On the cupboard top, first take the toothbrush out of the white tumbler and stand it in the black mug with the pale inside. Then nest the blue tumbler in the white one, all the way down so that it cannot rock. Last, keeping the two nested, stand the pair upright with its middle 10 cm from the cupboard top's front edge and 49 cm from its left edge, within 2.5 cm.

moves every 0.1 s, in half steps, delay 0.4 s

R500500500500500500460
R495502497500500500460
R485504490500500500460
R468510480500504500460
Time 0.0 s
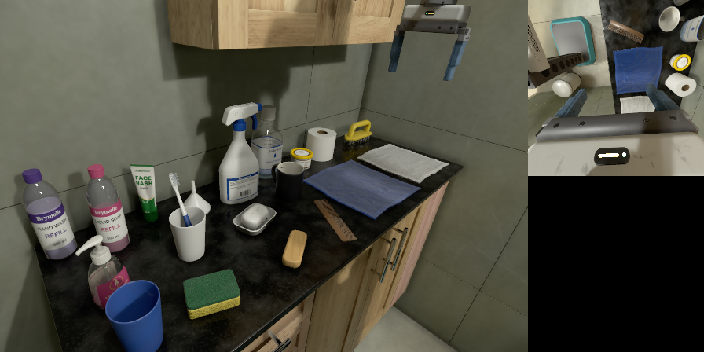C528 R586525415500600499436501577110e617457328

R449516468499510502460
R430524457499518502460
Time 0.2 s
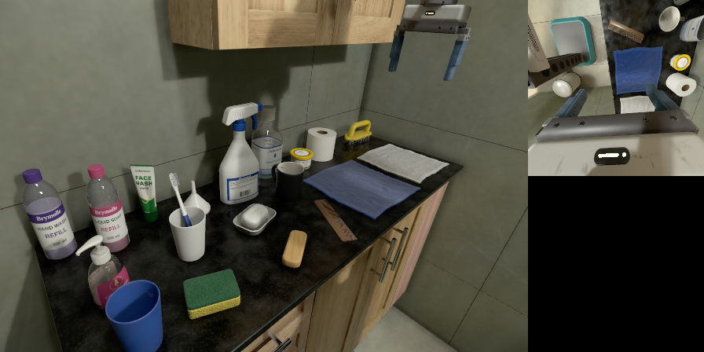C528 R586525415500600499436501577110e617457328

R417528447498528504500
R408530443498534504500
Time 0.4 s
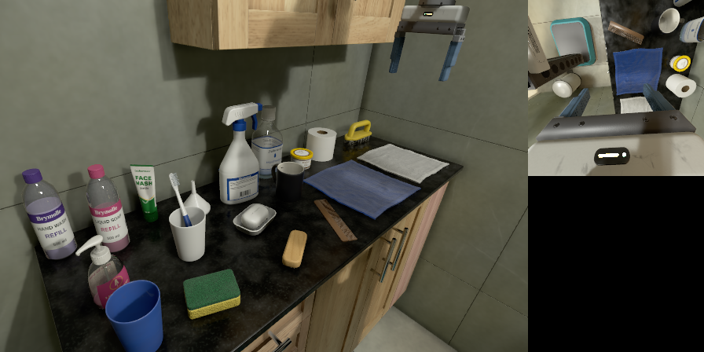C528 R585526414500600499436501577094e617457328

R408532440497536505500
R405532441497532505500
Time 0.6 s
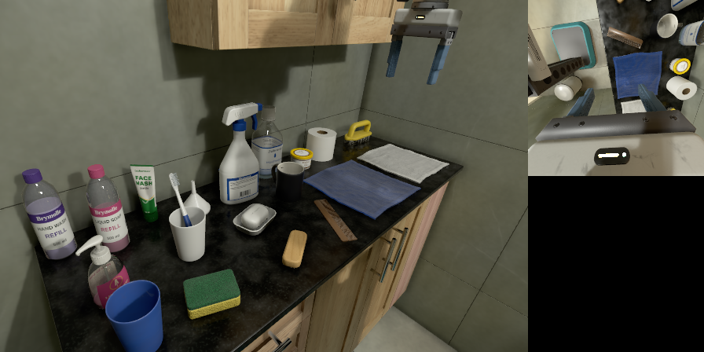C528 R579528410500600499439500580076e615456326

R405532441499530506500
R406532443498530504500
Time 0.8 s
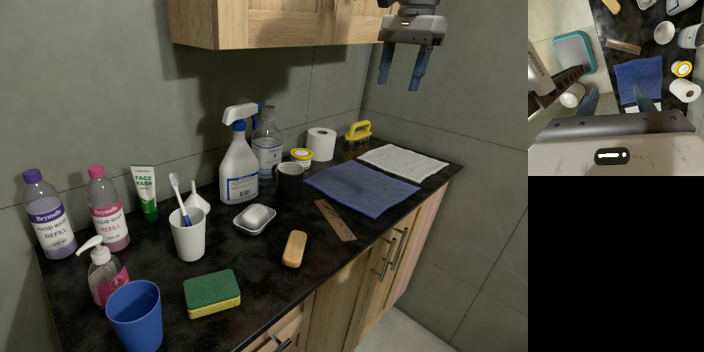C528 R572530406499600499446500584063e613456325

R405532445498530504500
R402530450498530504500
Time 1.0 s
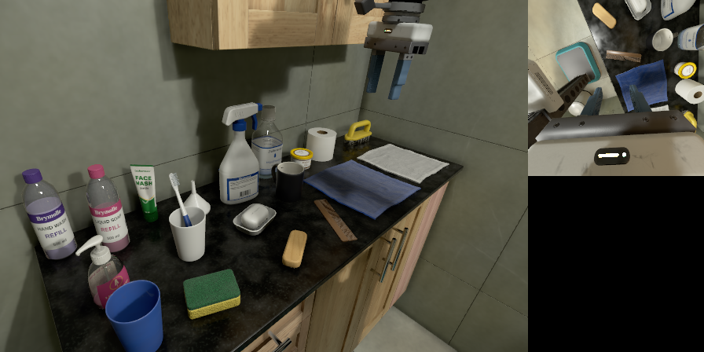C528 R560534399497600498459500591050e611456323

R401530452497532505500
R399530456497534505500
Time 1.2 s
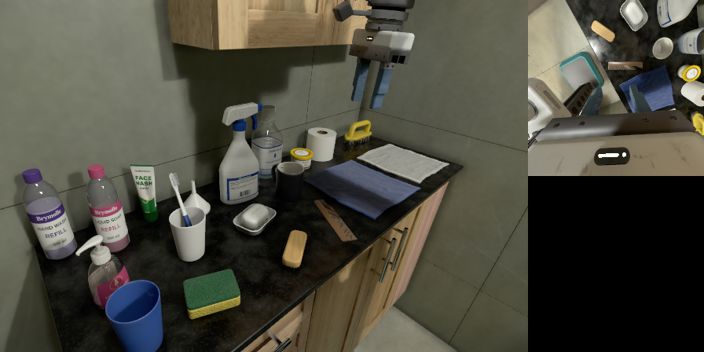C528 R551538393495600498469500595050e608456322

R399532460497534505500
R396530465499536506500
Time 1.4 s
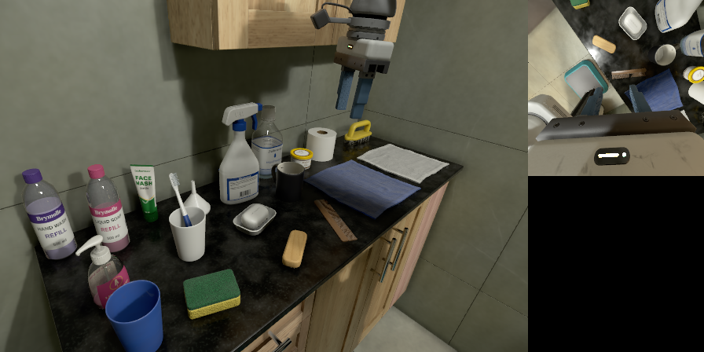C528 R541541387495600498480500598050e604457321

R395528472499538506500
R397526480497538505500
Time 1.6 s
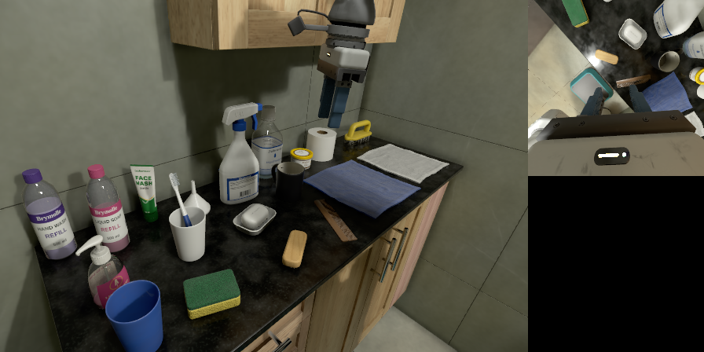C528 R531544383493600498491501600050e600459321

R400526486497538505500
R404522495497538505500
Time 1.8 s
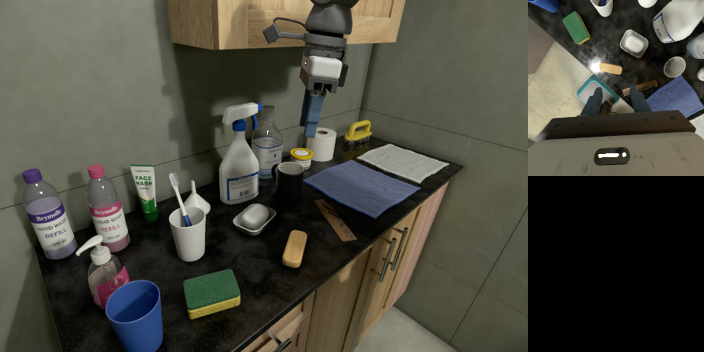C528 R520547379492600499503502600050e594461322

R408518502499538506500
R406520510499534506500
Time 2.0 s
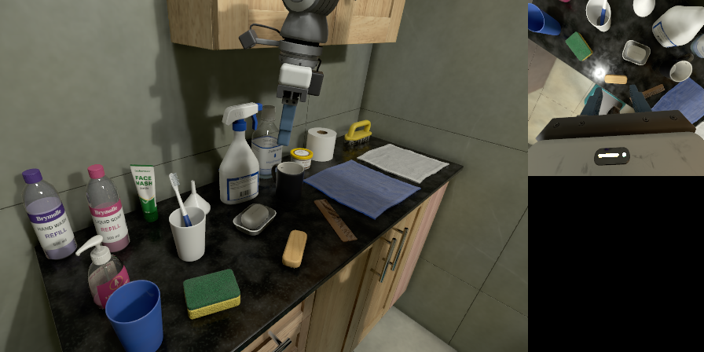C528 R509550376490599500517502599050e588464323

R400524516498530504500
R396532518498530504500
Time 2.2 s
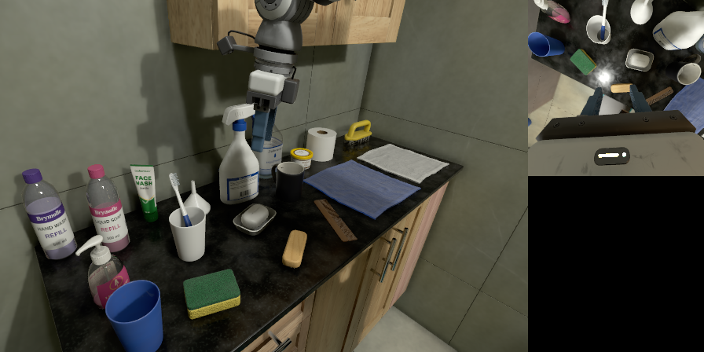C528 R499553375488599500530503595050e582468324

R397540516497532505500
R413548513499530506500
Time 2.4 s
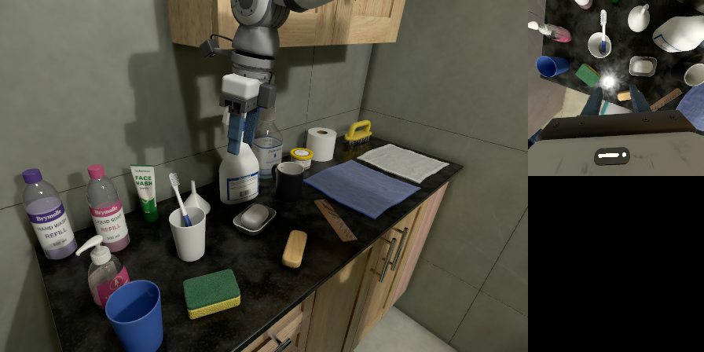C528 R490554375487599502542504590050e575473326

R431552512500524504500
R456548510501516503500
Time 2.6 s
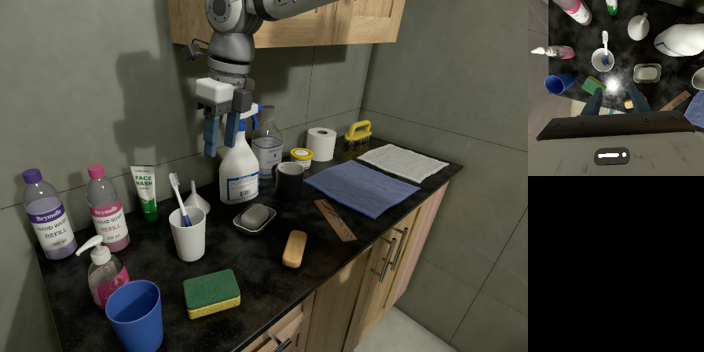C528 R479557377487599502552505586050e568480328

R477538505
R492520502
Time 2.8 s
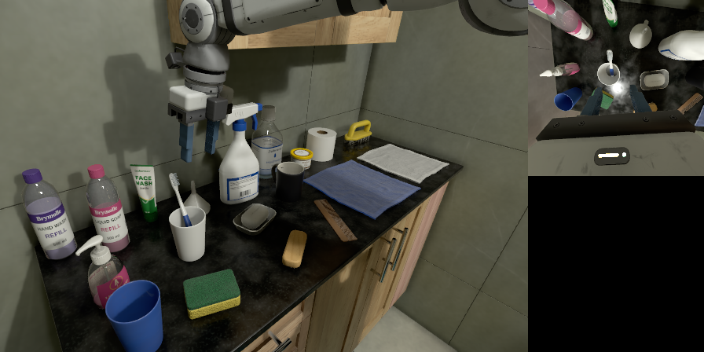C528 R469561379485599503561507579050e560489331

hold
R500500500
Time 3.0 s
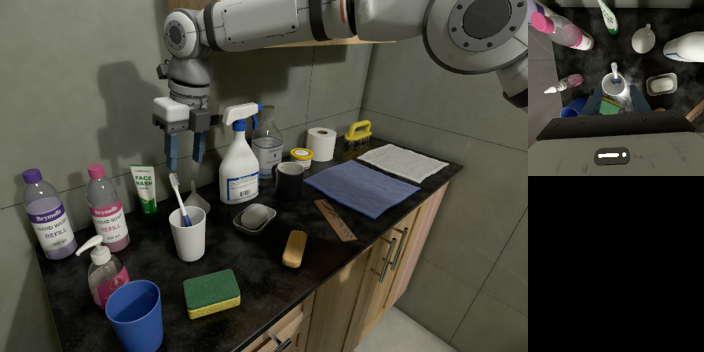C528 R464565380485599504566507575050e554498333

hold
hold
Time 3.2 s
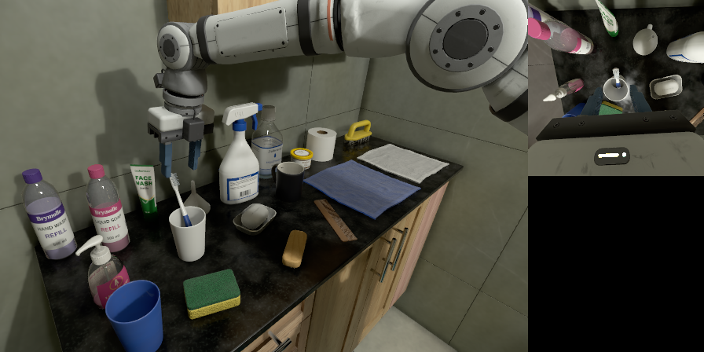C528 R461570380485599504568507573050e552503333

hold
R499512502
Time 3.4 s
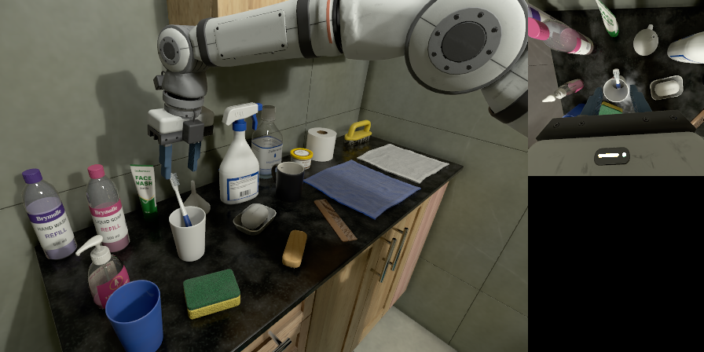C528 R461571380484599505568508573050e551503333

R498526504500500500484
R494548506
R489562508501500498476
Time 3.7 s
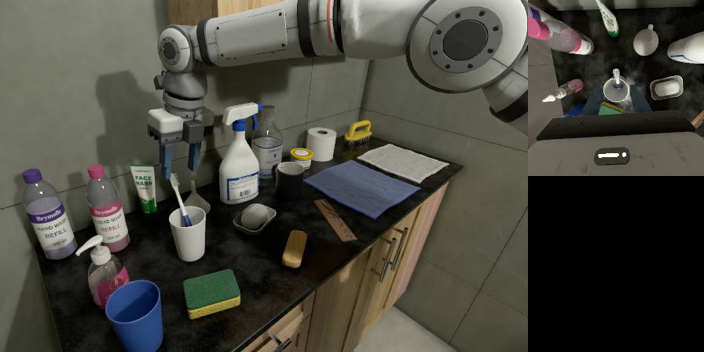C528 R461571380484599505568508573050e551503333

R487568507
R489562503
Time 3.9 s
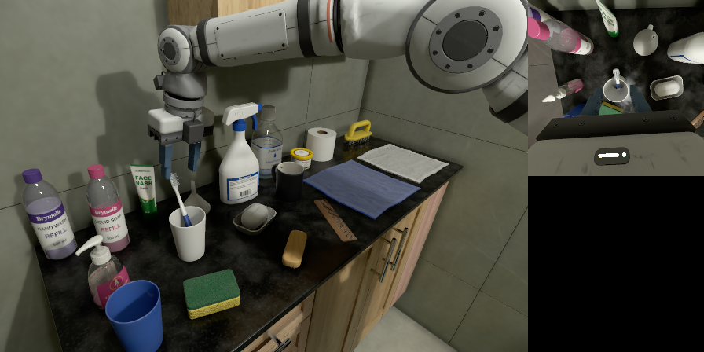C528 R461571380484599505568508573050e551503333

R495546502
R496532503
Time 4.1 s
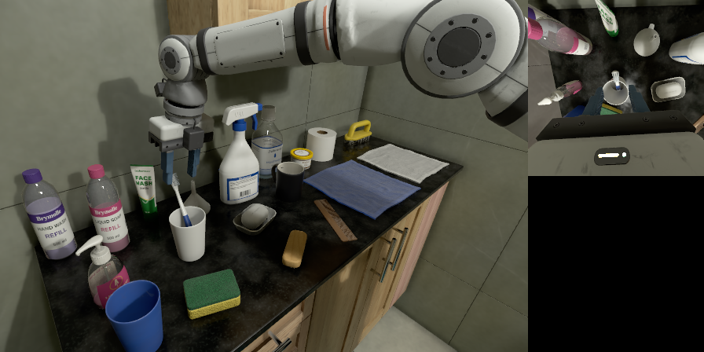C528 R461574381484599505568508573046e551505334

R497516501
hold
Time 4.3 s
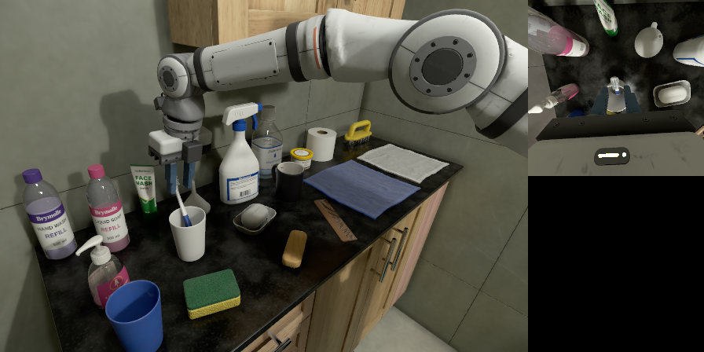C528 R459581382485599505568507573028e548510335

R500498500
R500498500500500500474
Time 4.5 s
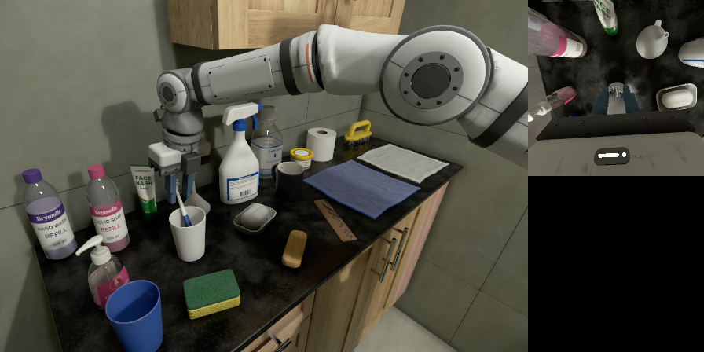C528 R458587382485599505568507573026e547513335

hold
hold
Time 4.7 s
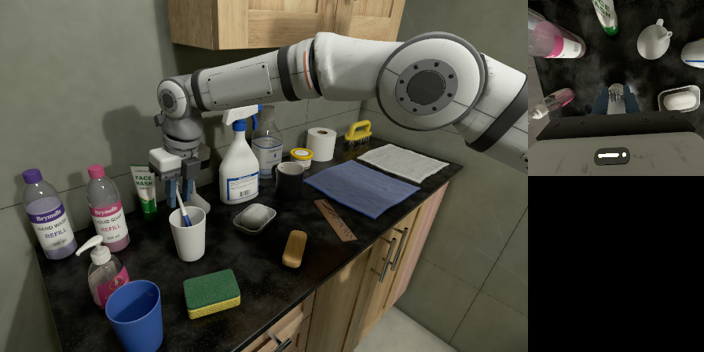C528 R458590382485599505568507573026e547514336

hold
hold
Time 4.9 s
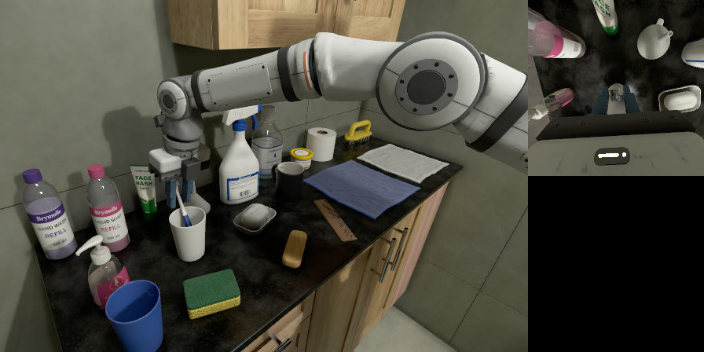C528 R458590382485599505568507573026e547514336

hold
hold
hold
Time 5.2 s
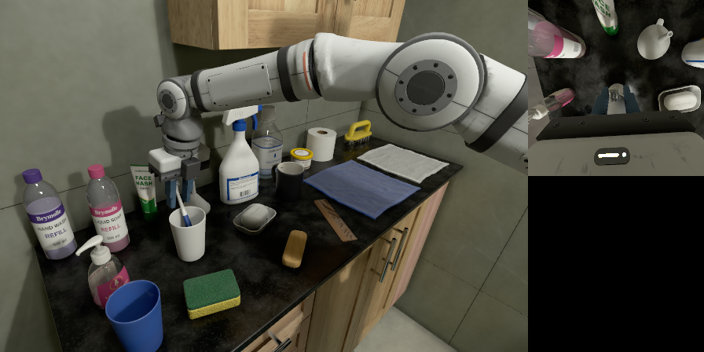C528 R458590382485599505568507573026e547514336

hold
hold
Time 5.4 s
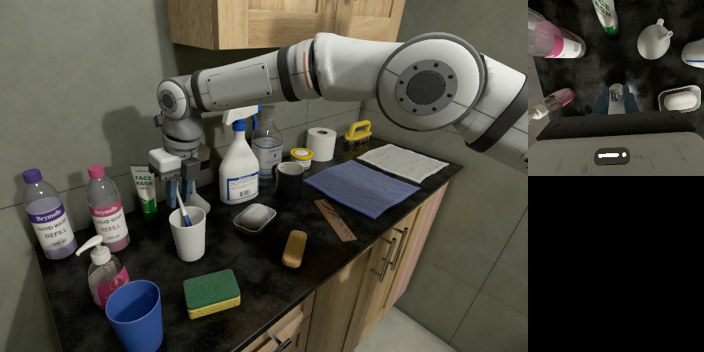C528 R458590382485599505568507573019e547514336

R499488502
R497472501502498501500
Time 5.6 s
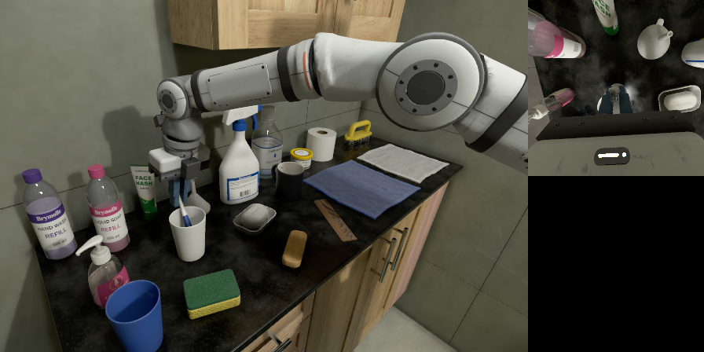C528 R458590382485599505568507573009e547514336

R493448496508494502500
R491426488516488504500
R488408480524482506500
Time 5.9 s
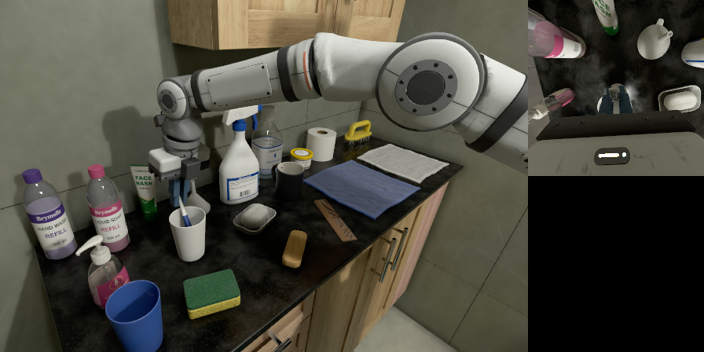C528 R458590382485599505568507573009e547514336

R489400474527478506500
R492400473528478507500
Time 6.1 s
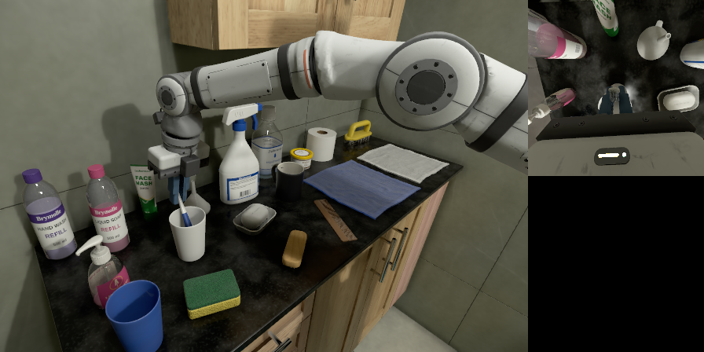C528 R458588382485599505568507573009e547514336

R497406476528478507500
R509424489524482506500
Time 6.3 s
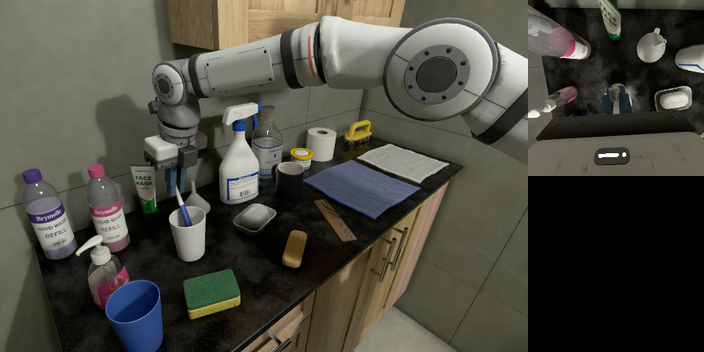C528 R457581381483598510565504576009e548509333

R523444504516486504500
R546466528511490501500
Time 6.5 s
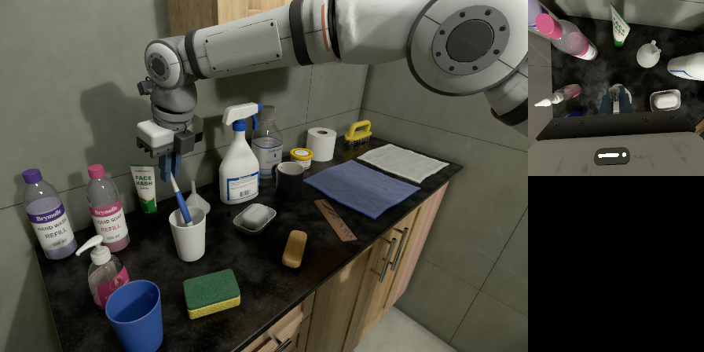C528 R456574380481597515561499580009e550501329

R570480548509492500500
R589492558506494501500
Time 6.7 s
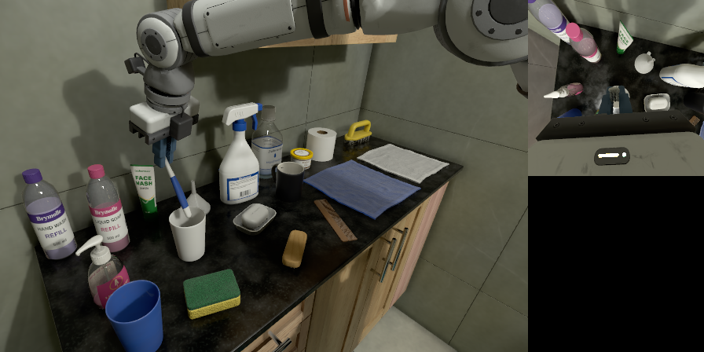C528 R455561376476594525553491585009e554493324

R597500565507494499500
R598506566507494499500
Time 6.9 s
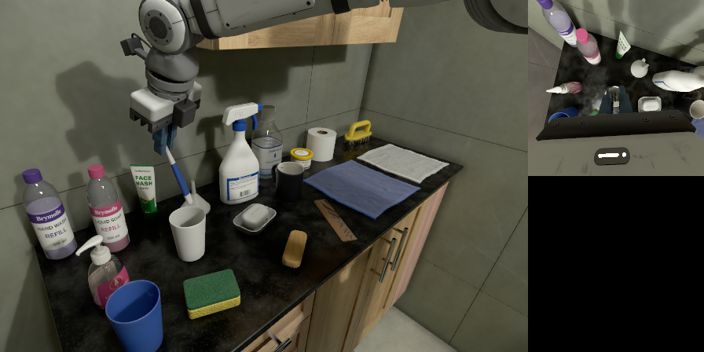C528 R456556376473592529549487586009e557488322

R598506568507494499500
R597504569507494499500
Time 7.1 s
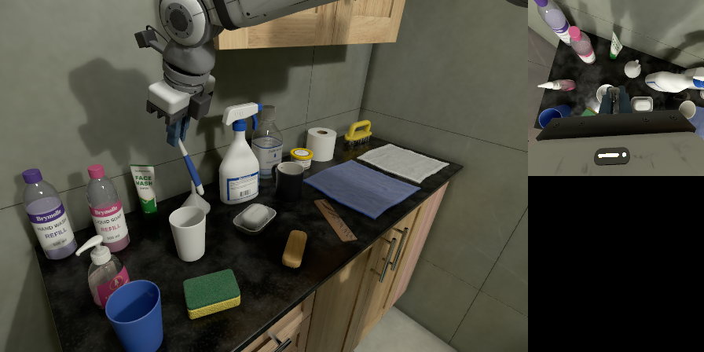C528 R461553379472591532546484587009e563482323

R595504573507492499500
R591506575507492499500
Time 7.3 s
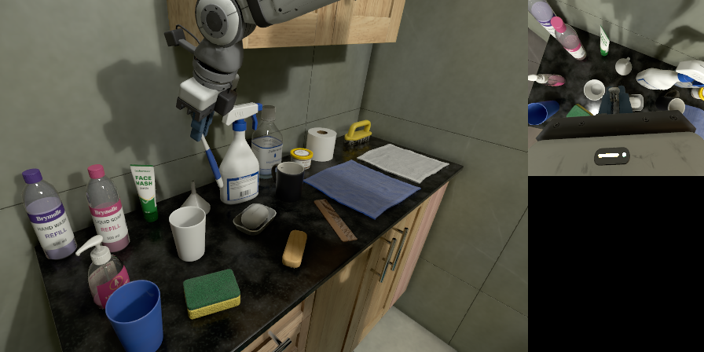C528 R473553387470589534544481588009e569476324

R585506577507492499500
R573504575507492499500
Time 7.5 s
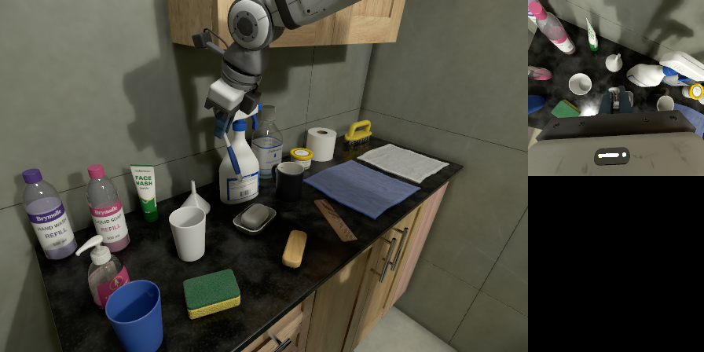C528 R483554394470589535542479589009e576472326

R561504572507494499500
R550510571507494499500
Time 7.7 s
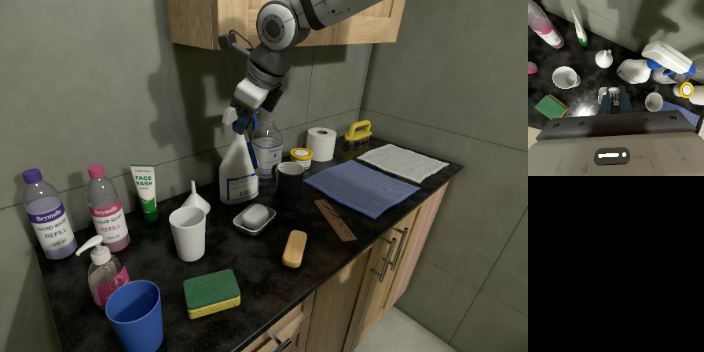C528 R493554401469588536539477589009e581470328

R543518567
R528520548504498500500
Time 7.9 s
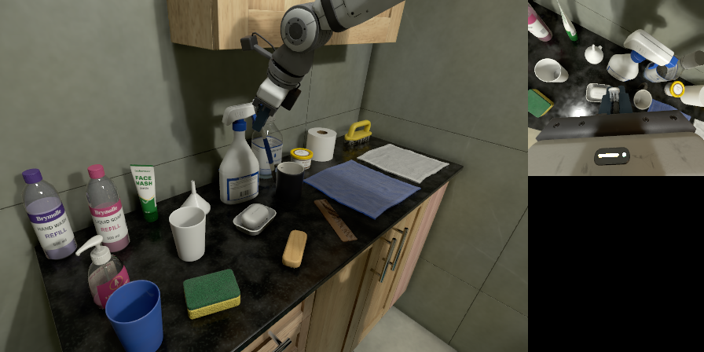C528 R500554407468587537537475590009e586468330

R514522524
R503514506
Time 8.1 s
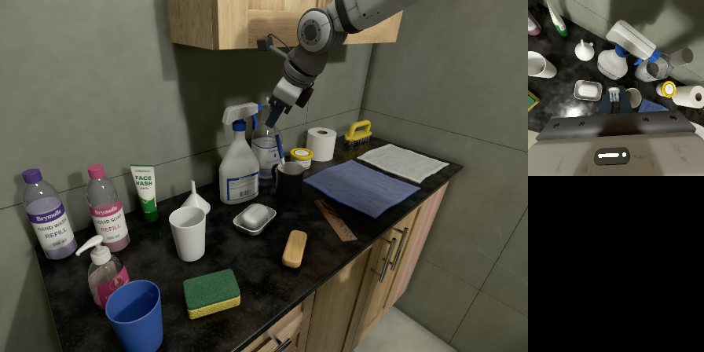C528 R508555416466586539534473590009e588468333

hold
hold
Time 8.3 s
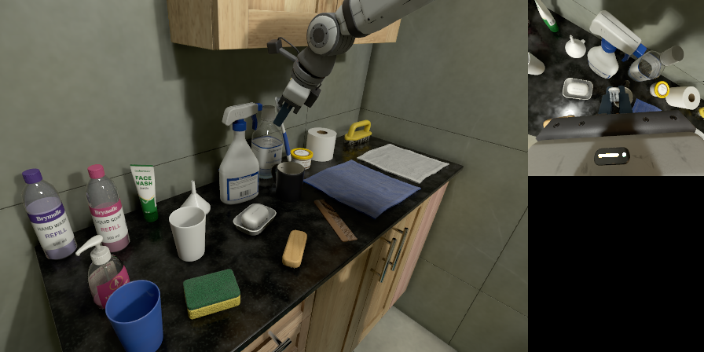C528 R513557423466585540532471590009e590469336

hold
R500508500
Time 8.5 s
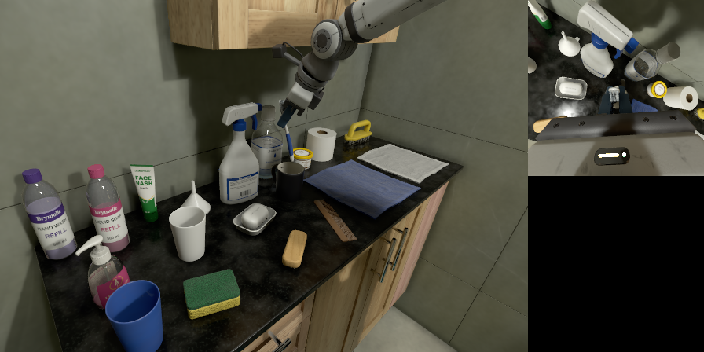C528 R515559426465585540532470590009e590470338

R501520503498500499500
R501540507497498496500
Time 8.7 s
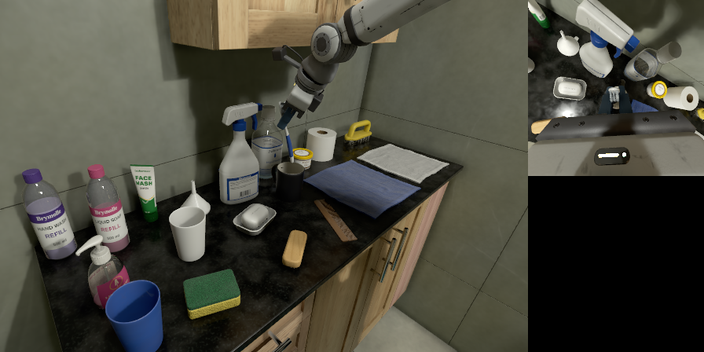C528 R515560426466585541532470590009e590470338

R500556512498498495500
R500568512499500493500
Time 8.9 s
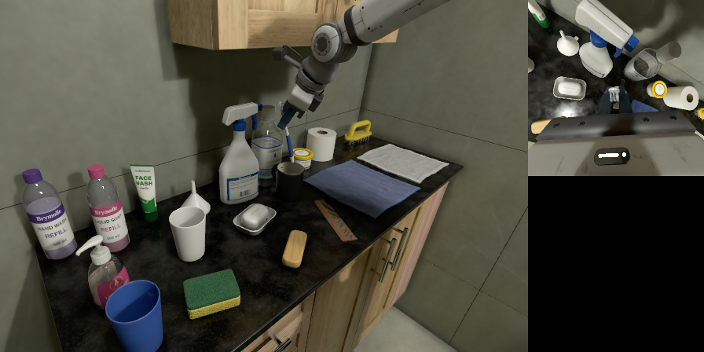C528 R515560426466585541532470590009e590470338

R500570512499500493500
R500568512498498492500
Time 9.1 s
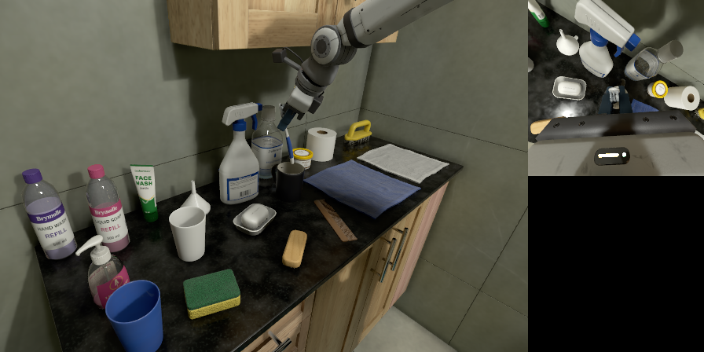C528 R515562427466585540532470590009e589471339

R500564512498498492500
R502552508
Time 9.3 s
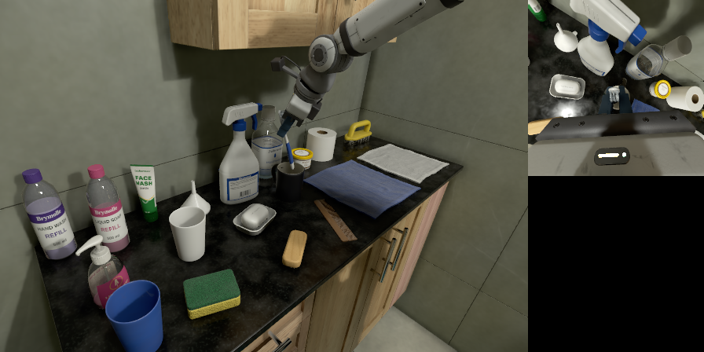C528 R515565427467586539531470590009e587474341

R503538504
R503524504
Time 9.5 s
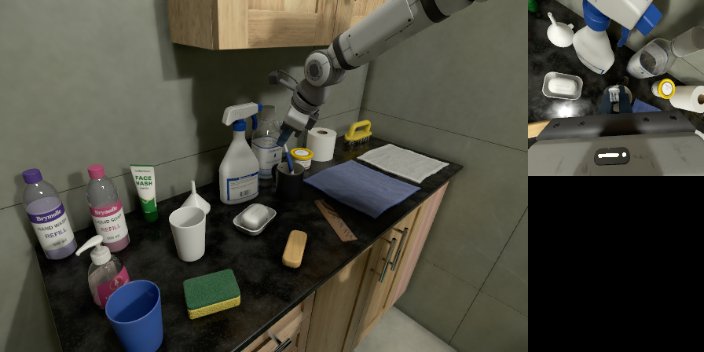C528 R515572429469587539530470590009e585477344

R504518502500500500521
R502510501
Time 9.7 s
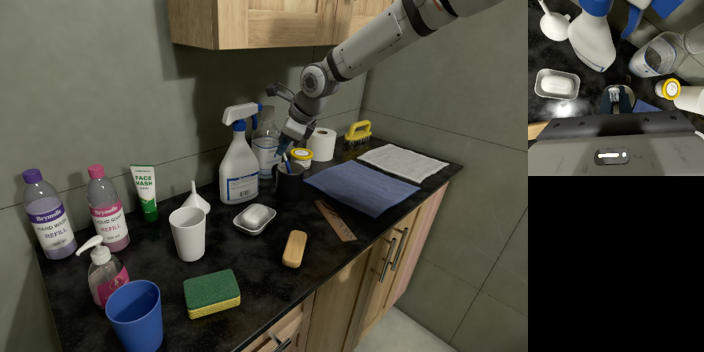C528 R515579430471588538529470591009e583481347

hold
R500500500
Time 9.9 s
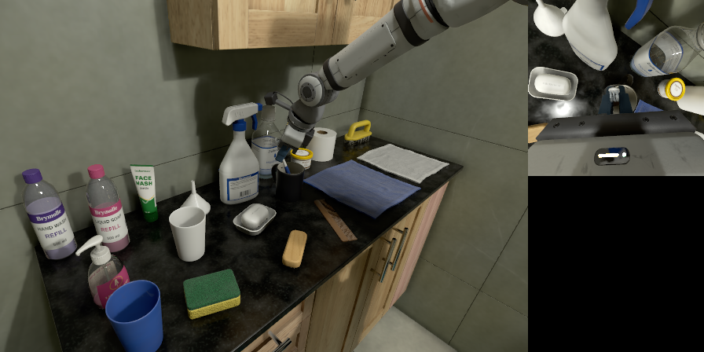C528 R515584431472588538528470591009e582483349

hold
hold
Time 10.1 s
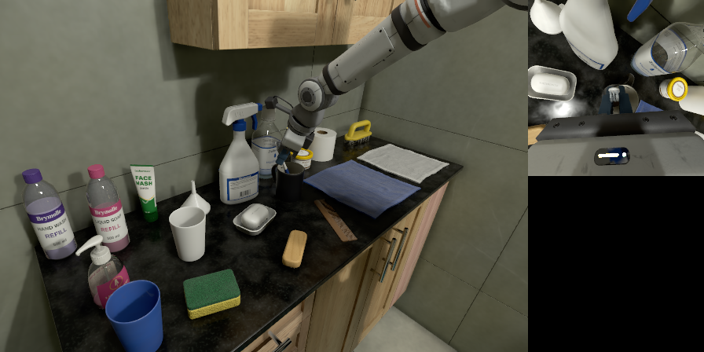C528 R516587431472588538528470591009e581484349

hold
R500500500
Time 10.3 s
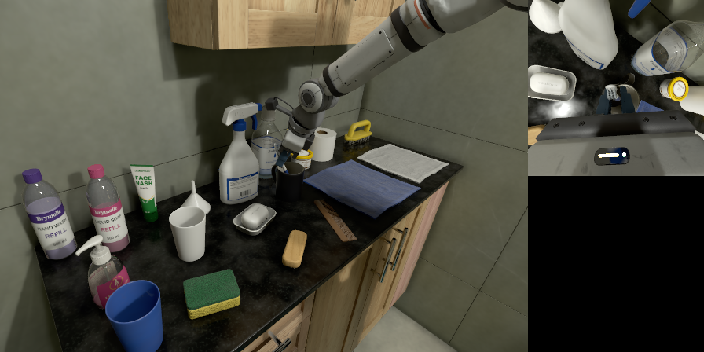C528 R516588431472588538528470591019e581484349

hold
hold
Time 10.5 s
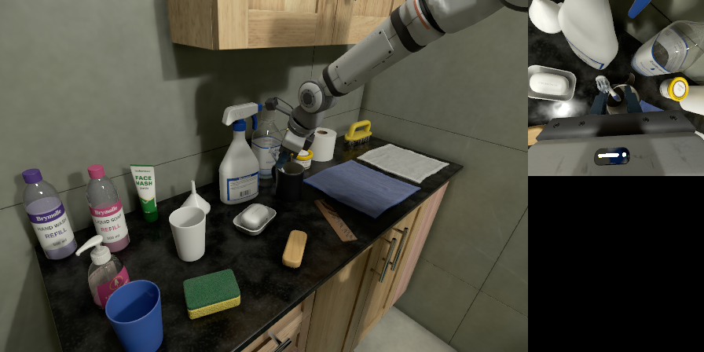C528 R516588431472588538528470591030e581484350

R503490495500500500530
R508478490
R512458482
R520448472
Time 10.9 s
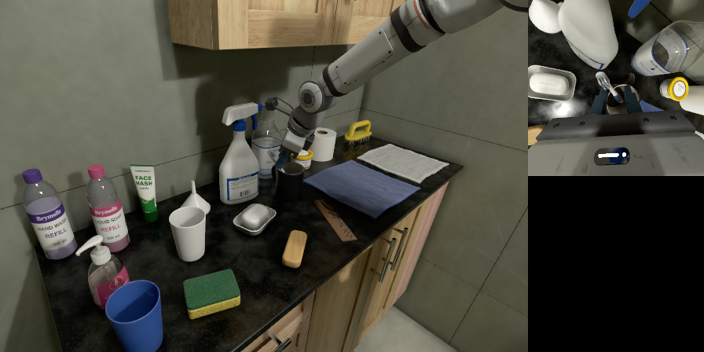C528 R516588431472588538528470591030e581484350

R524458456494500499500
R531484439489502496500
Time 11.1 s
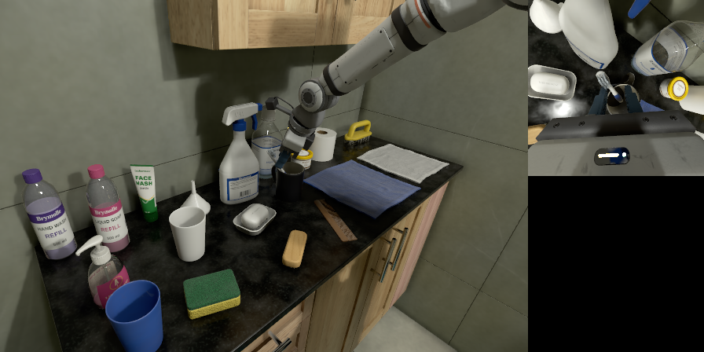C528 R516587431472588538528470591031e581483349

R533522424481502494500
R533552415474502493500
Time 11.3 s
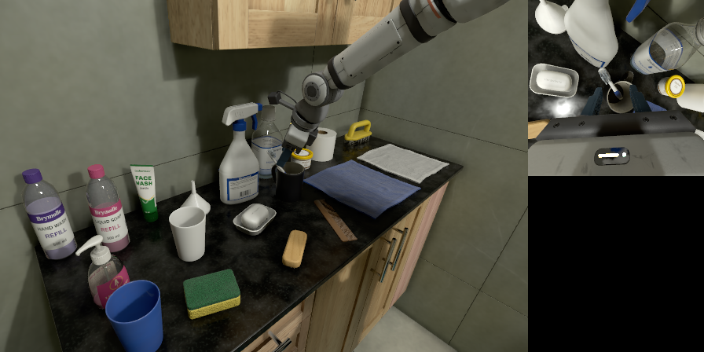C528 R518582429472588538528470591054e583481347

R531572414472502493500
R527580421472502493500
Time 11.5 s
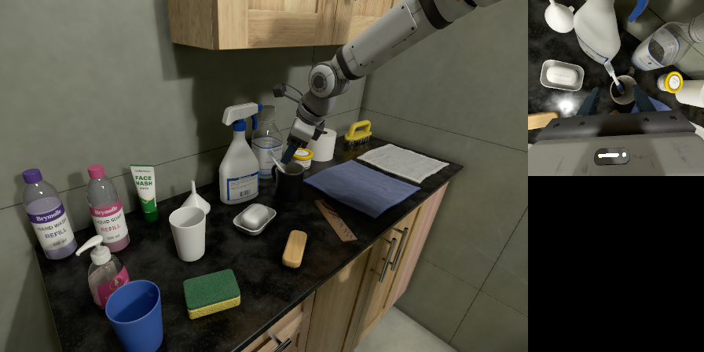C528 R520578423473589536528472592060e586476344

R520580438472502493500
R514574458474502493500
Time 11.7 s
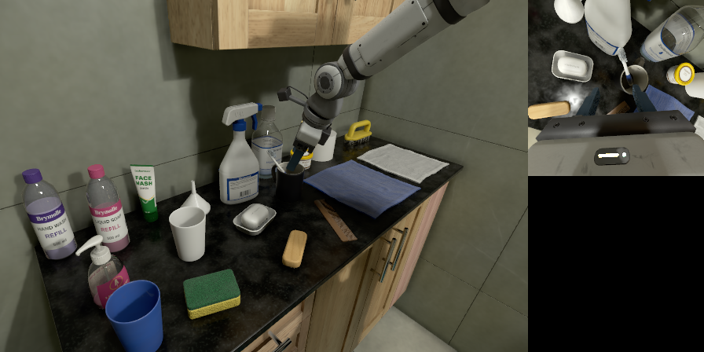C528 R524581415475592530528478593060e587473341

R507556479482500495500
R505536491
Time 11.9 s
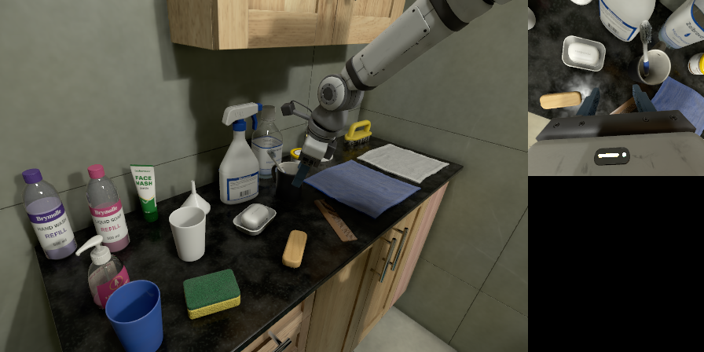C528 R527589407477595521529486595060e587473341

R501514498
R500504500
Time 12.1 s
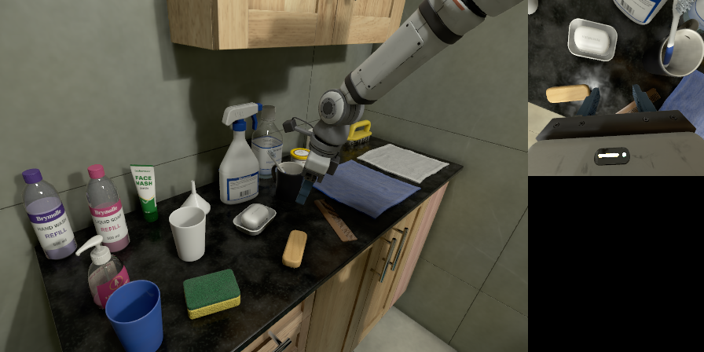C528 R528595402479597514529493595060e585475342

hold
hold
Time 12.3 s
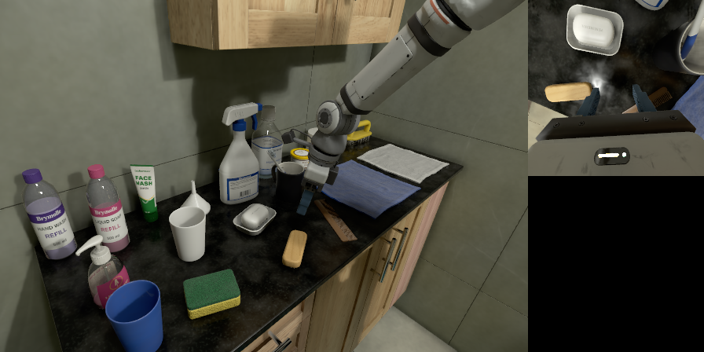C528 R529602399481598507529499596060e583479345

R500508500
R501520498
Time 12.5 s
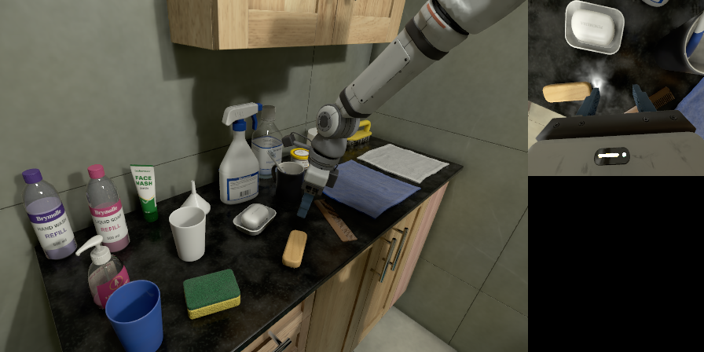C528 R529604399481598506529500596060e583480346

R500538496
R498550492
R496548486
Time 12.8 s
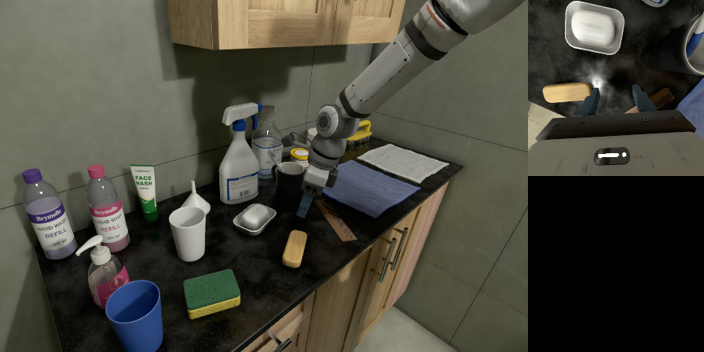C528 R529604399481598506529500596060e583480346

R493534480
R490516472
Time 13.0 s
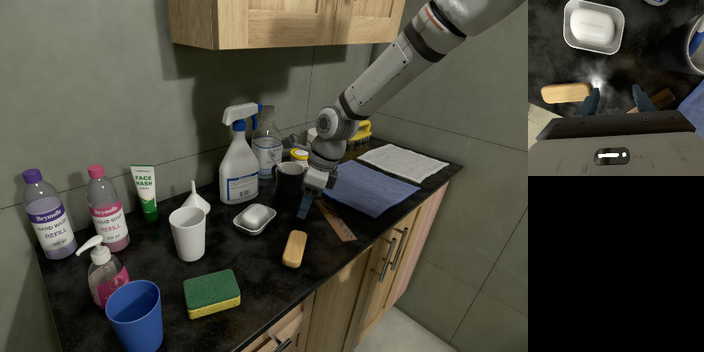C528 R529605399481598506529500596060e582481347

R489506466
R490500465
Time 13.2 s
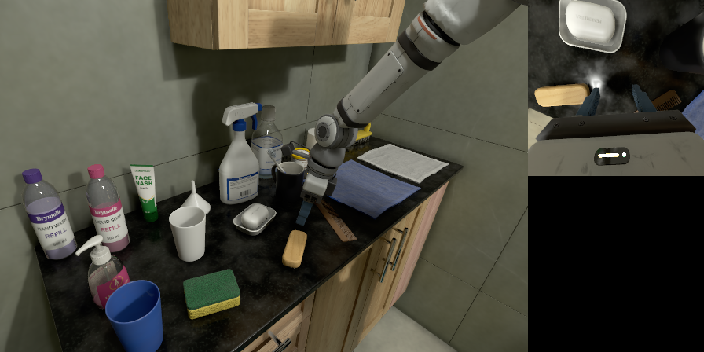C528 R529610398481598506529500596060e580483348

R490500465
R491498470
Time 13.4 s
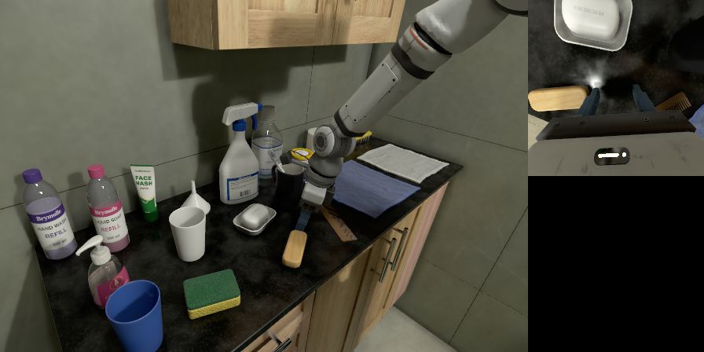C528 R529614397481598506529500596060e579485349

R495500477
R495498488
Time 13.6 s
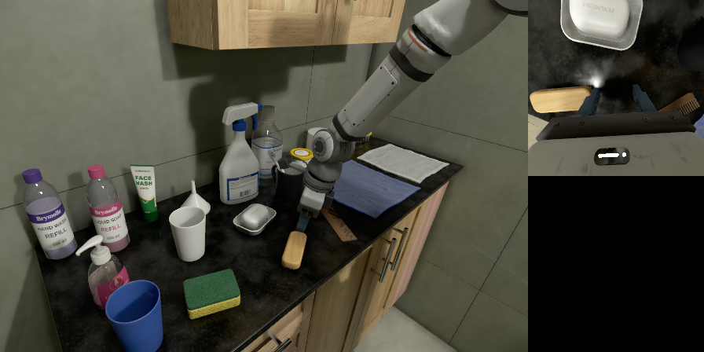C528 R528615394481598506529500596060e578485347

hold
R500500500
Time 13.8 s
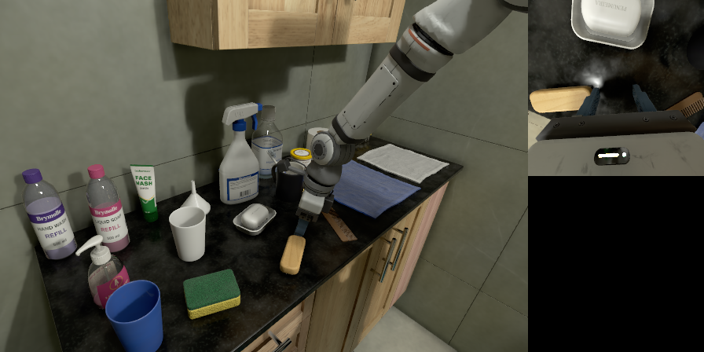C528 R526615390481598506529500596060e577484345

hold
R500498500
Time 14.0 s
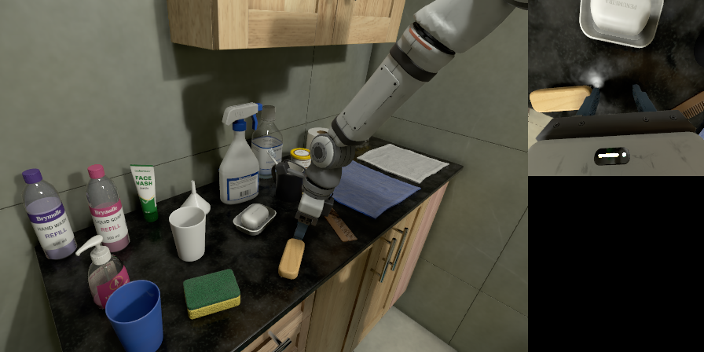C528 R526615387481598506529500596060e576483344

R499488502
R499474502
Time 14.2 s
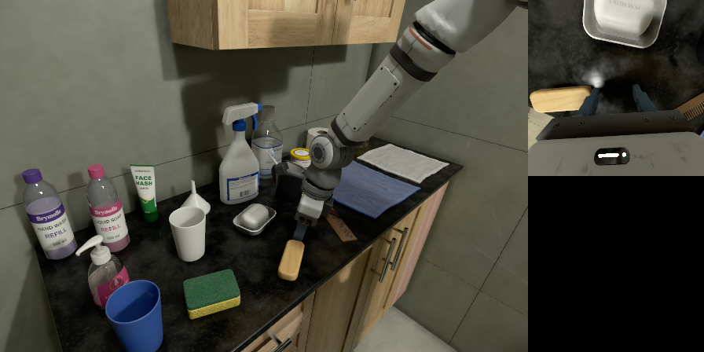C528 R525615386481598506529500596060e576483344

R499452502
R495432497500500500540
R476420482
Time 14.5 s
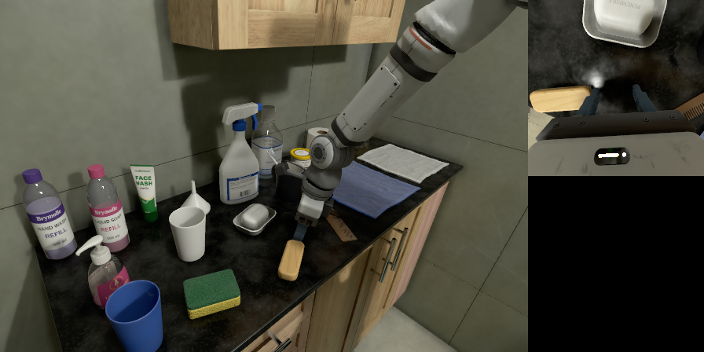C528 R526615386481598506529500596060e576483344

R455422461
R434436441500498500500
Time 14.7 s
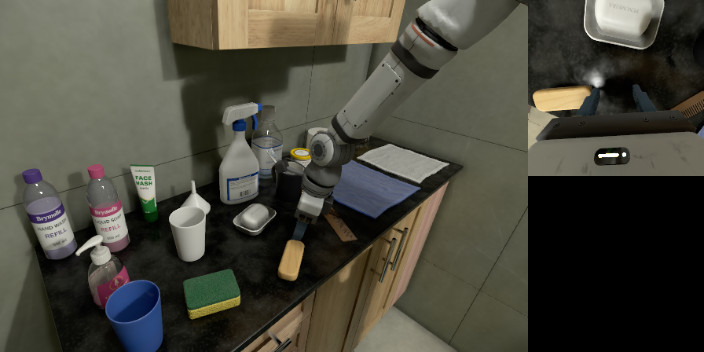C528 R525613387481598506529500596060e577482343

R424454431
R418468425500496500500
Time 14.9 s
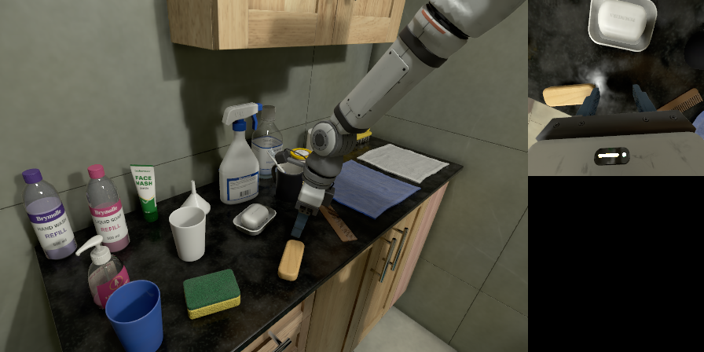C528 R525606387481598506529500596060e579478341

R416474424
R416476424499496502500
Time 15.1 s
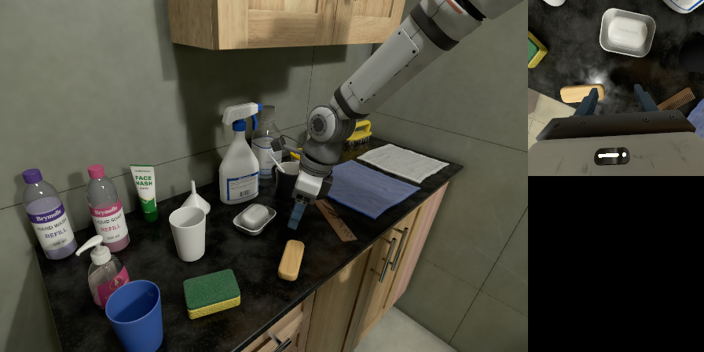C528 R521598383481598506529500596070e580474336

R418478425
R418478425499496502500
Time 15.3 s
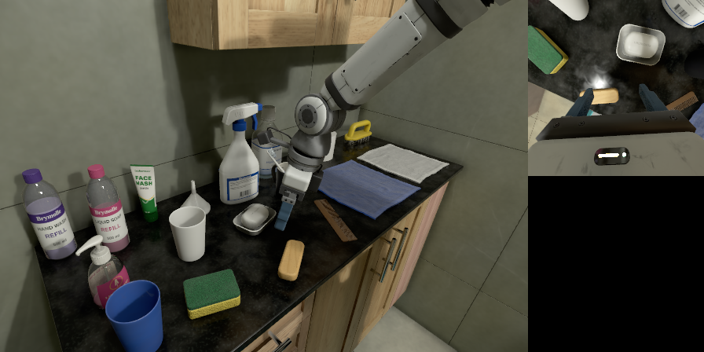C528 R513593376481598506528499596088e579473331

R416478424
R417476422
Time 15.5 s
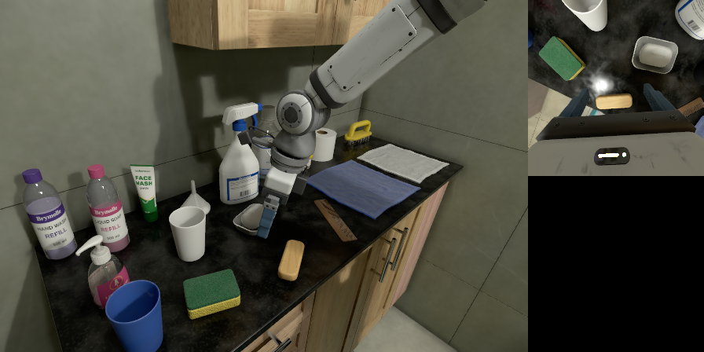C528 R505590369481598506527499596100e576473326

R419476423499498502500
R418478425499496502500
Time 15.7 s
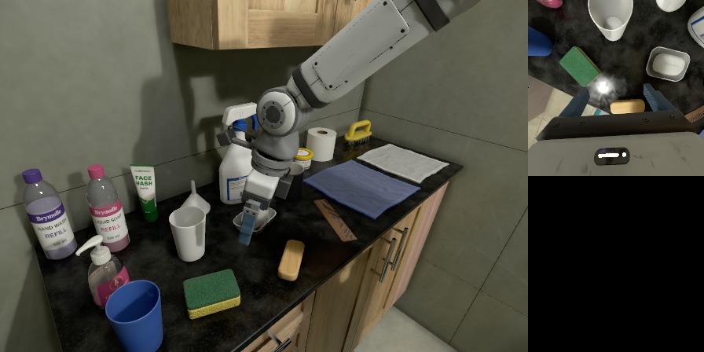C528 R496588361480598506526500596100e572473322

R416478424
R416484424500496500500
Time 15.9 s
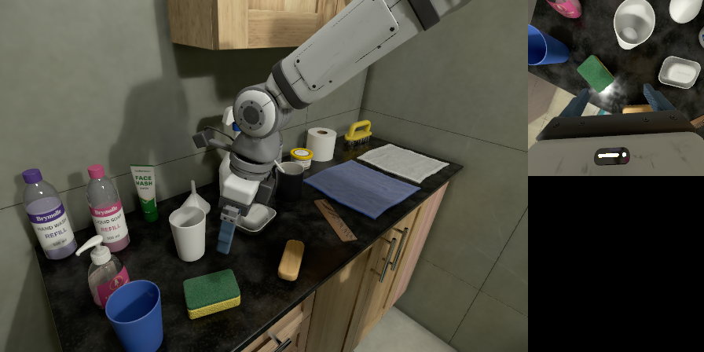C528 R488586353480598506525500597100e569475319

R418490425
R429506434499496502500
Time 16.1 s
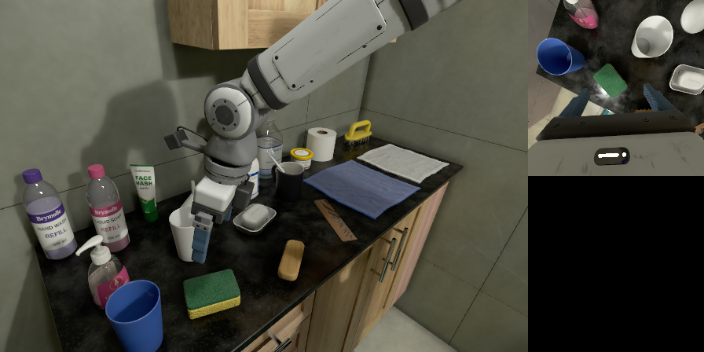C528 R479583345480598505525500597100e565477315

R444518448
R468526471
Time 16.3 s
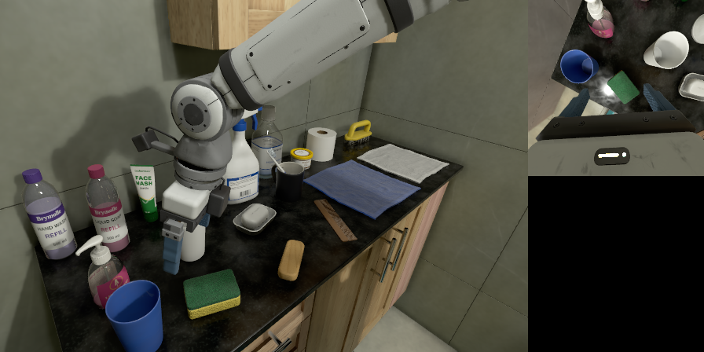C528 R473581340480598505524500597100e561479311

R486524488
R498514499
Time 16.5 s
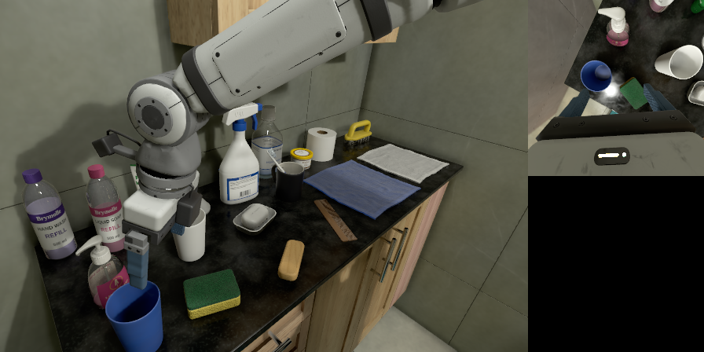C528 R464580332480598505522499597100e556483308

hold
hold
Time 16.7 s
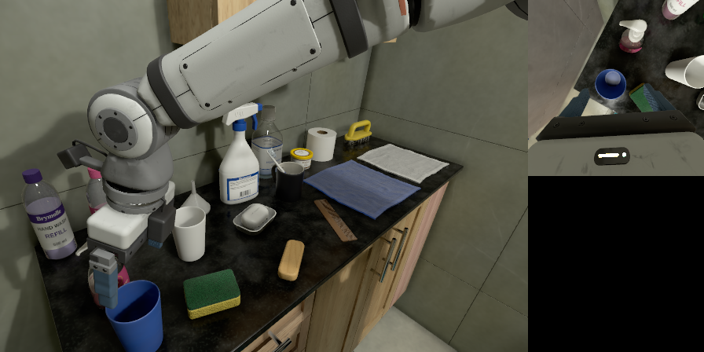C528 R456582324480598505521500598100e552488306

hold
R500512500500500500489
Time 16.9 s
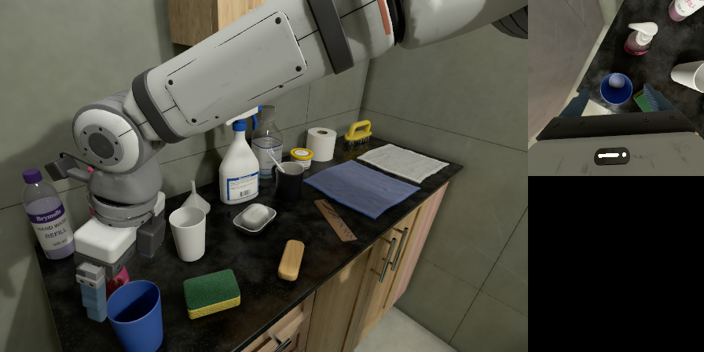C528 R454584323480598505521500598100e550490305

R500524500
R501542498
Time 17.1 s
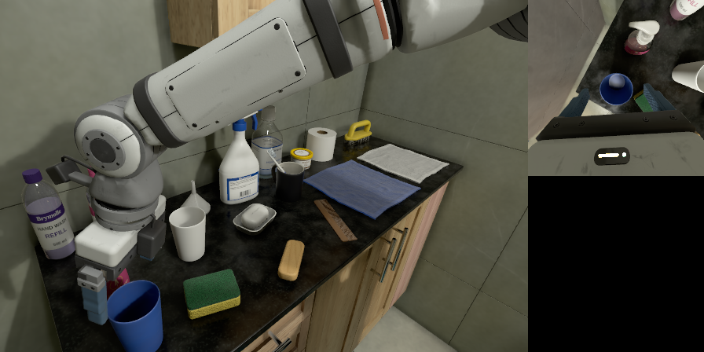C528 R454585323479598504521500598100e550490305

R503548499
R504544497
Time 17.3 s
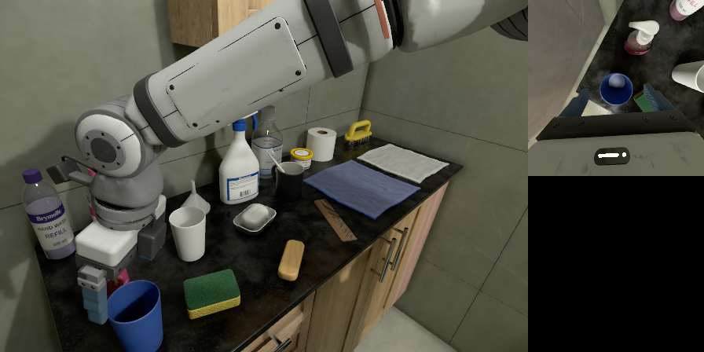C528 R454585323479598504521500598100e550490305

R501530498
R500514500
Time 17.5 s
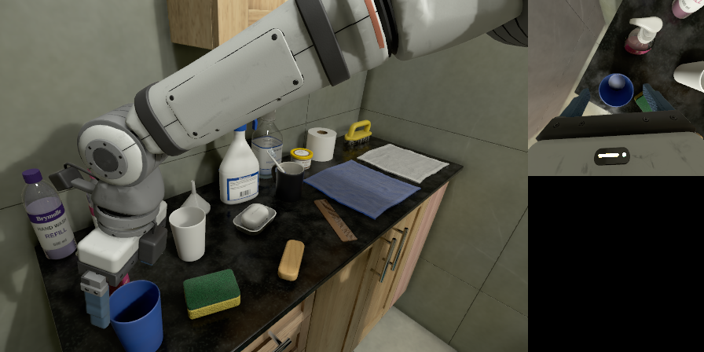C528 R454588323479598504521500598093e550491305

hold
hold
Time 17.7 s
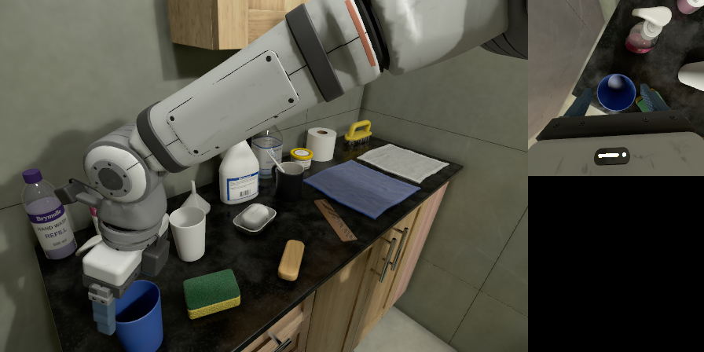C528 R455593323479598504521500598089e548493305

R500500500500500500477
hold
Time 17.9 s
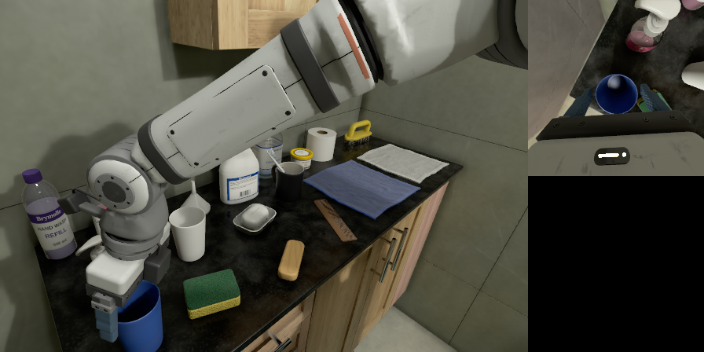C528 R455596322479598504521500598089e548494305

hold
hold
hold
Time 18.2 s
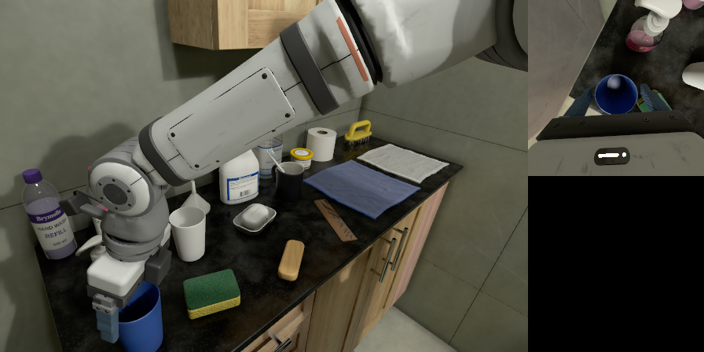C528 R455596323479598504521500598089e547494306

hold
hold
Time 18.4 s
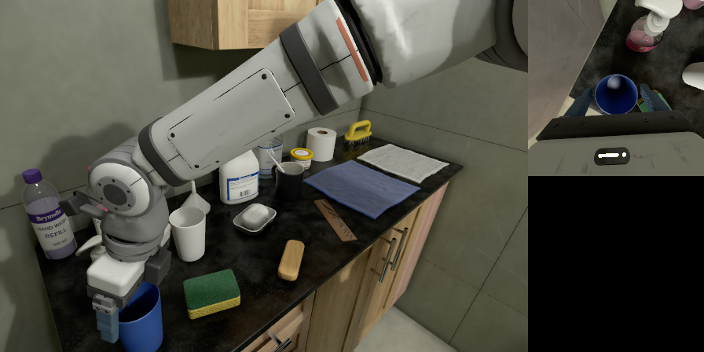C528 R455596323479598504521500598084e547494306

hold
R500488500
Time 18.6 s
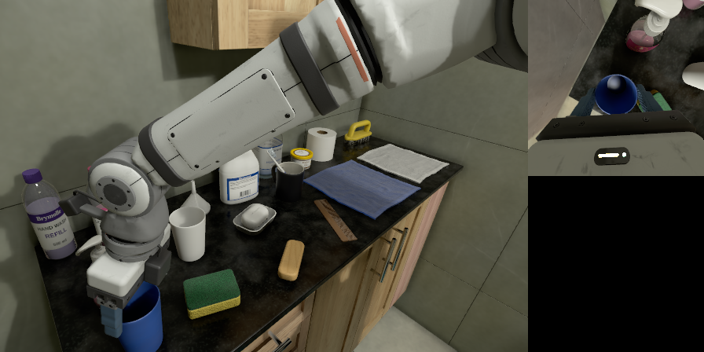C528 R455596323479598504521500598073e547494306

R500474500
R500450500
R500428500
R502406505
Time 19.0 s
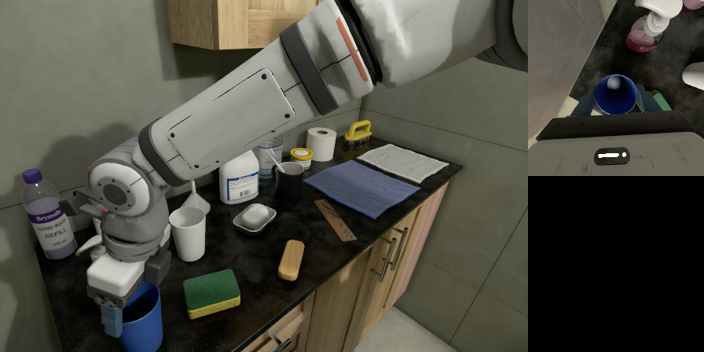C528 R455596323479598504521500598073e547494306

R502394513
R507398533
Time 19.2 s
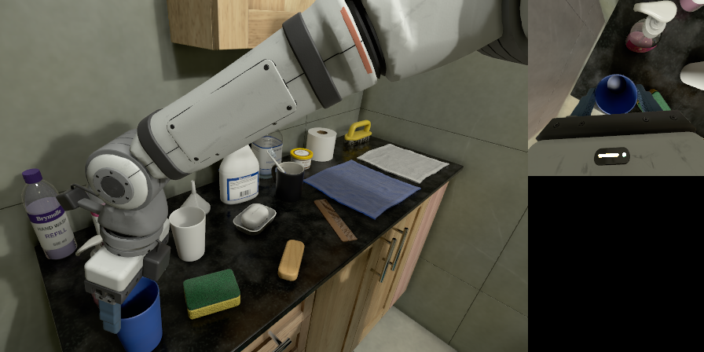C528 R455593322479598504521500598073e548493305

R509410558
R514440583
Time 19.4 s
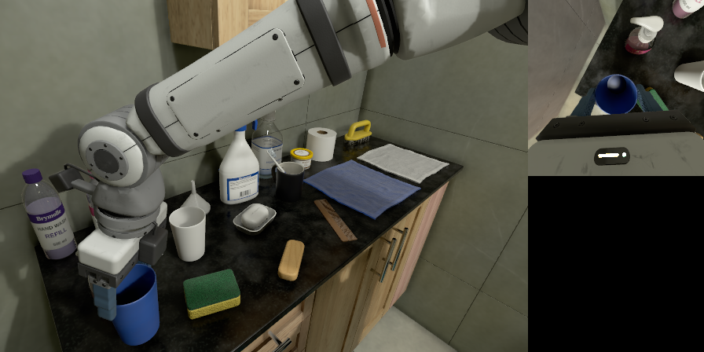C528 R455587323479598504521500598073e550490305

R517466601
R519490611
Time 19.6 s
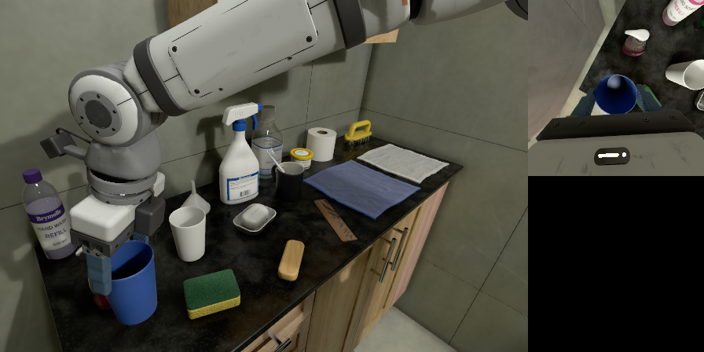C528 R455574324479598504521500598073e553487305

R517496614
R520502614
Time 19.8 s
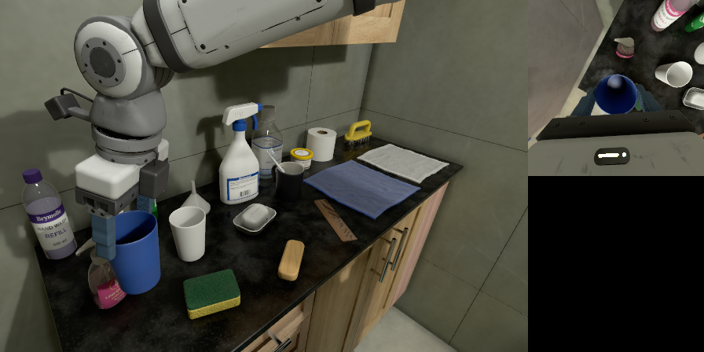C528 R456565331479598504521500598073e555484307

R519502611
R517510598
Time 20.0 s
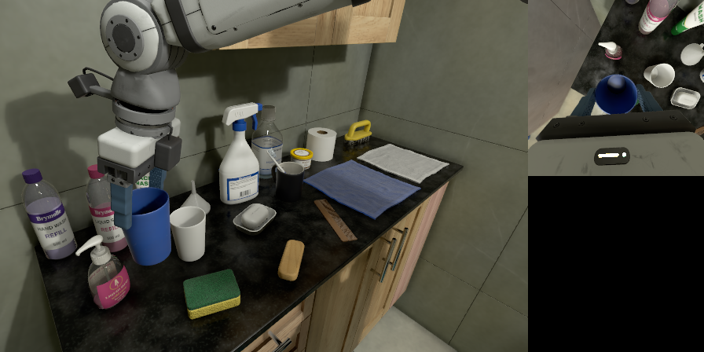C528 R458563339479598504521500598073e557484312

R513518580
R508524548
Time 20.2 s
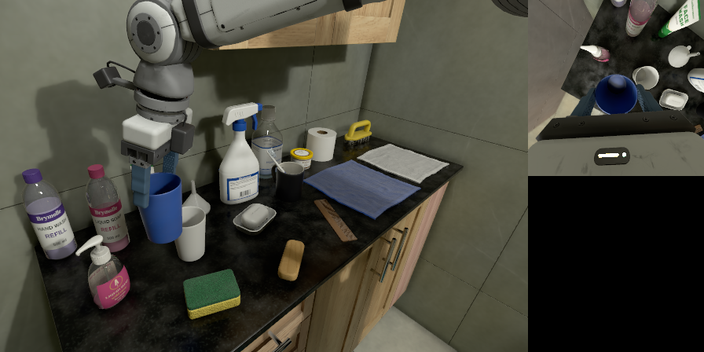C528 R459563350479598504521500598073e557485317

R504522523
R502514505
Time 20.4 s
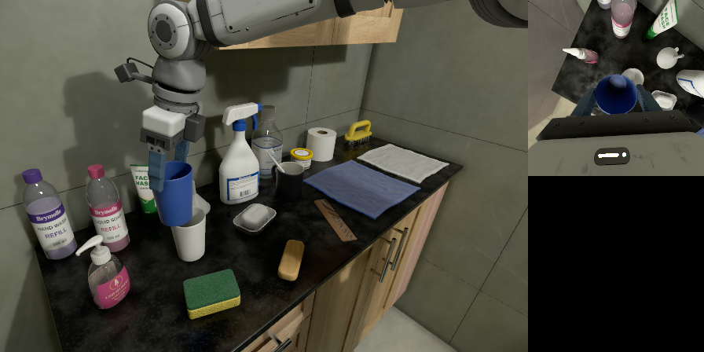C528 R462563364479598504521501598073e557488323

hold
hold
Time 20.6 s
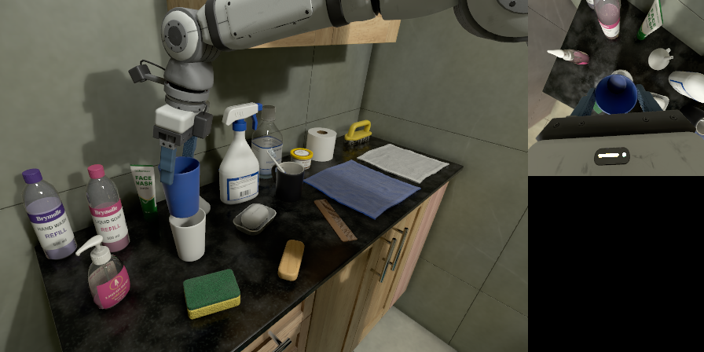C528 R463565372479598504521501598073e557491327

hold
hold
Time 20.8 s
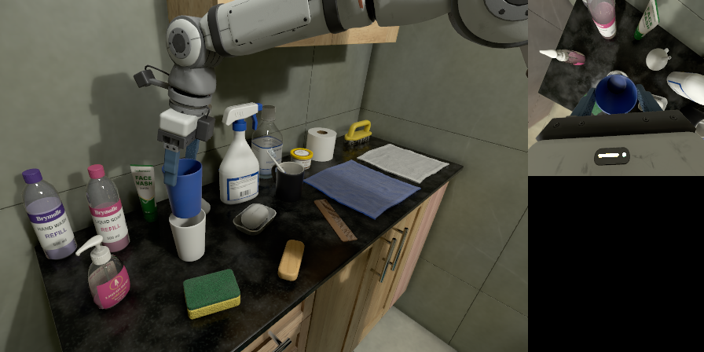C528 R463568373479598504521500598073e557492329

R500508500
R500522500
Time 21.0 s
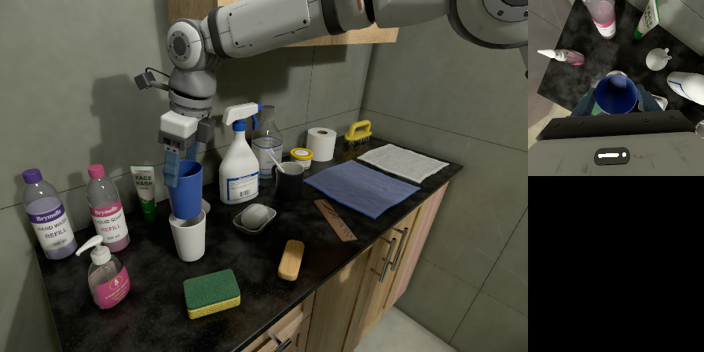C528 R464568373479598504521500598073e557492329

R500542500
R500554500
R500556500
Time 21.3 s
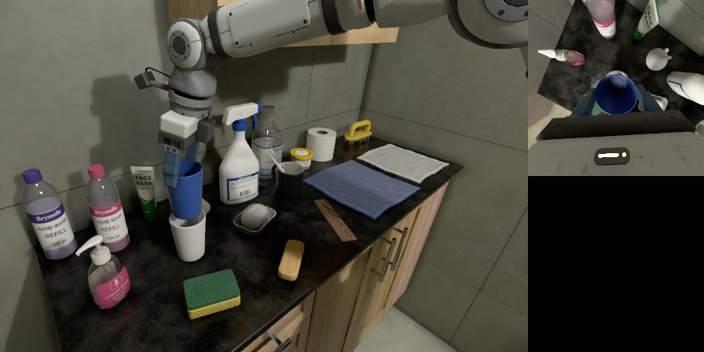C528 R464568373479598504521500598073e557492329

R500548500
R500538500
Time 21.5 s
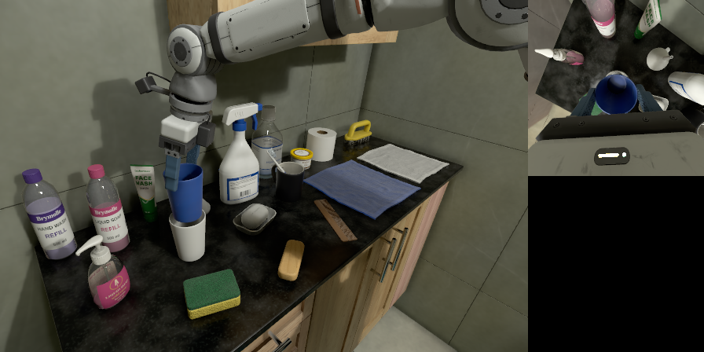C528 R464571373479598504521500598073e556493329

R500526500
R500520500
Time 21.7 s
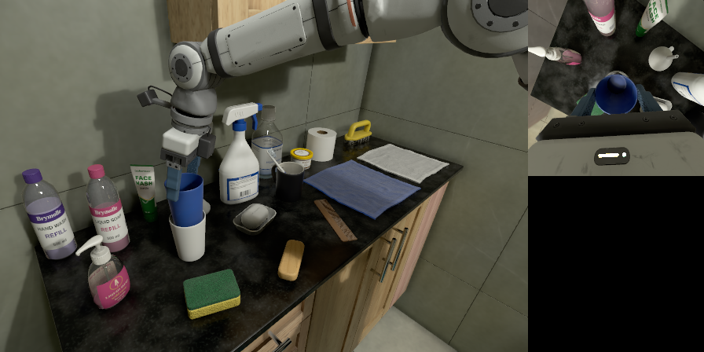C528 R463577373479598504521500598073e555494329

R500516500
R500510500
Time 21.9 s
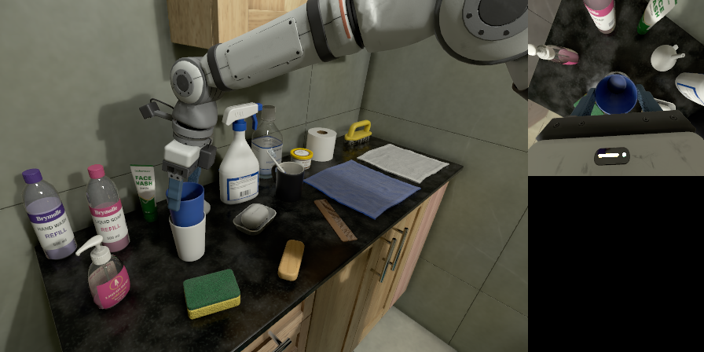C528 R463581373479598504521500598073e554496330

hold
hold
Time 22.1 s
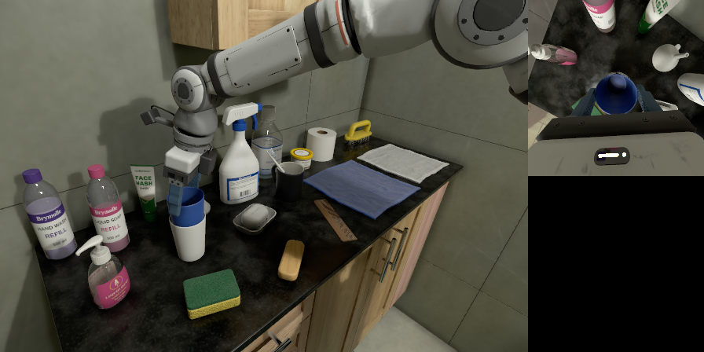C528 R463584373479598504521500598073e554497330

R500500500500500500500
hold
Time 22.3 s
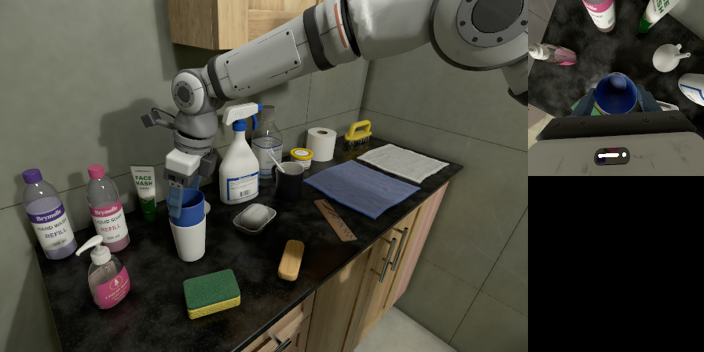C528 R463585373479598504521500598073e554497330

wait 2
R500500500500500500510
R500500500500500500509
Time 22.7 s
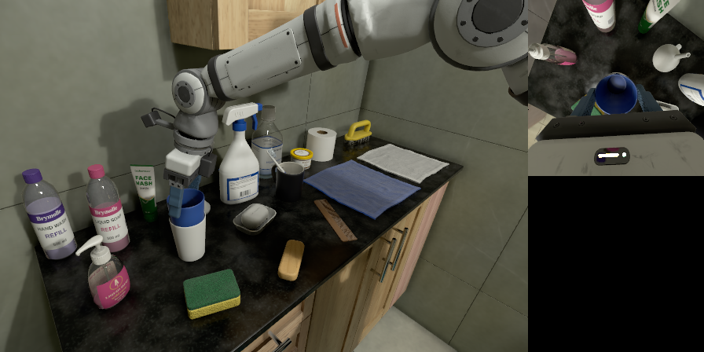C528 R463585373479598504521500598073e554497330

hold
hold
R500506500500500500508
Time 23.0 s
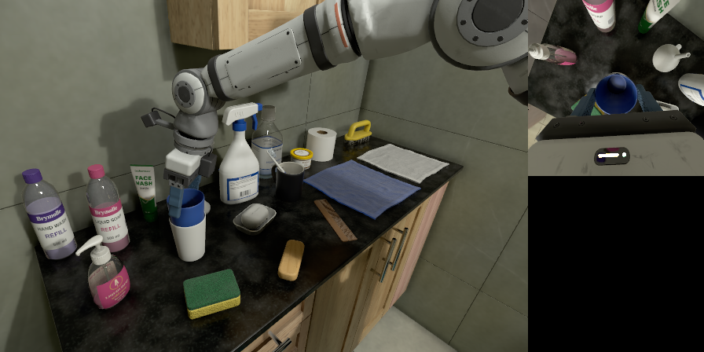C528 R463585373479598504521500598073e554497330

R500518500501500503500
R503532499501500510500
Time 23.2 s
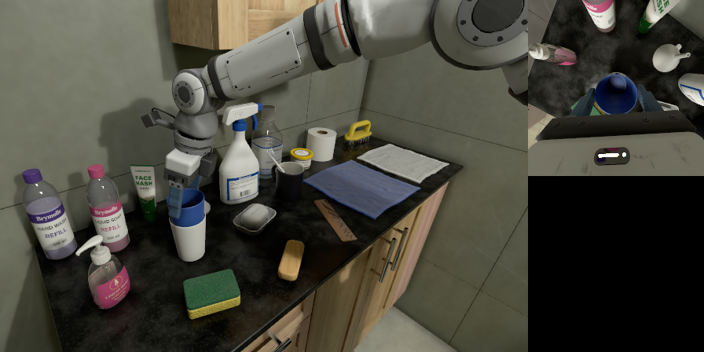C528 R463585373479598504521500598079e554497330

R503542499504500518500
R504544500505500521500
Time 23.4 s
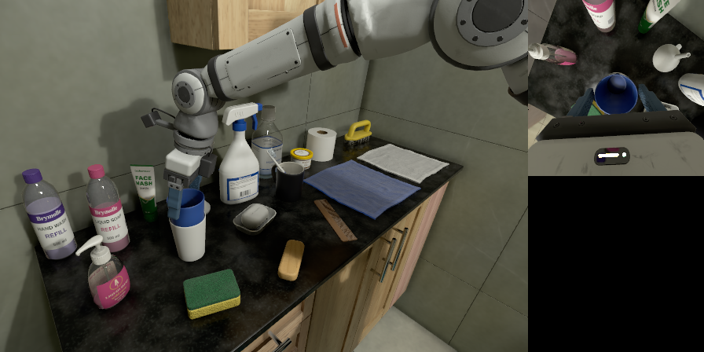C528 R463585373479598504521500598082e554497330

R503536499505500516500
R502522501503500511500
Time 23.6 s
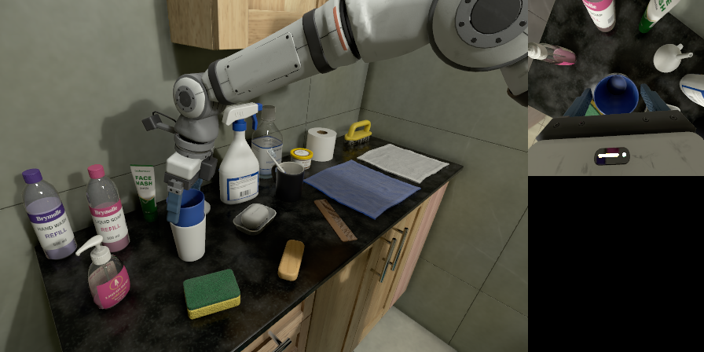C528 R463587373477597505521500598090e554497330

R500510500
hold
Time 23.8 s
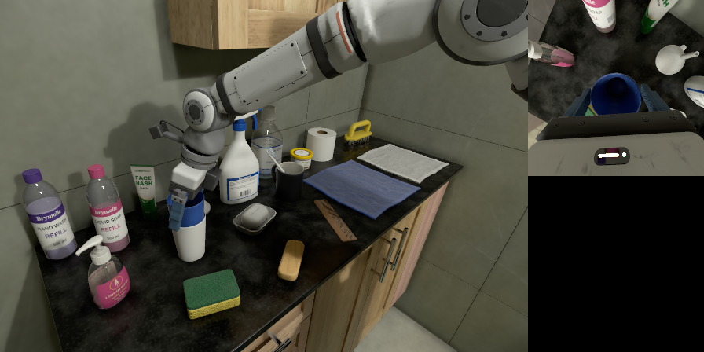C528 R464591373473596506521500598090e555496330

hold
R500500500500500500476
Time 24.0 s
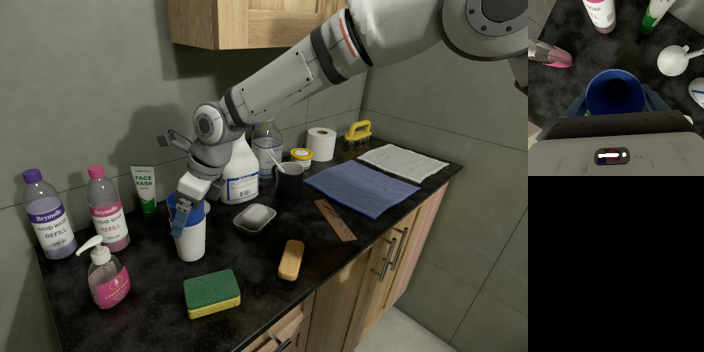C528 R464596373466594508521500598090e555495331

hold
hold
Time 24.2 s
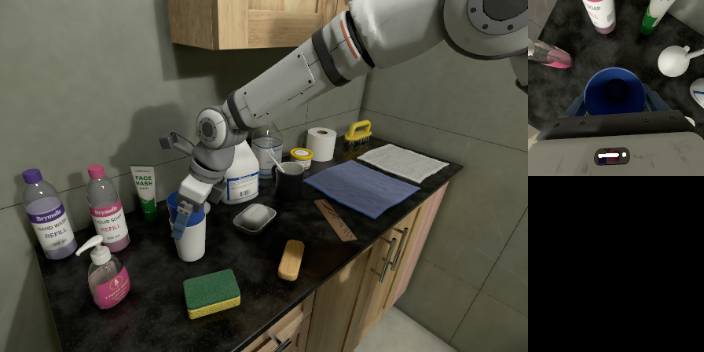C528 R464596373464593508521500598090e556495331

hold
hold
hold
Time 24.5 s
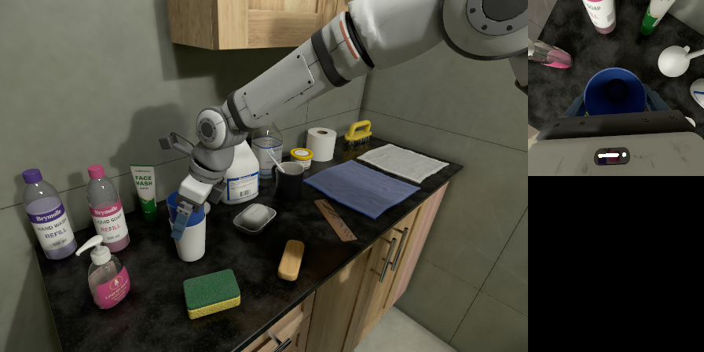C528 R464596373464593508521500598090e555495331

hold
hold
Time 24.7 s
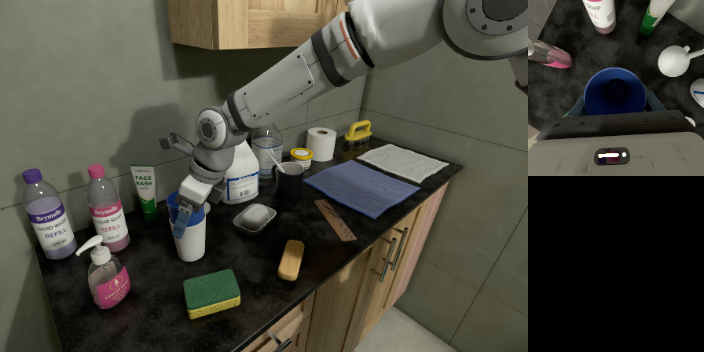C528 R464596373464593508521500598076e556495331

R502488501
R503474499
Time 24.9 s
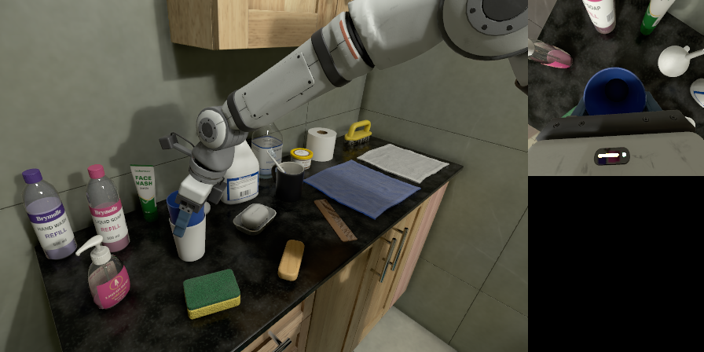C528 R464596373464593508521500598072e556495331

R504454500
R504444500
R504448502
R504464500
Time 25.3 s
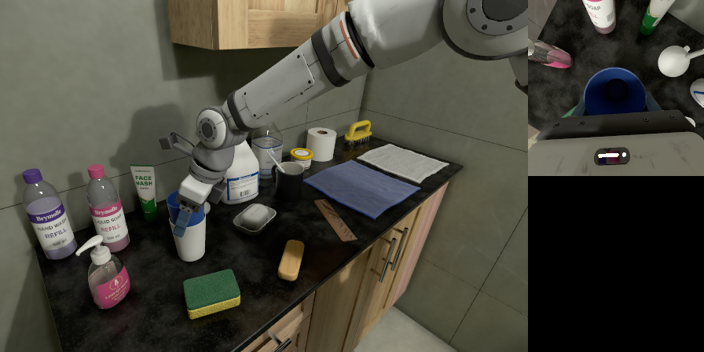C528 R464596373464593508521500598071e556494331

R502482501
R500494500
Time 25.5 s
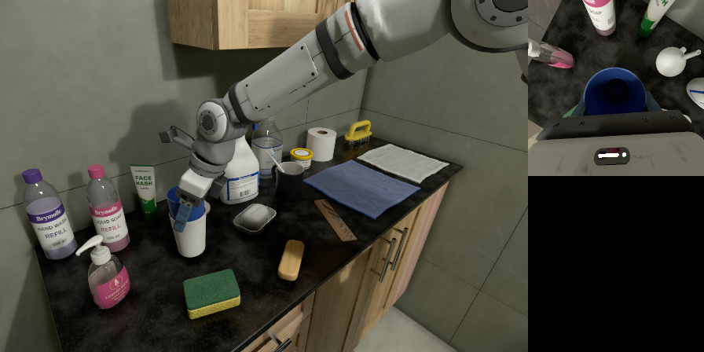C528 R464593373464593508521500598071e557492330

hold
hold
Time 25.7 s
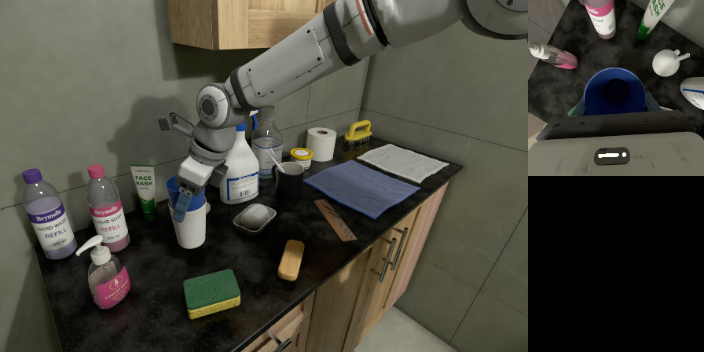C528 R465587373464593508521500598071e559490329

R511494501
R523490504
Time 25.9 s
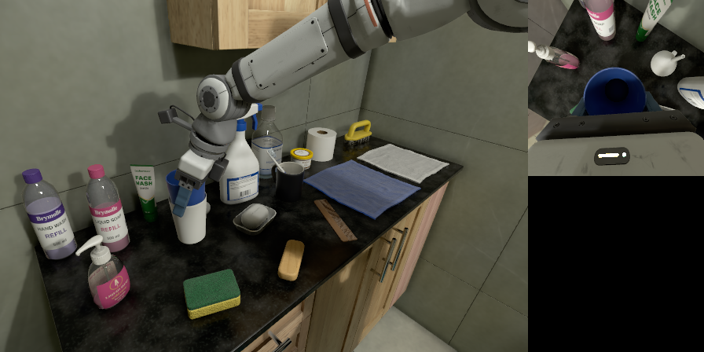C528 R465584373464593508521500598071e559489329

R545482509
R567478512
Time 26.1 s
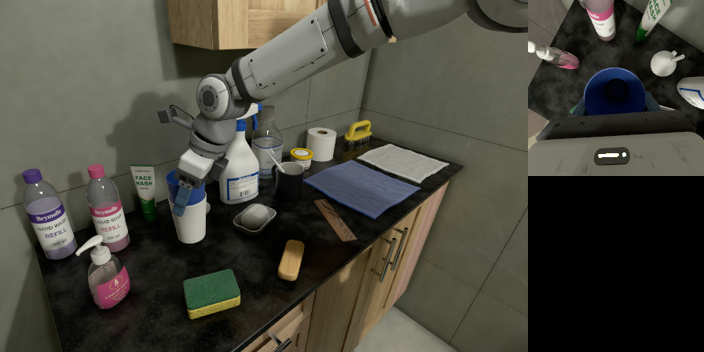C528 R465584373465593508521500598071e559489329

R587478516
R603480520
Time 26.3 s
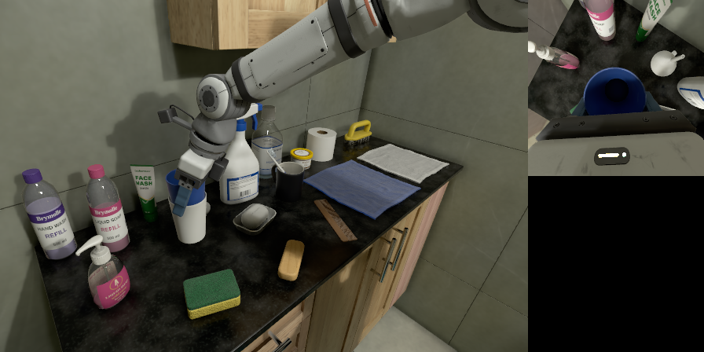C528 R465584373465593508521500598071e560488329

R609486521
R612492521499500497500
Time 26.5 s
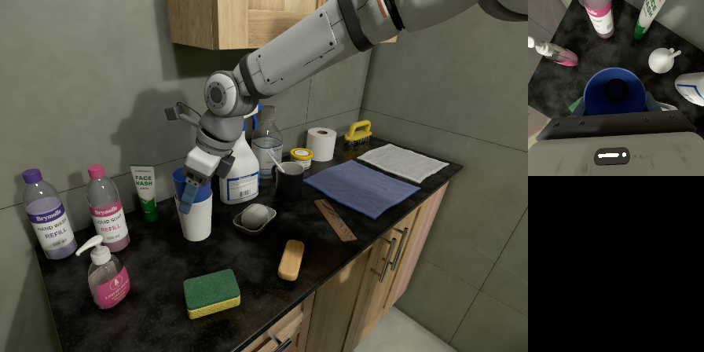C528 R469582374464593508521500598071e563485329

R612498521
R612500521
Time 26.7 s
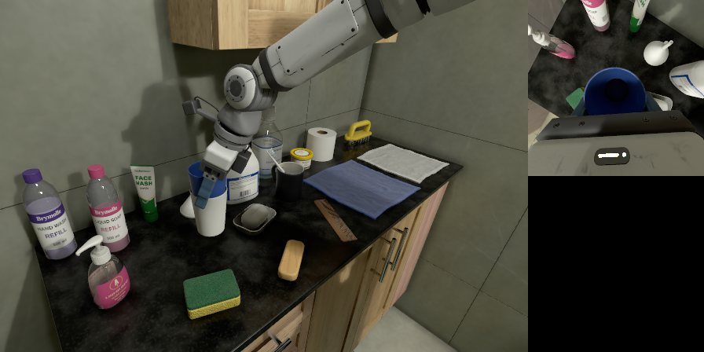C528 R478580376464593508521500598071e568480329

R612502521
R612506521
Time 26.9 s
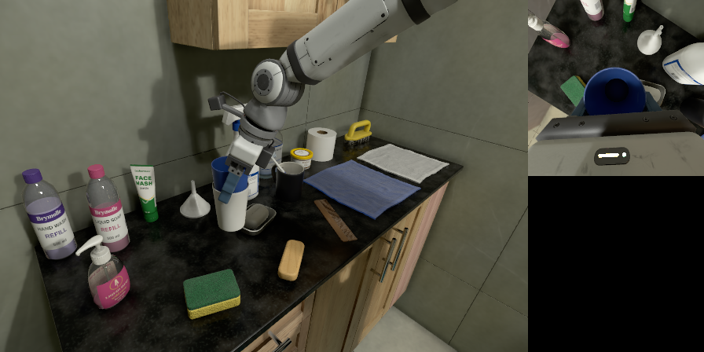C528 R489578378464593508521500598071e575474329

R603518520
R587536516
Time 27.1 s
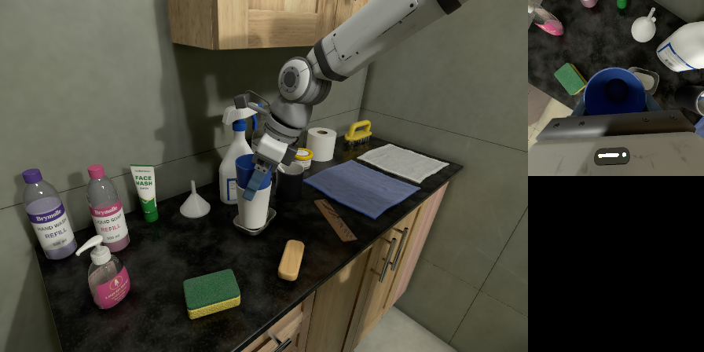C528 R500578380465593507521500598071e581470329

R556554510
R528568504
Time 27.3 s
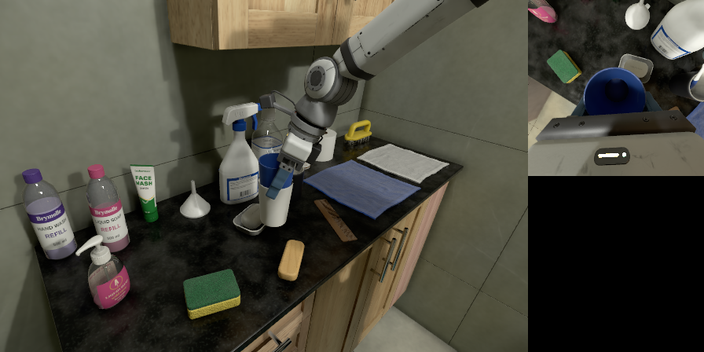C528 R512578382464593507521500598071e588466329

R508562502
R500548500
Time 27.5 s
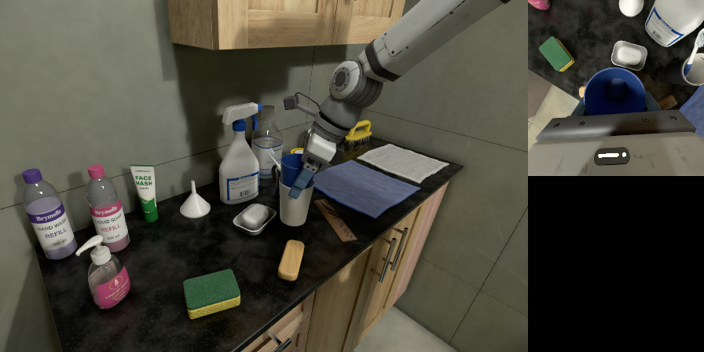C528 R520579383464593507521500598071e593464329

R500532500
R501524498
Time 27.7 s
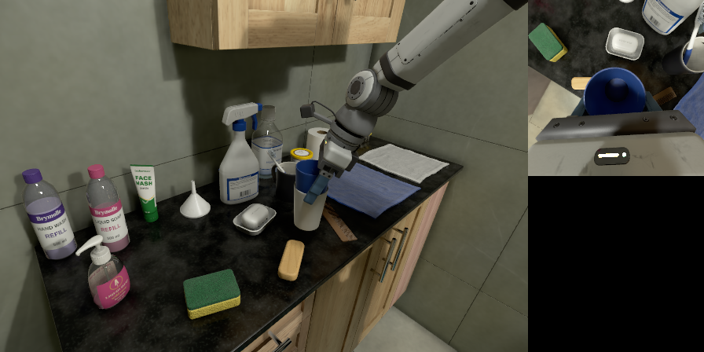C528 R529585385464593507521500598071e594465331

R500512500
hold
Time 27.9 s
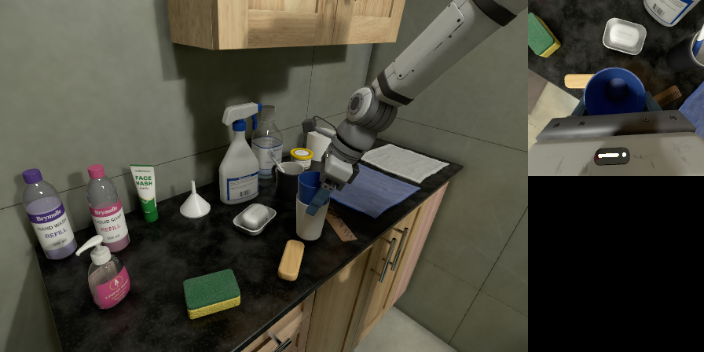C528 R530590385465593507521500598071e592467334

hold
R500500500500500500500
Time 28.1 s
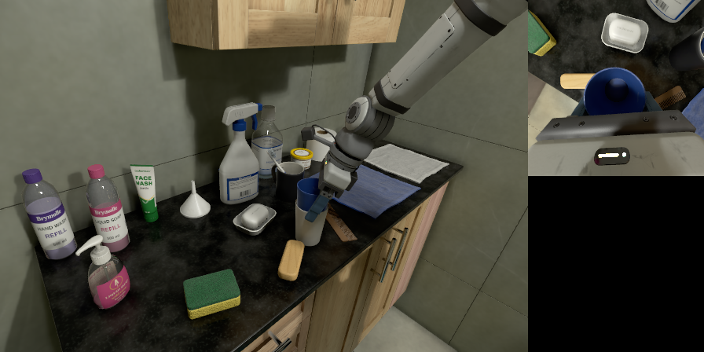C528 R530595385465593507521500598071e590469336

hold
hold
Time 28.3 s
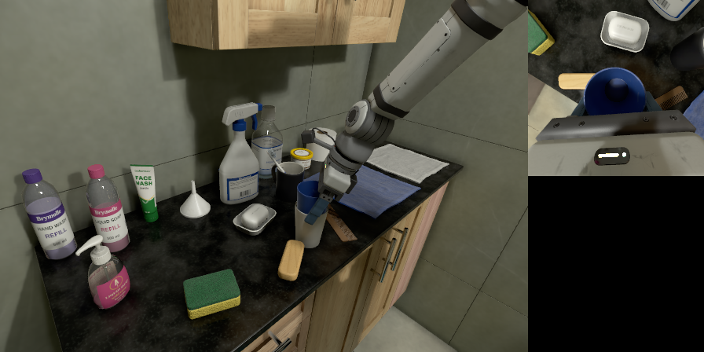C528 R531596385465593507521500598072e590469337

hold
R498500499500500500511
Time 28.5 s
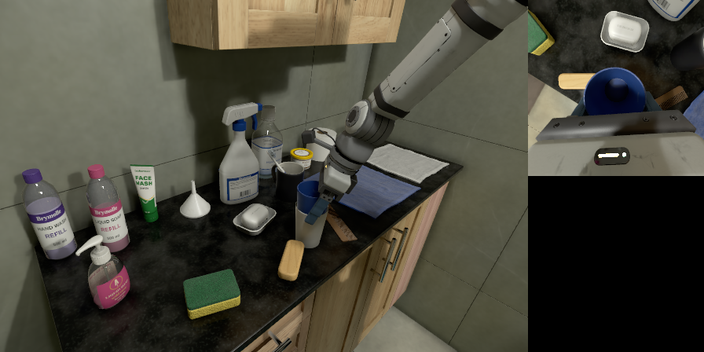C528 R531596385464593507521500598071e590469337

hold
hold
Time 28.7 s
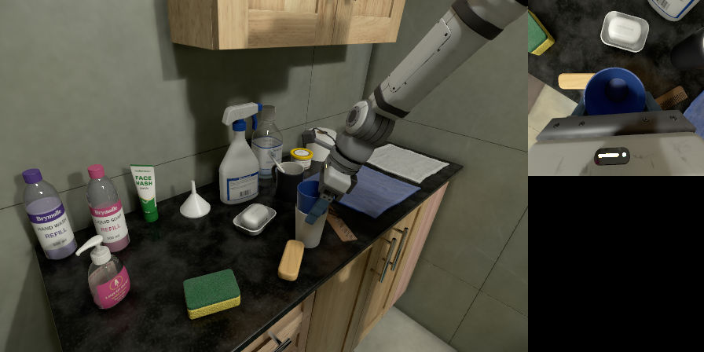C528 R531596385464593508521500598071e590469337

R500500500
hold
hold
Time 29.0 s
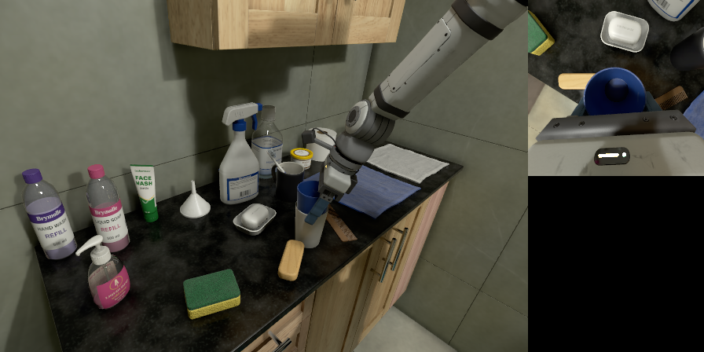C528 R530596385464593508521500598071e590469337

R500500500500500500518
R500492500
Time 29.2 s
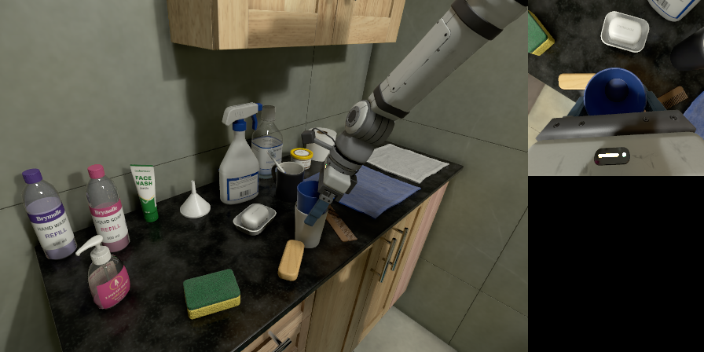C528 R530596385464593508521500598080e590469337

R503482499
R505460498
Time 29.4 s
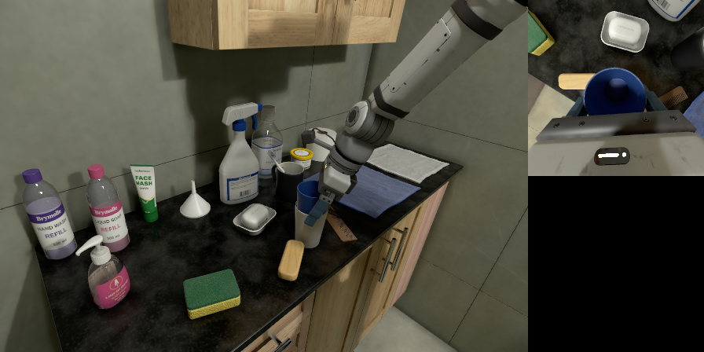C528 R530596385464593508521500598082e590469337

R511438497
R512418495
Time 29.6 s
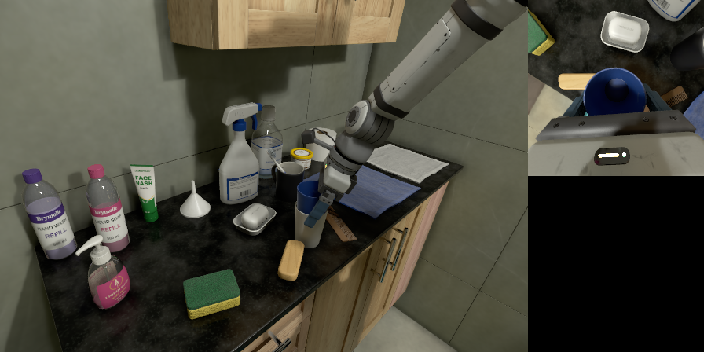C528 R530596385464593508521500598096e590469337

R516410493
R517412486
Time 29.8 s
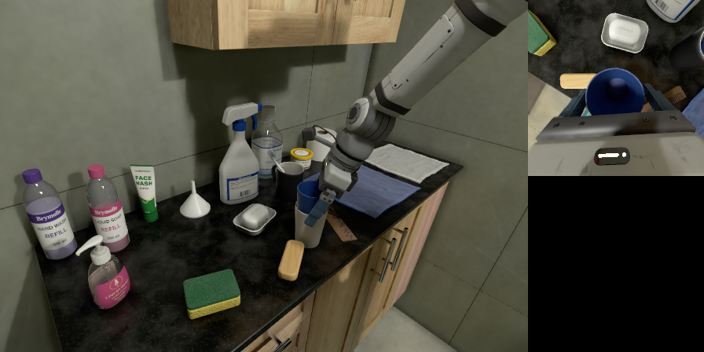C528 R531594385464593507521500598100e591469336

R519420483
R516438484
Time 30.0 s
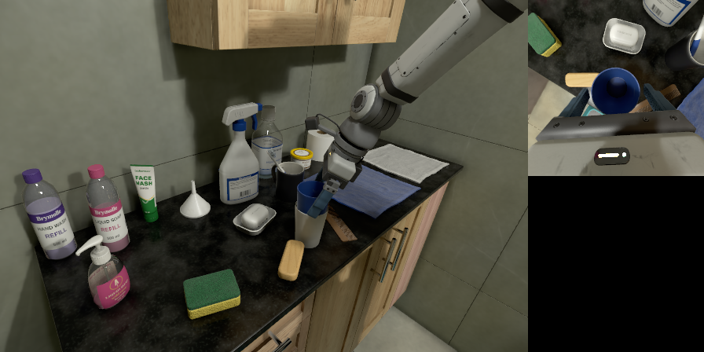C528 R532587385464593508521500598100e594466333

R510460490
R503482495
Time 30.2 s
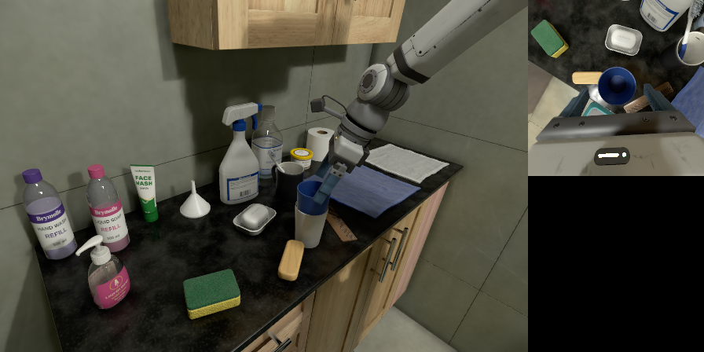C528 R533578384464593508521500598100e598462328

R501494498
hold
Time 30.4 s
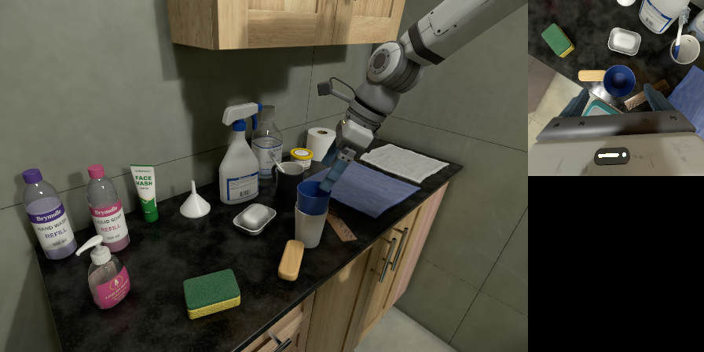C528 R535570382464593508521500598100e603458323

hold
hold
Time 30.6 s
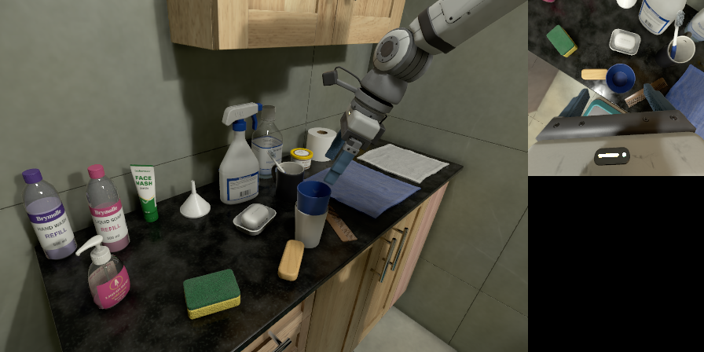C528 R536567381464593508521500598100e605456320

hold
hold
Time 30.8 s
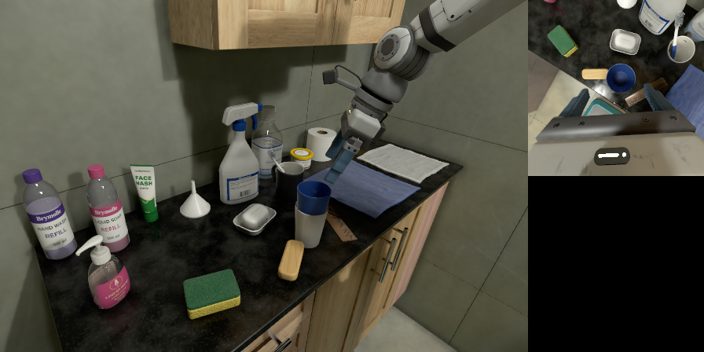C528 R536566381464593508521500598100e606456319

hold
hold
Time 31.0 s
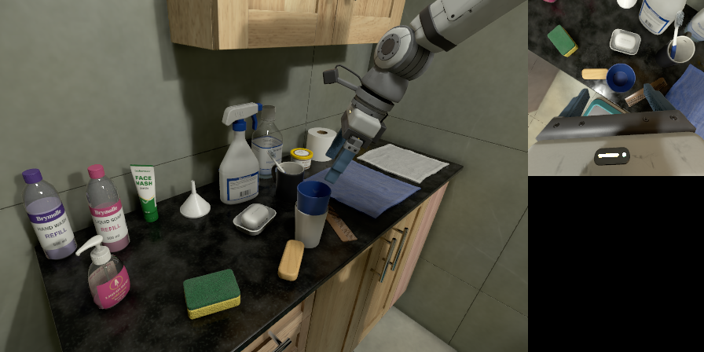C528 R536566381464593508521500598100e606456319

hold
hold
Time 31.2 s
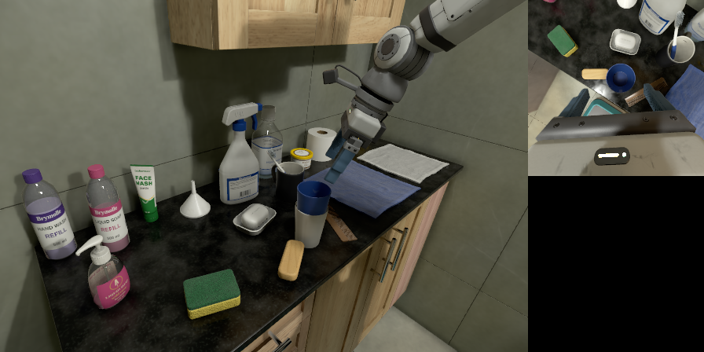C528 R536566381464593508521500598100e606456319

hold
hold
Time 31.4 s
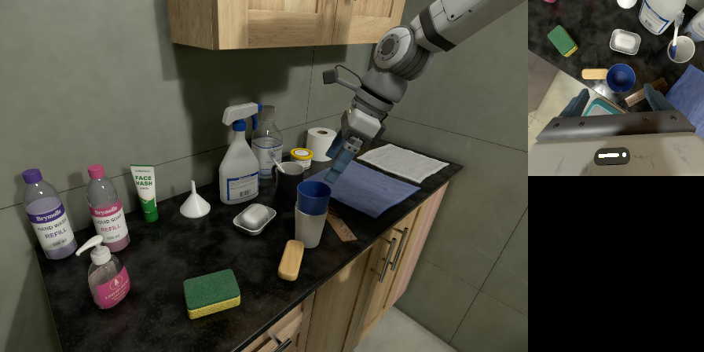C528 R536566381464593508521500598100e606456319

done
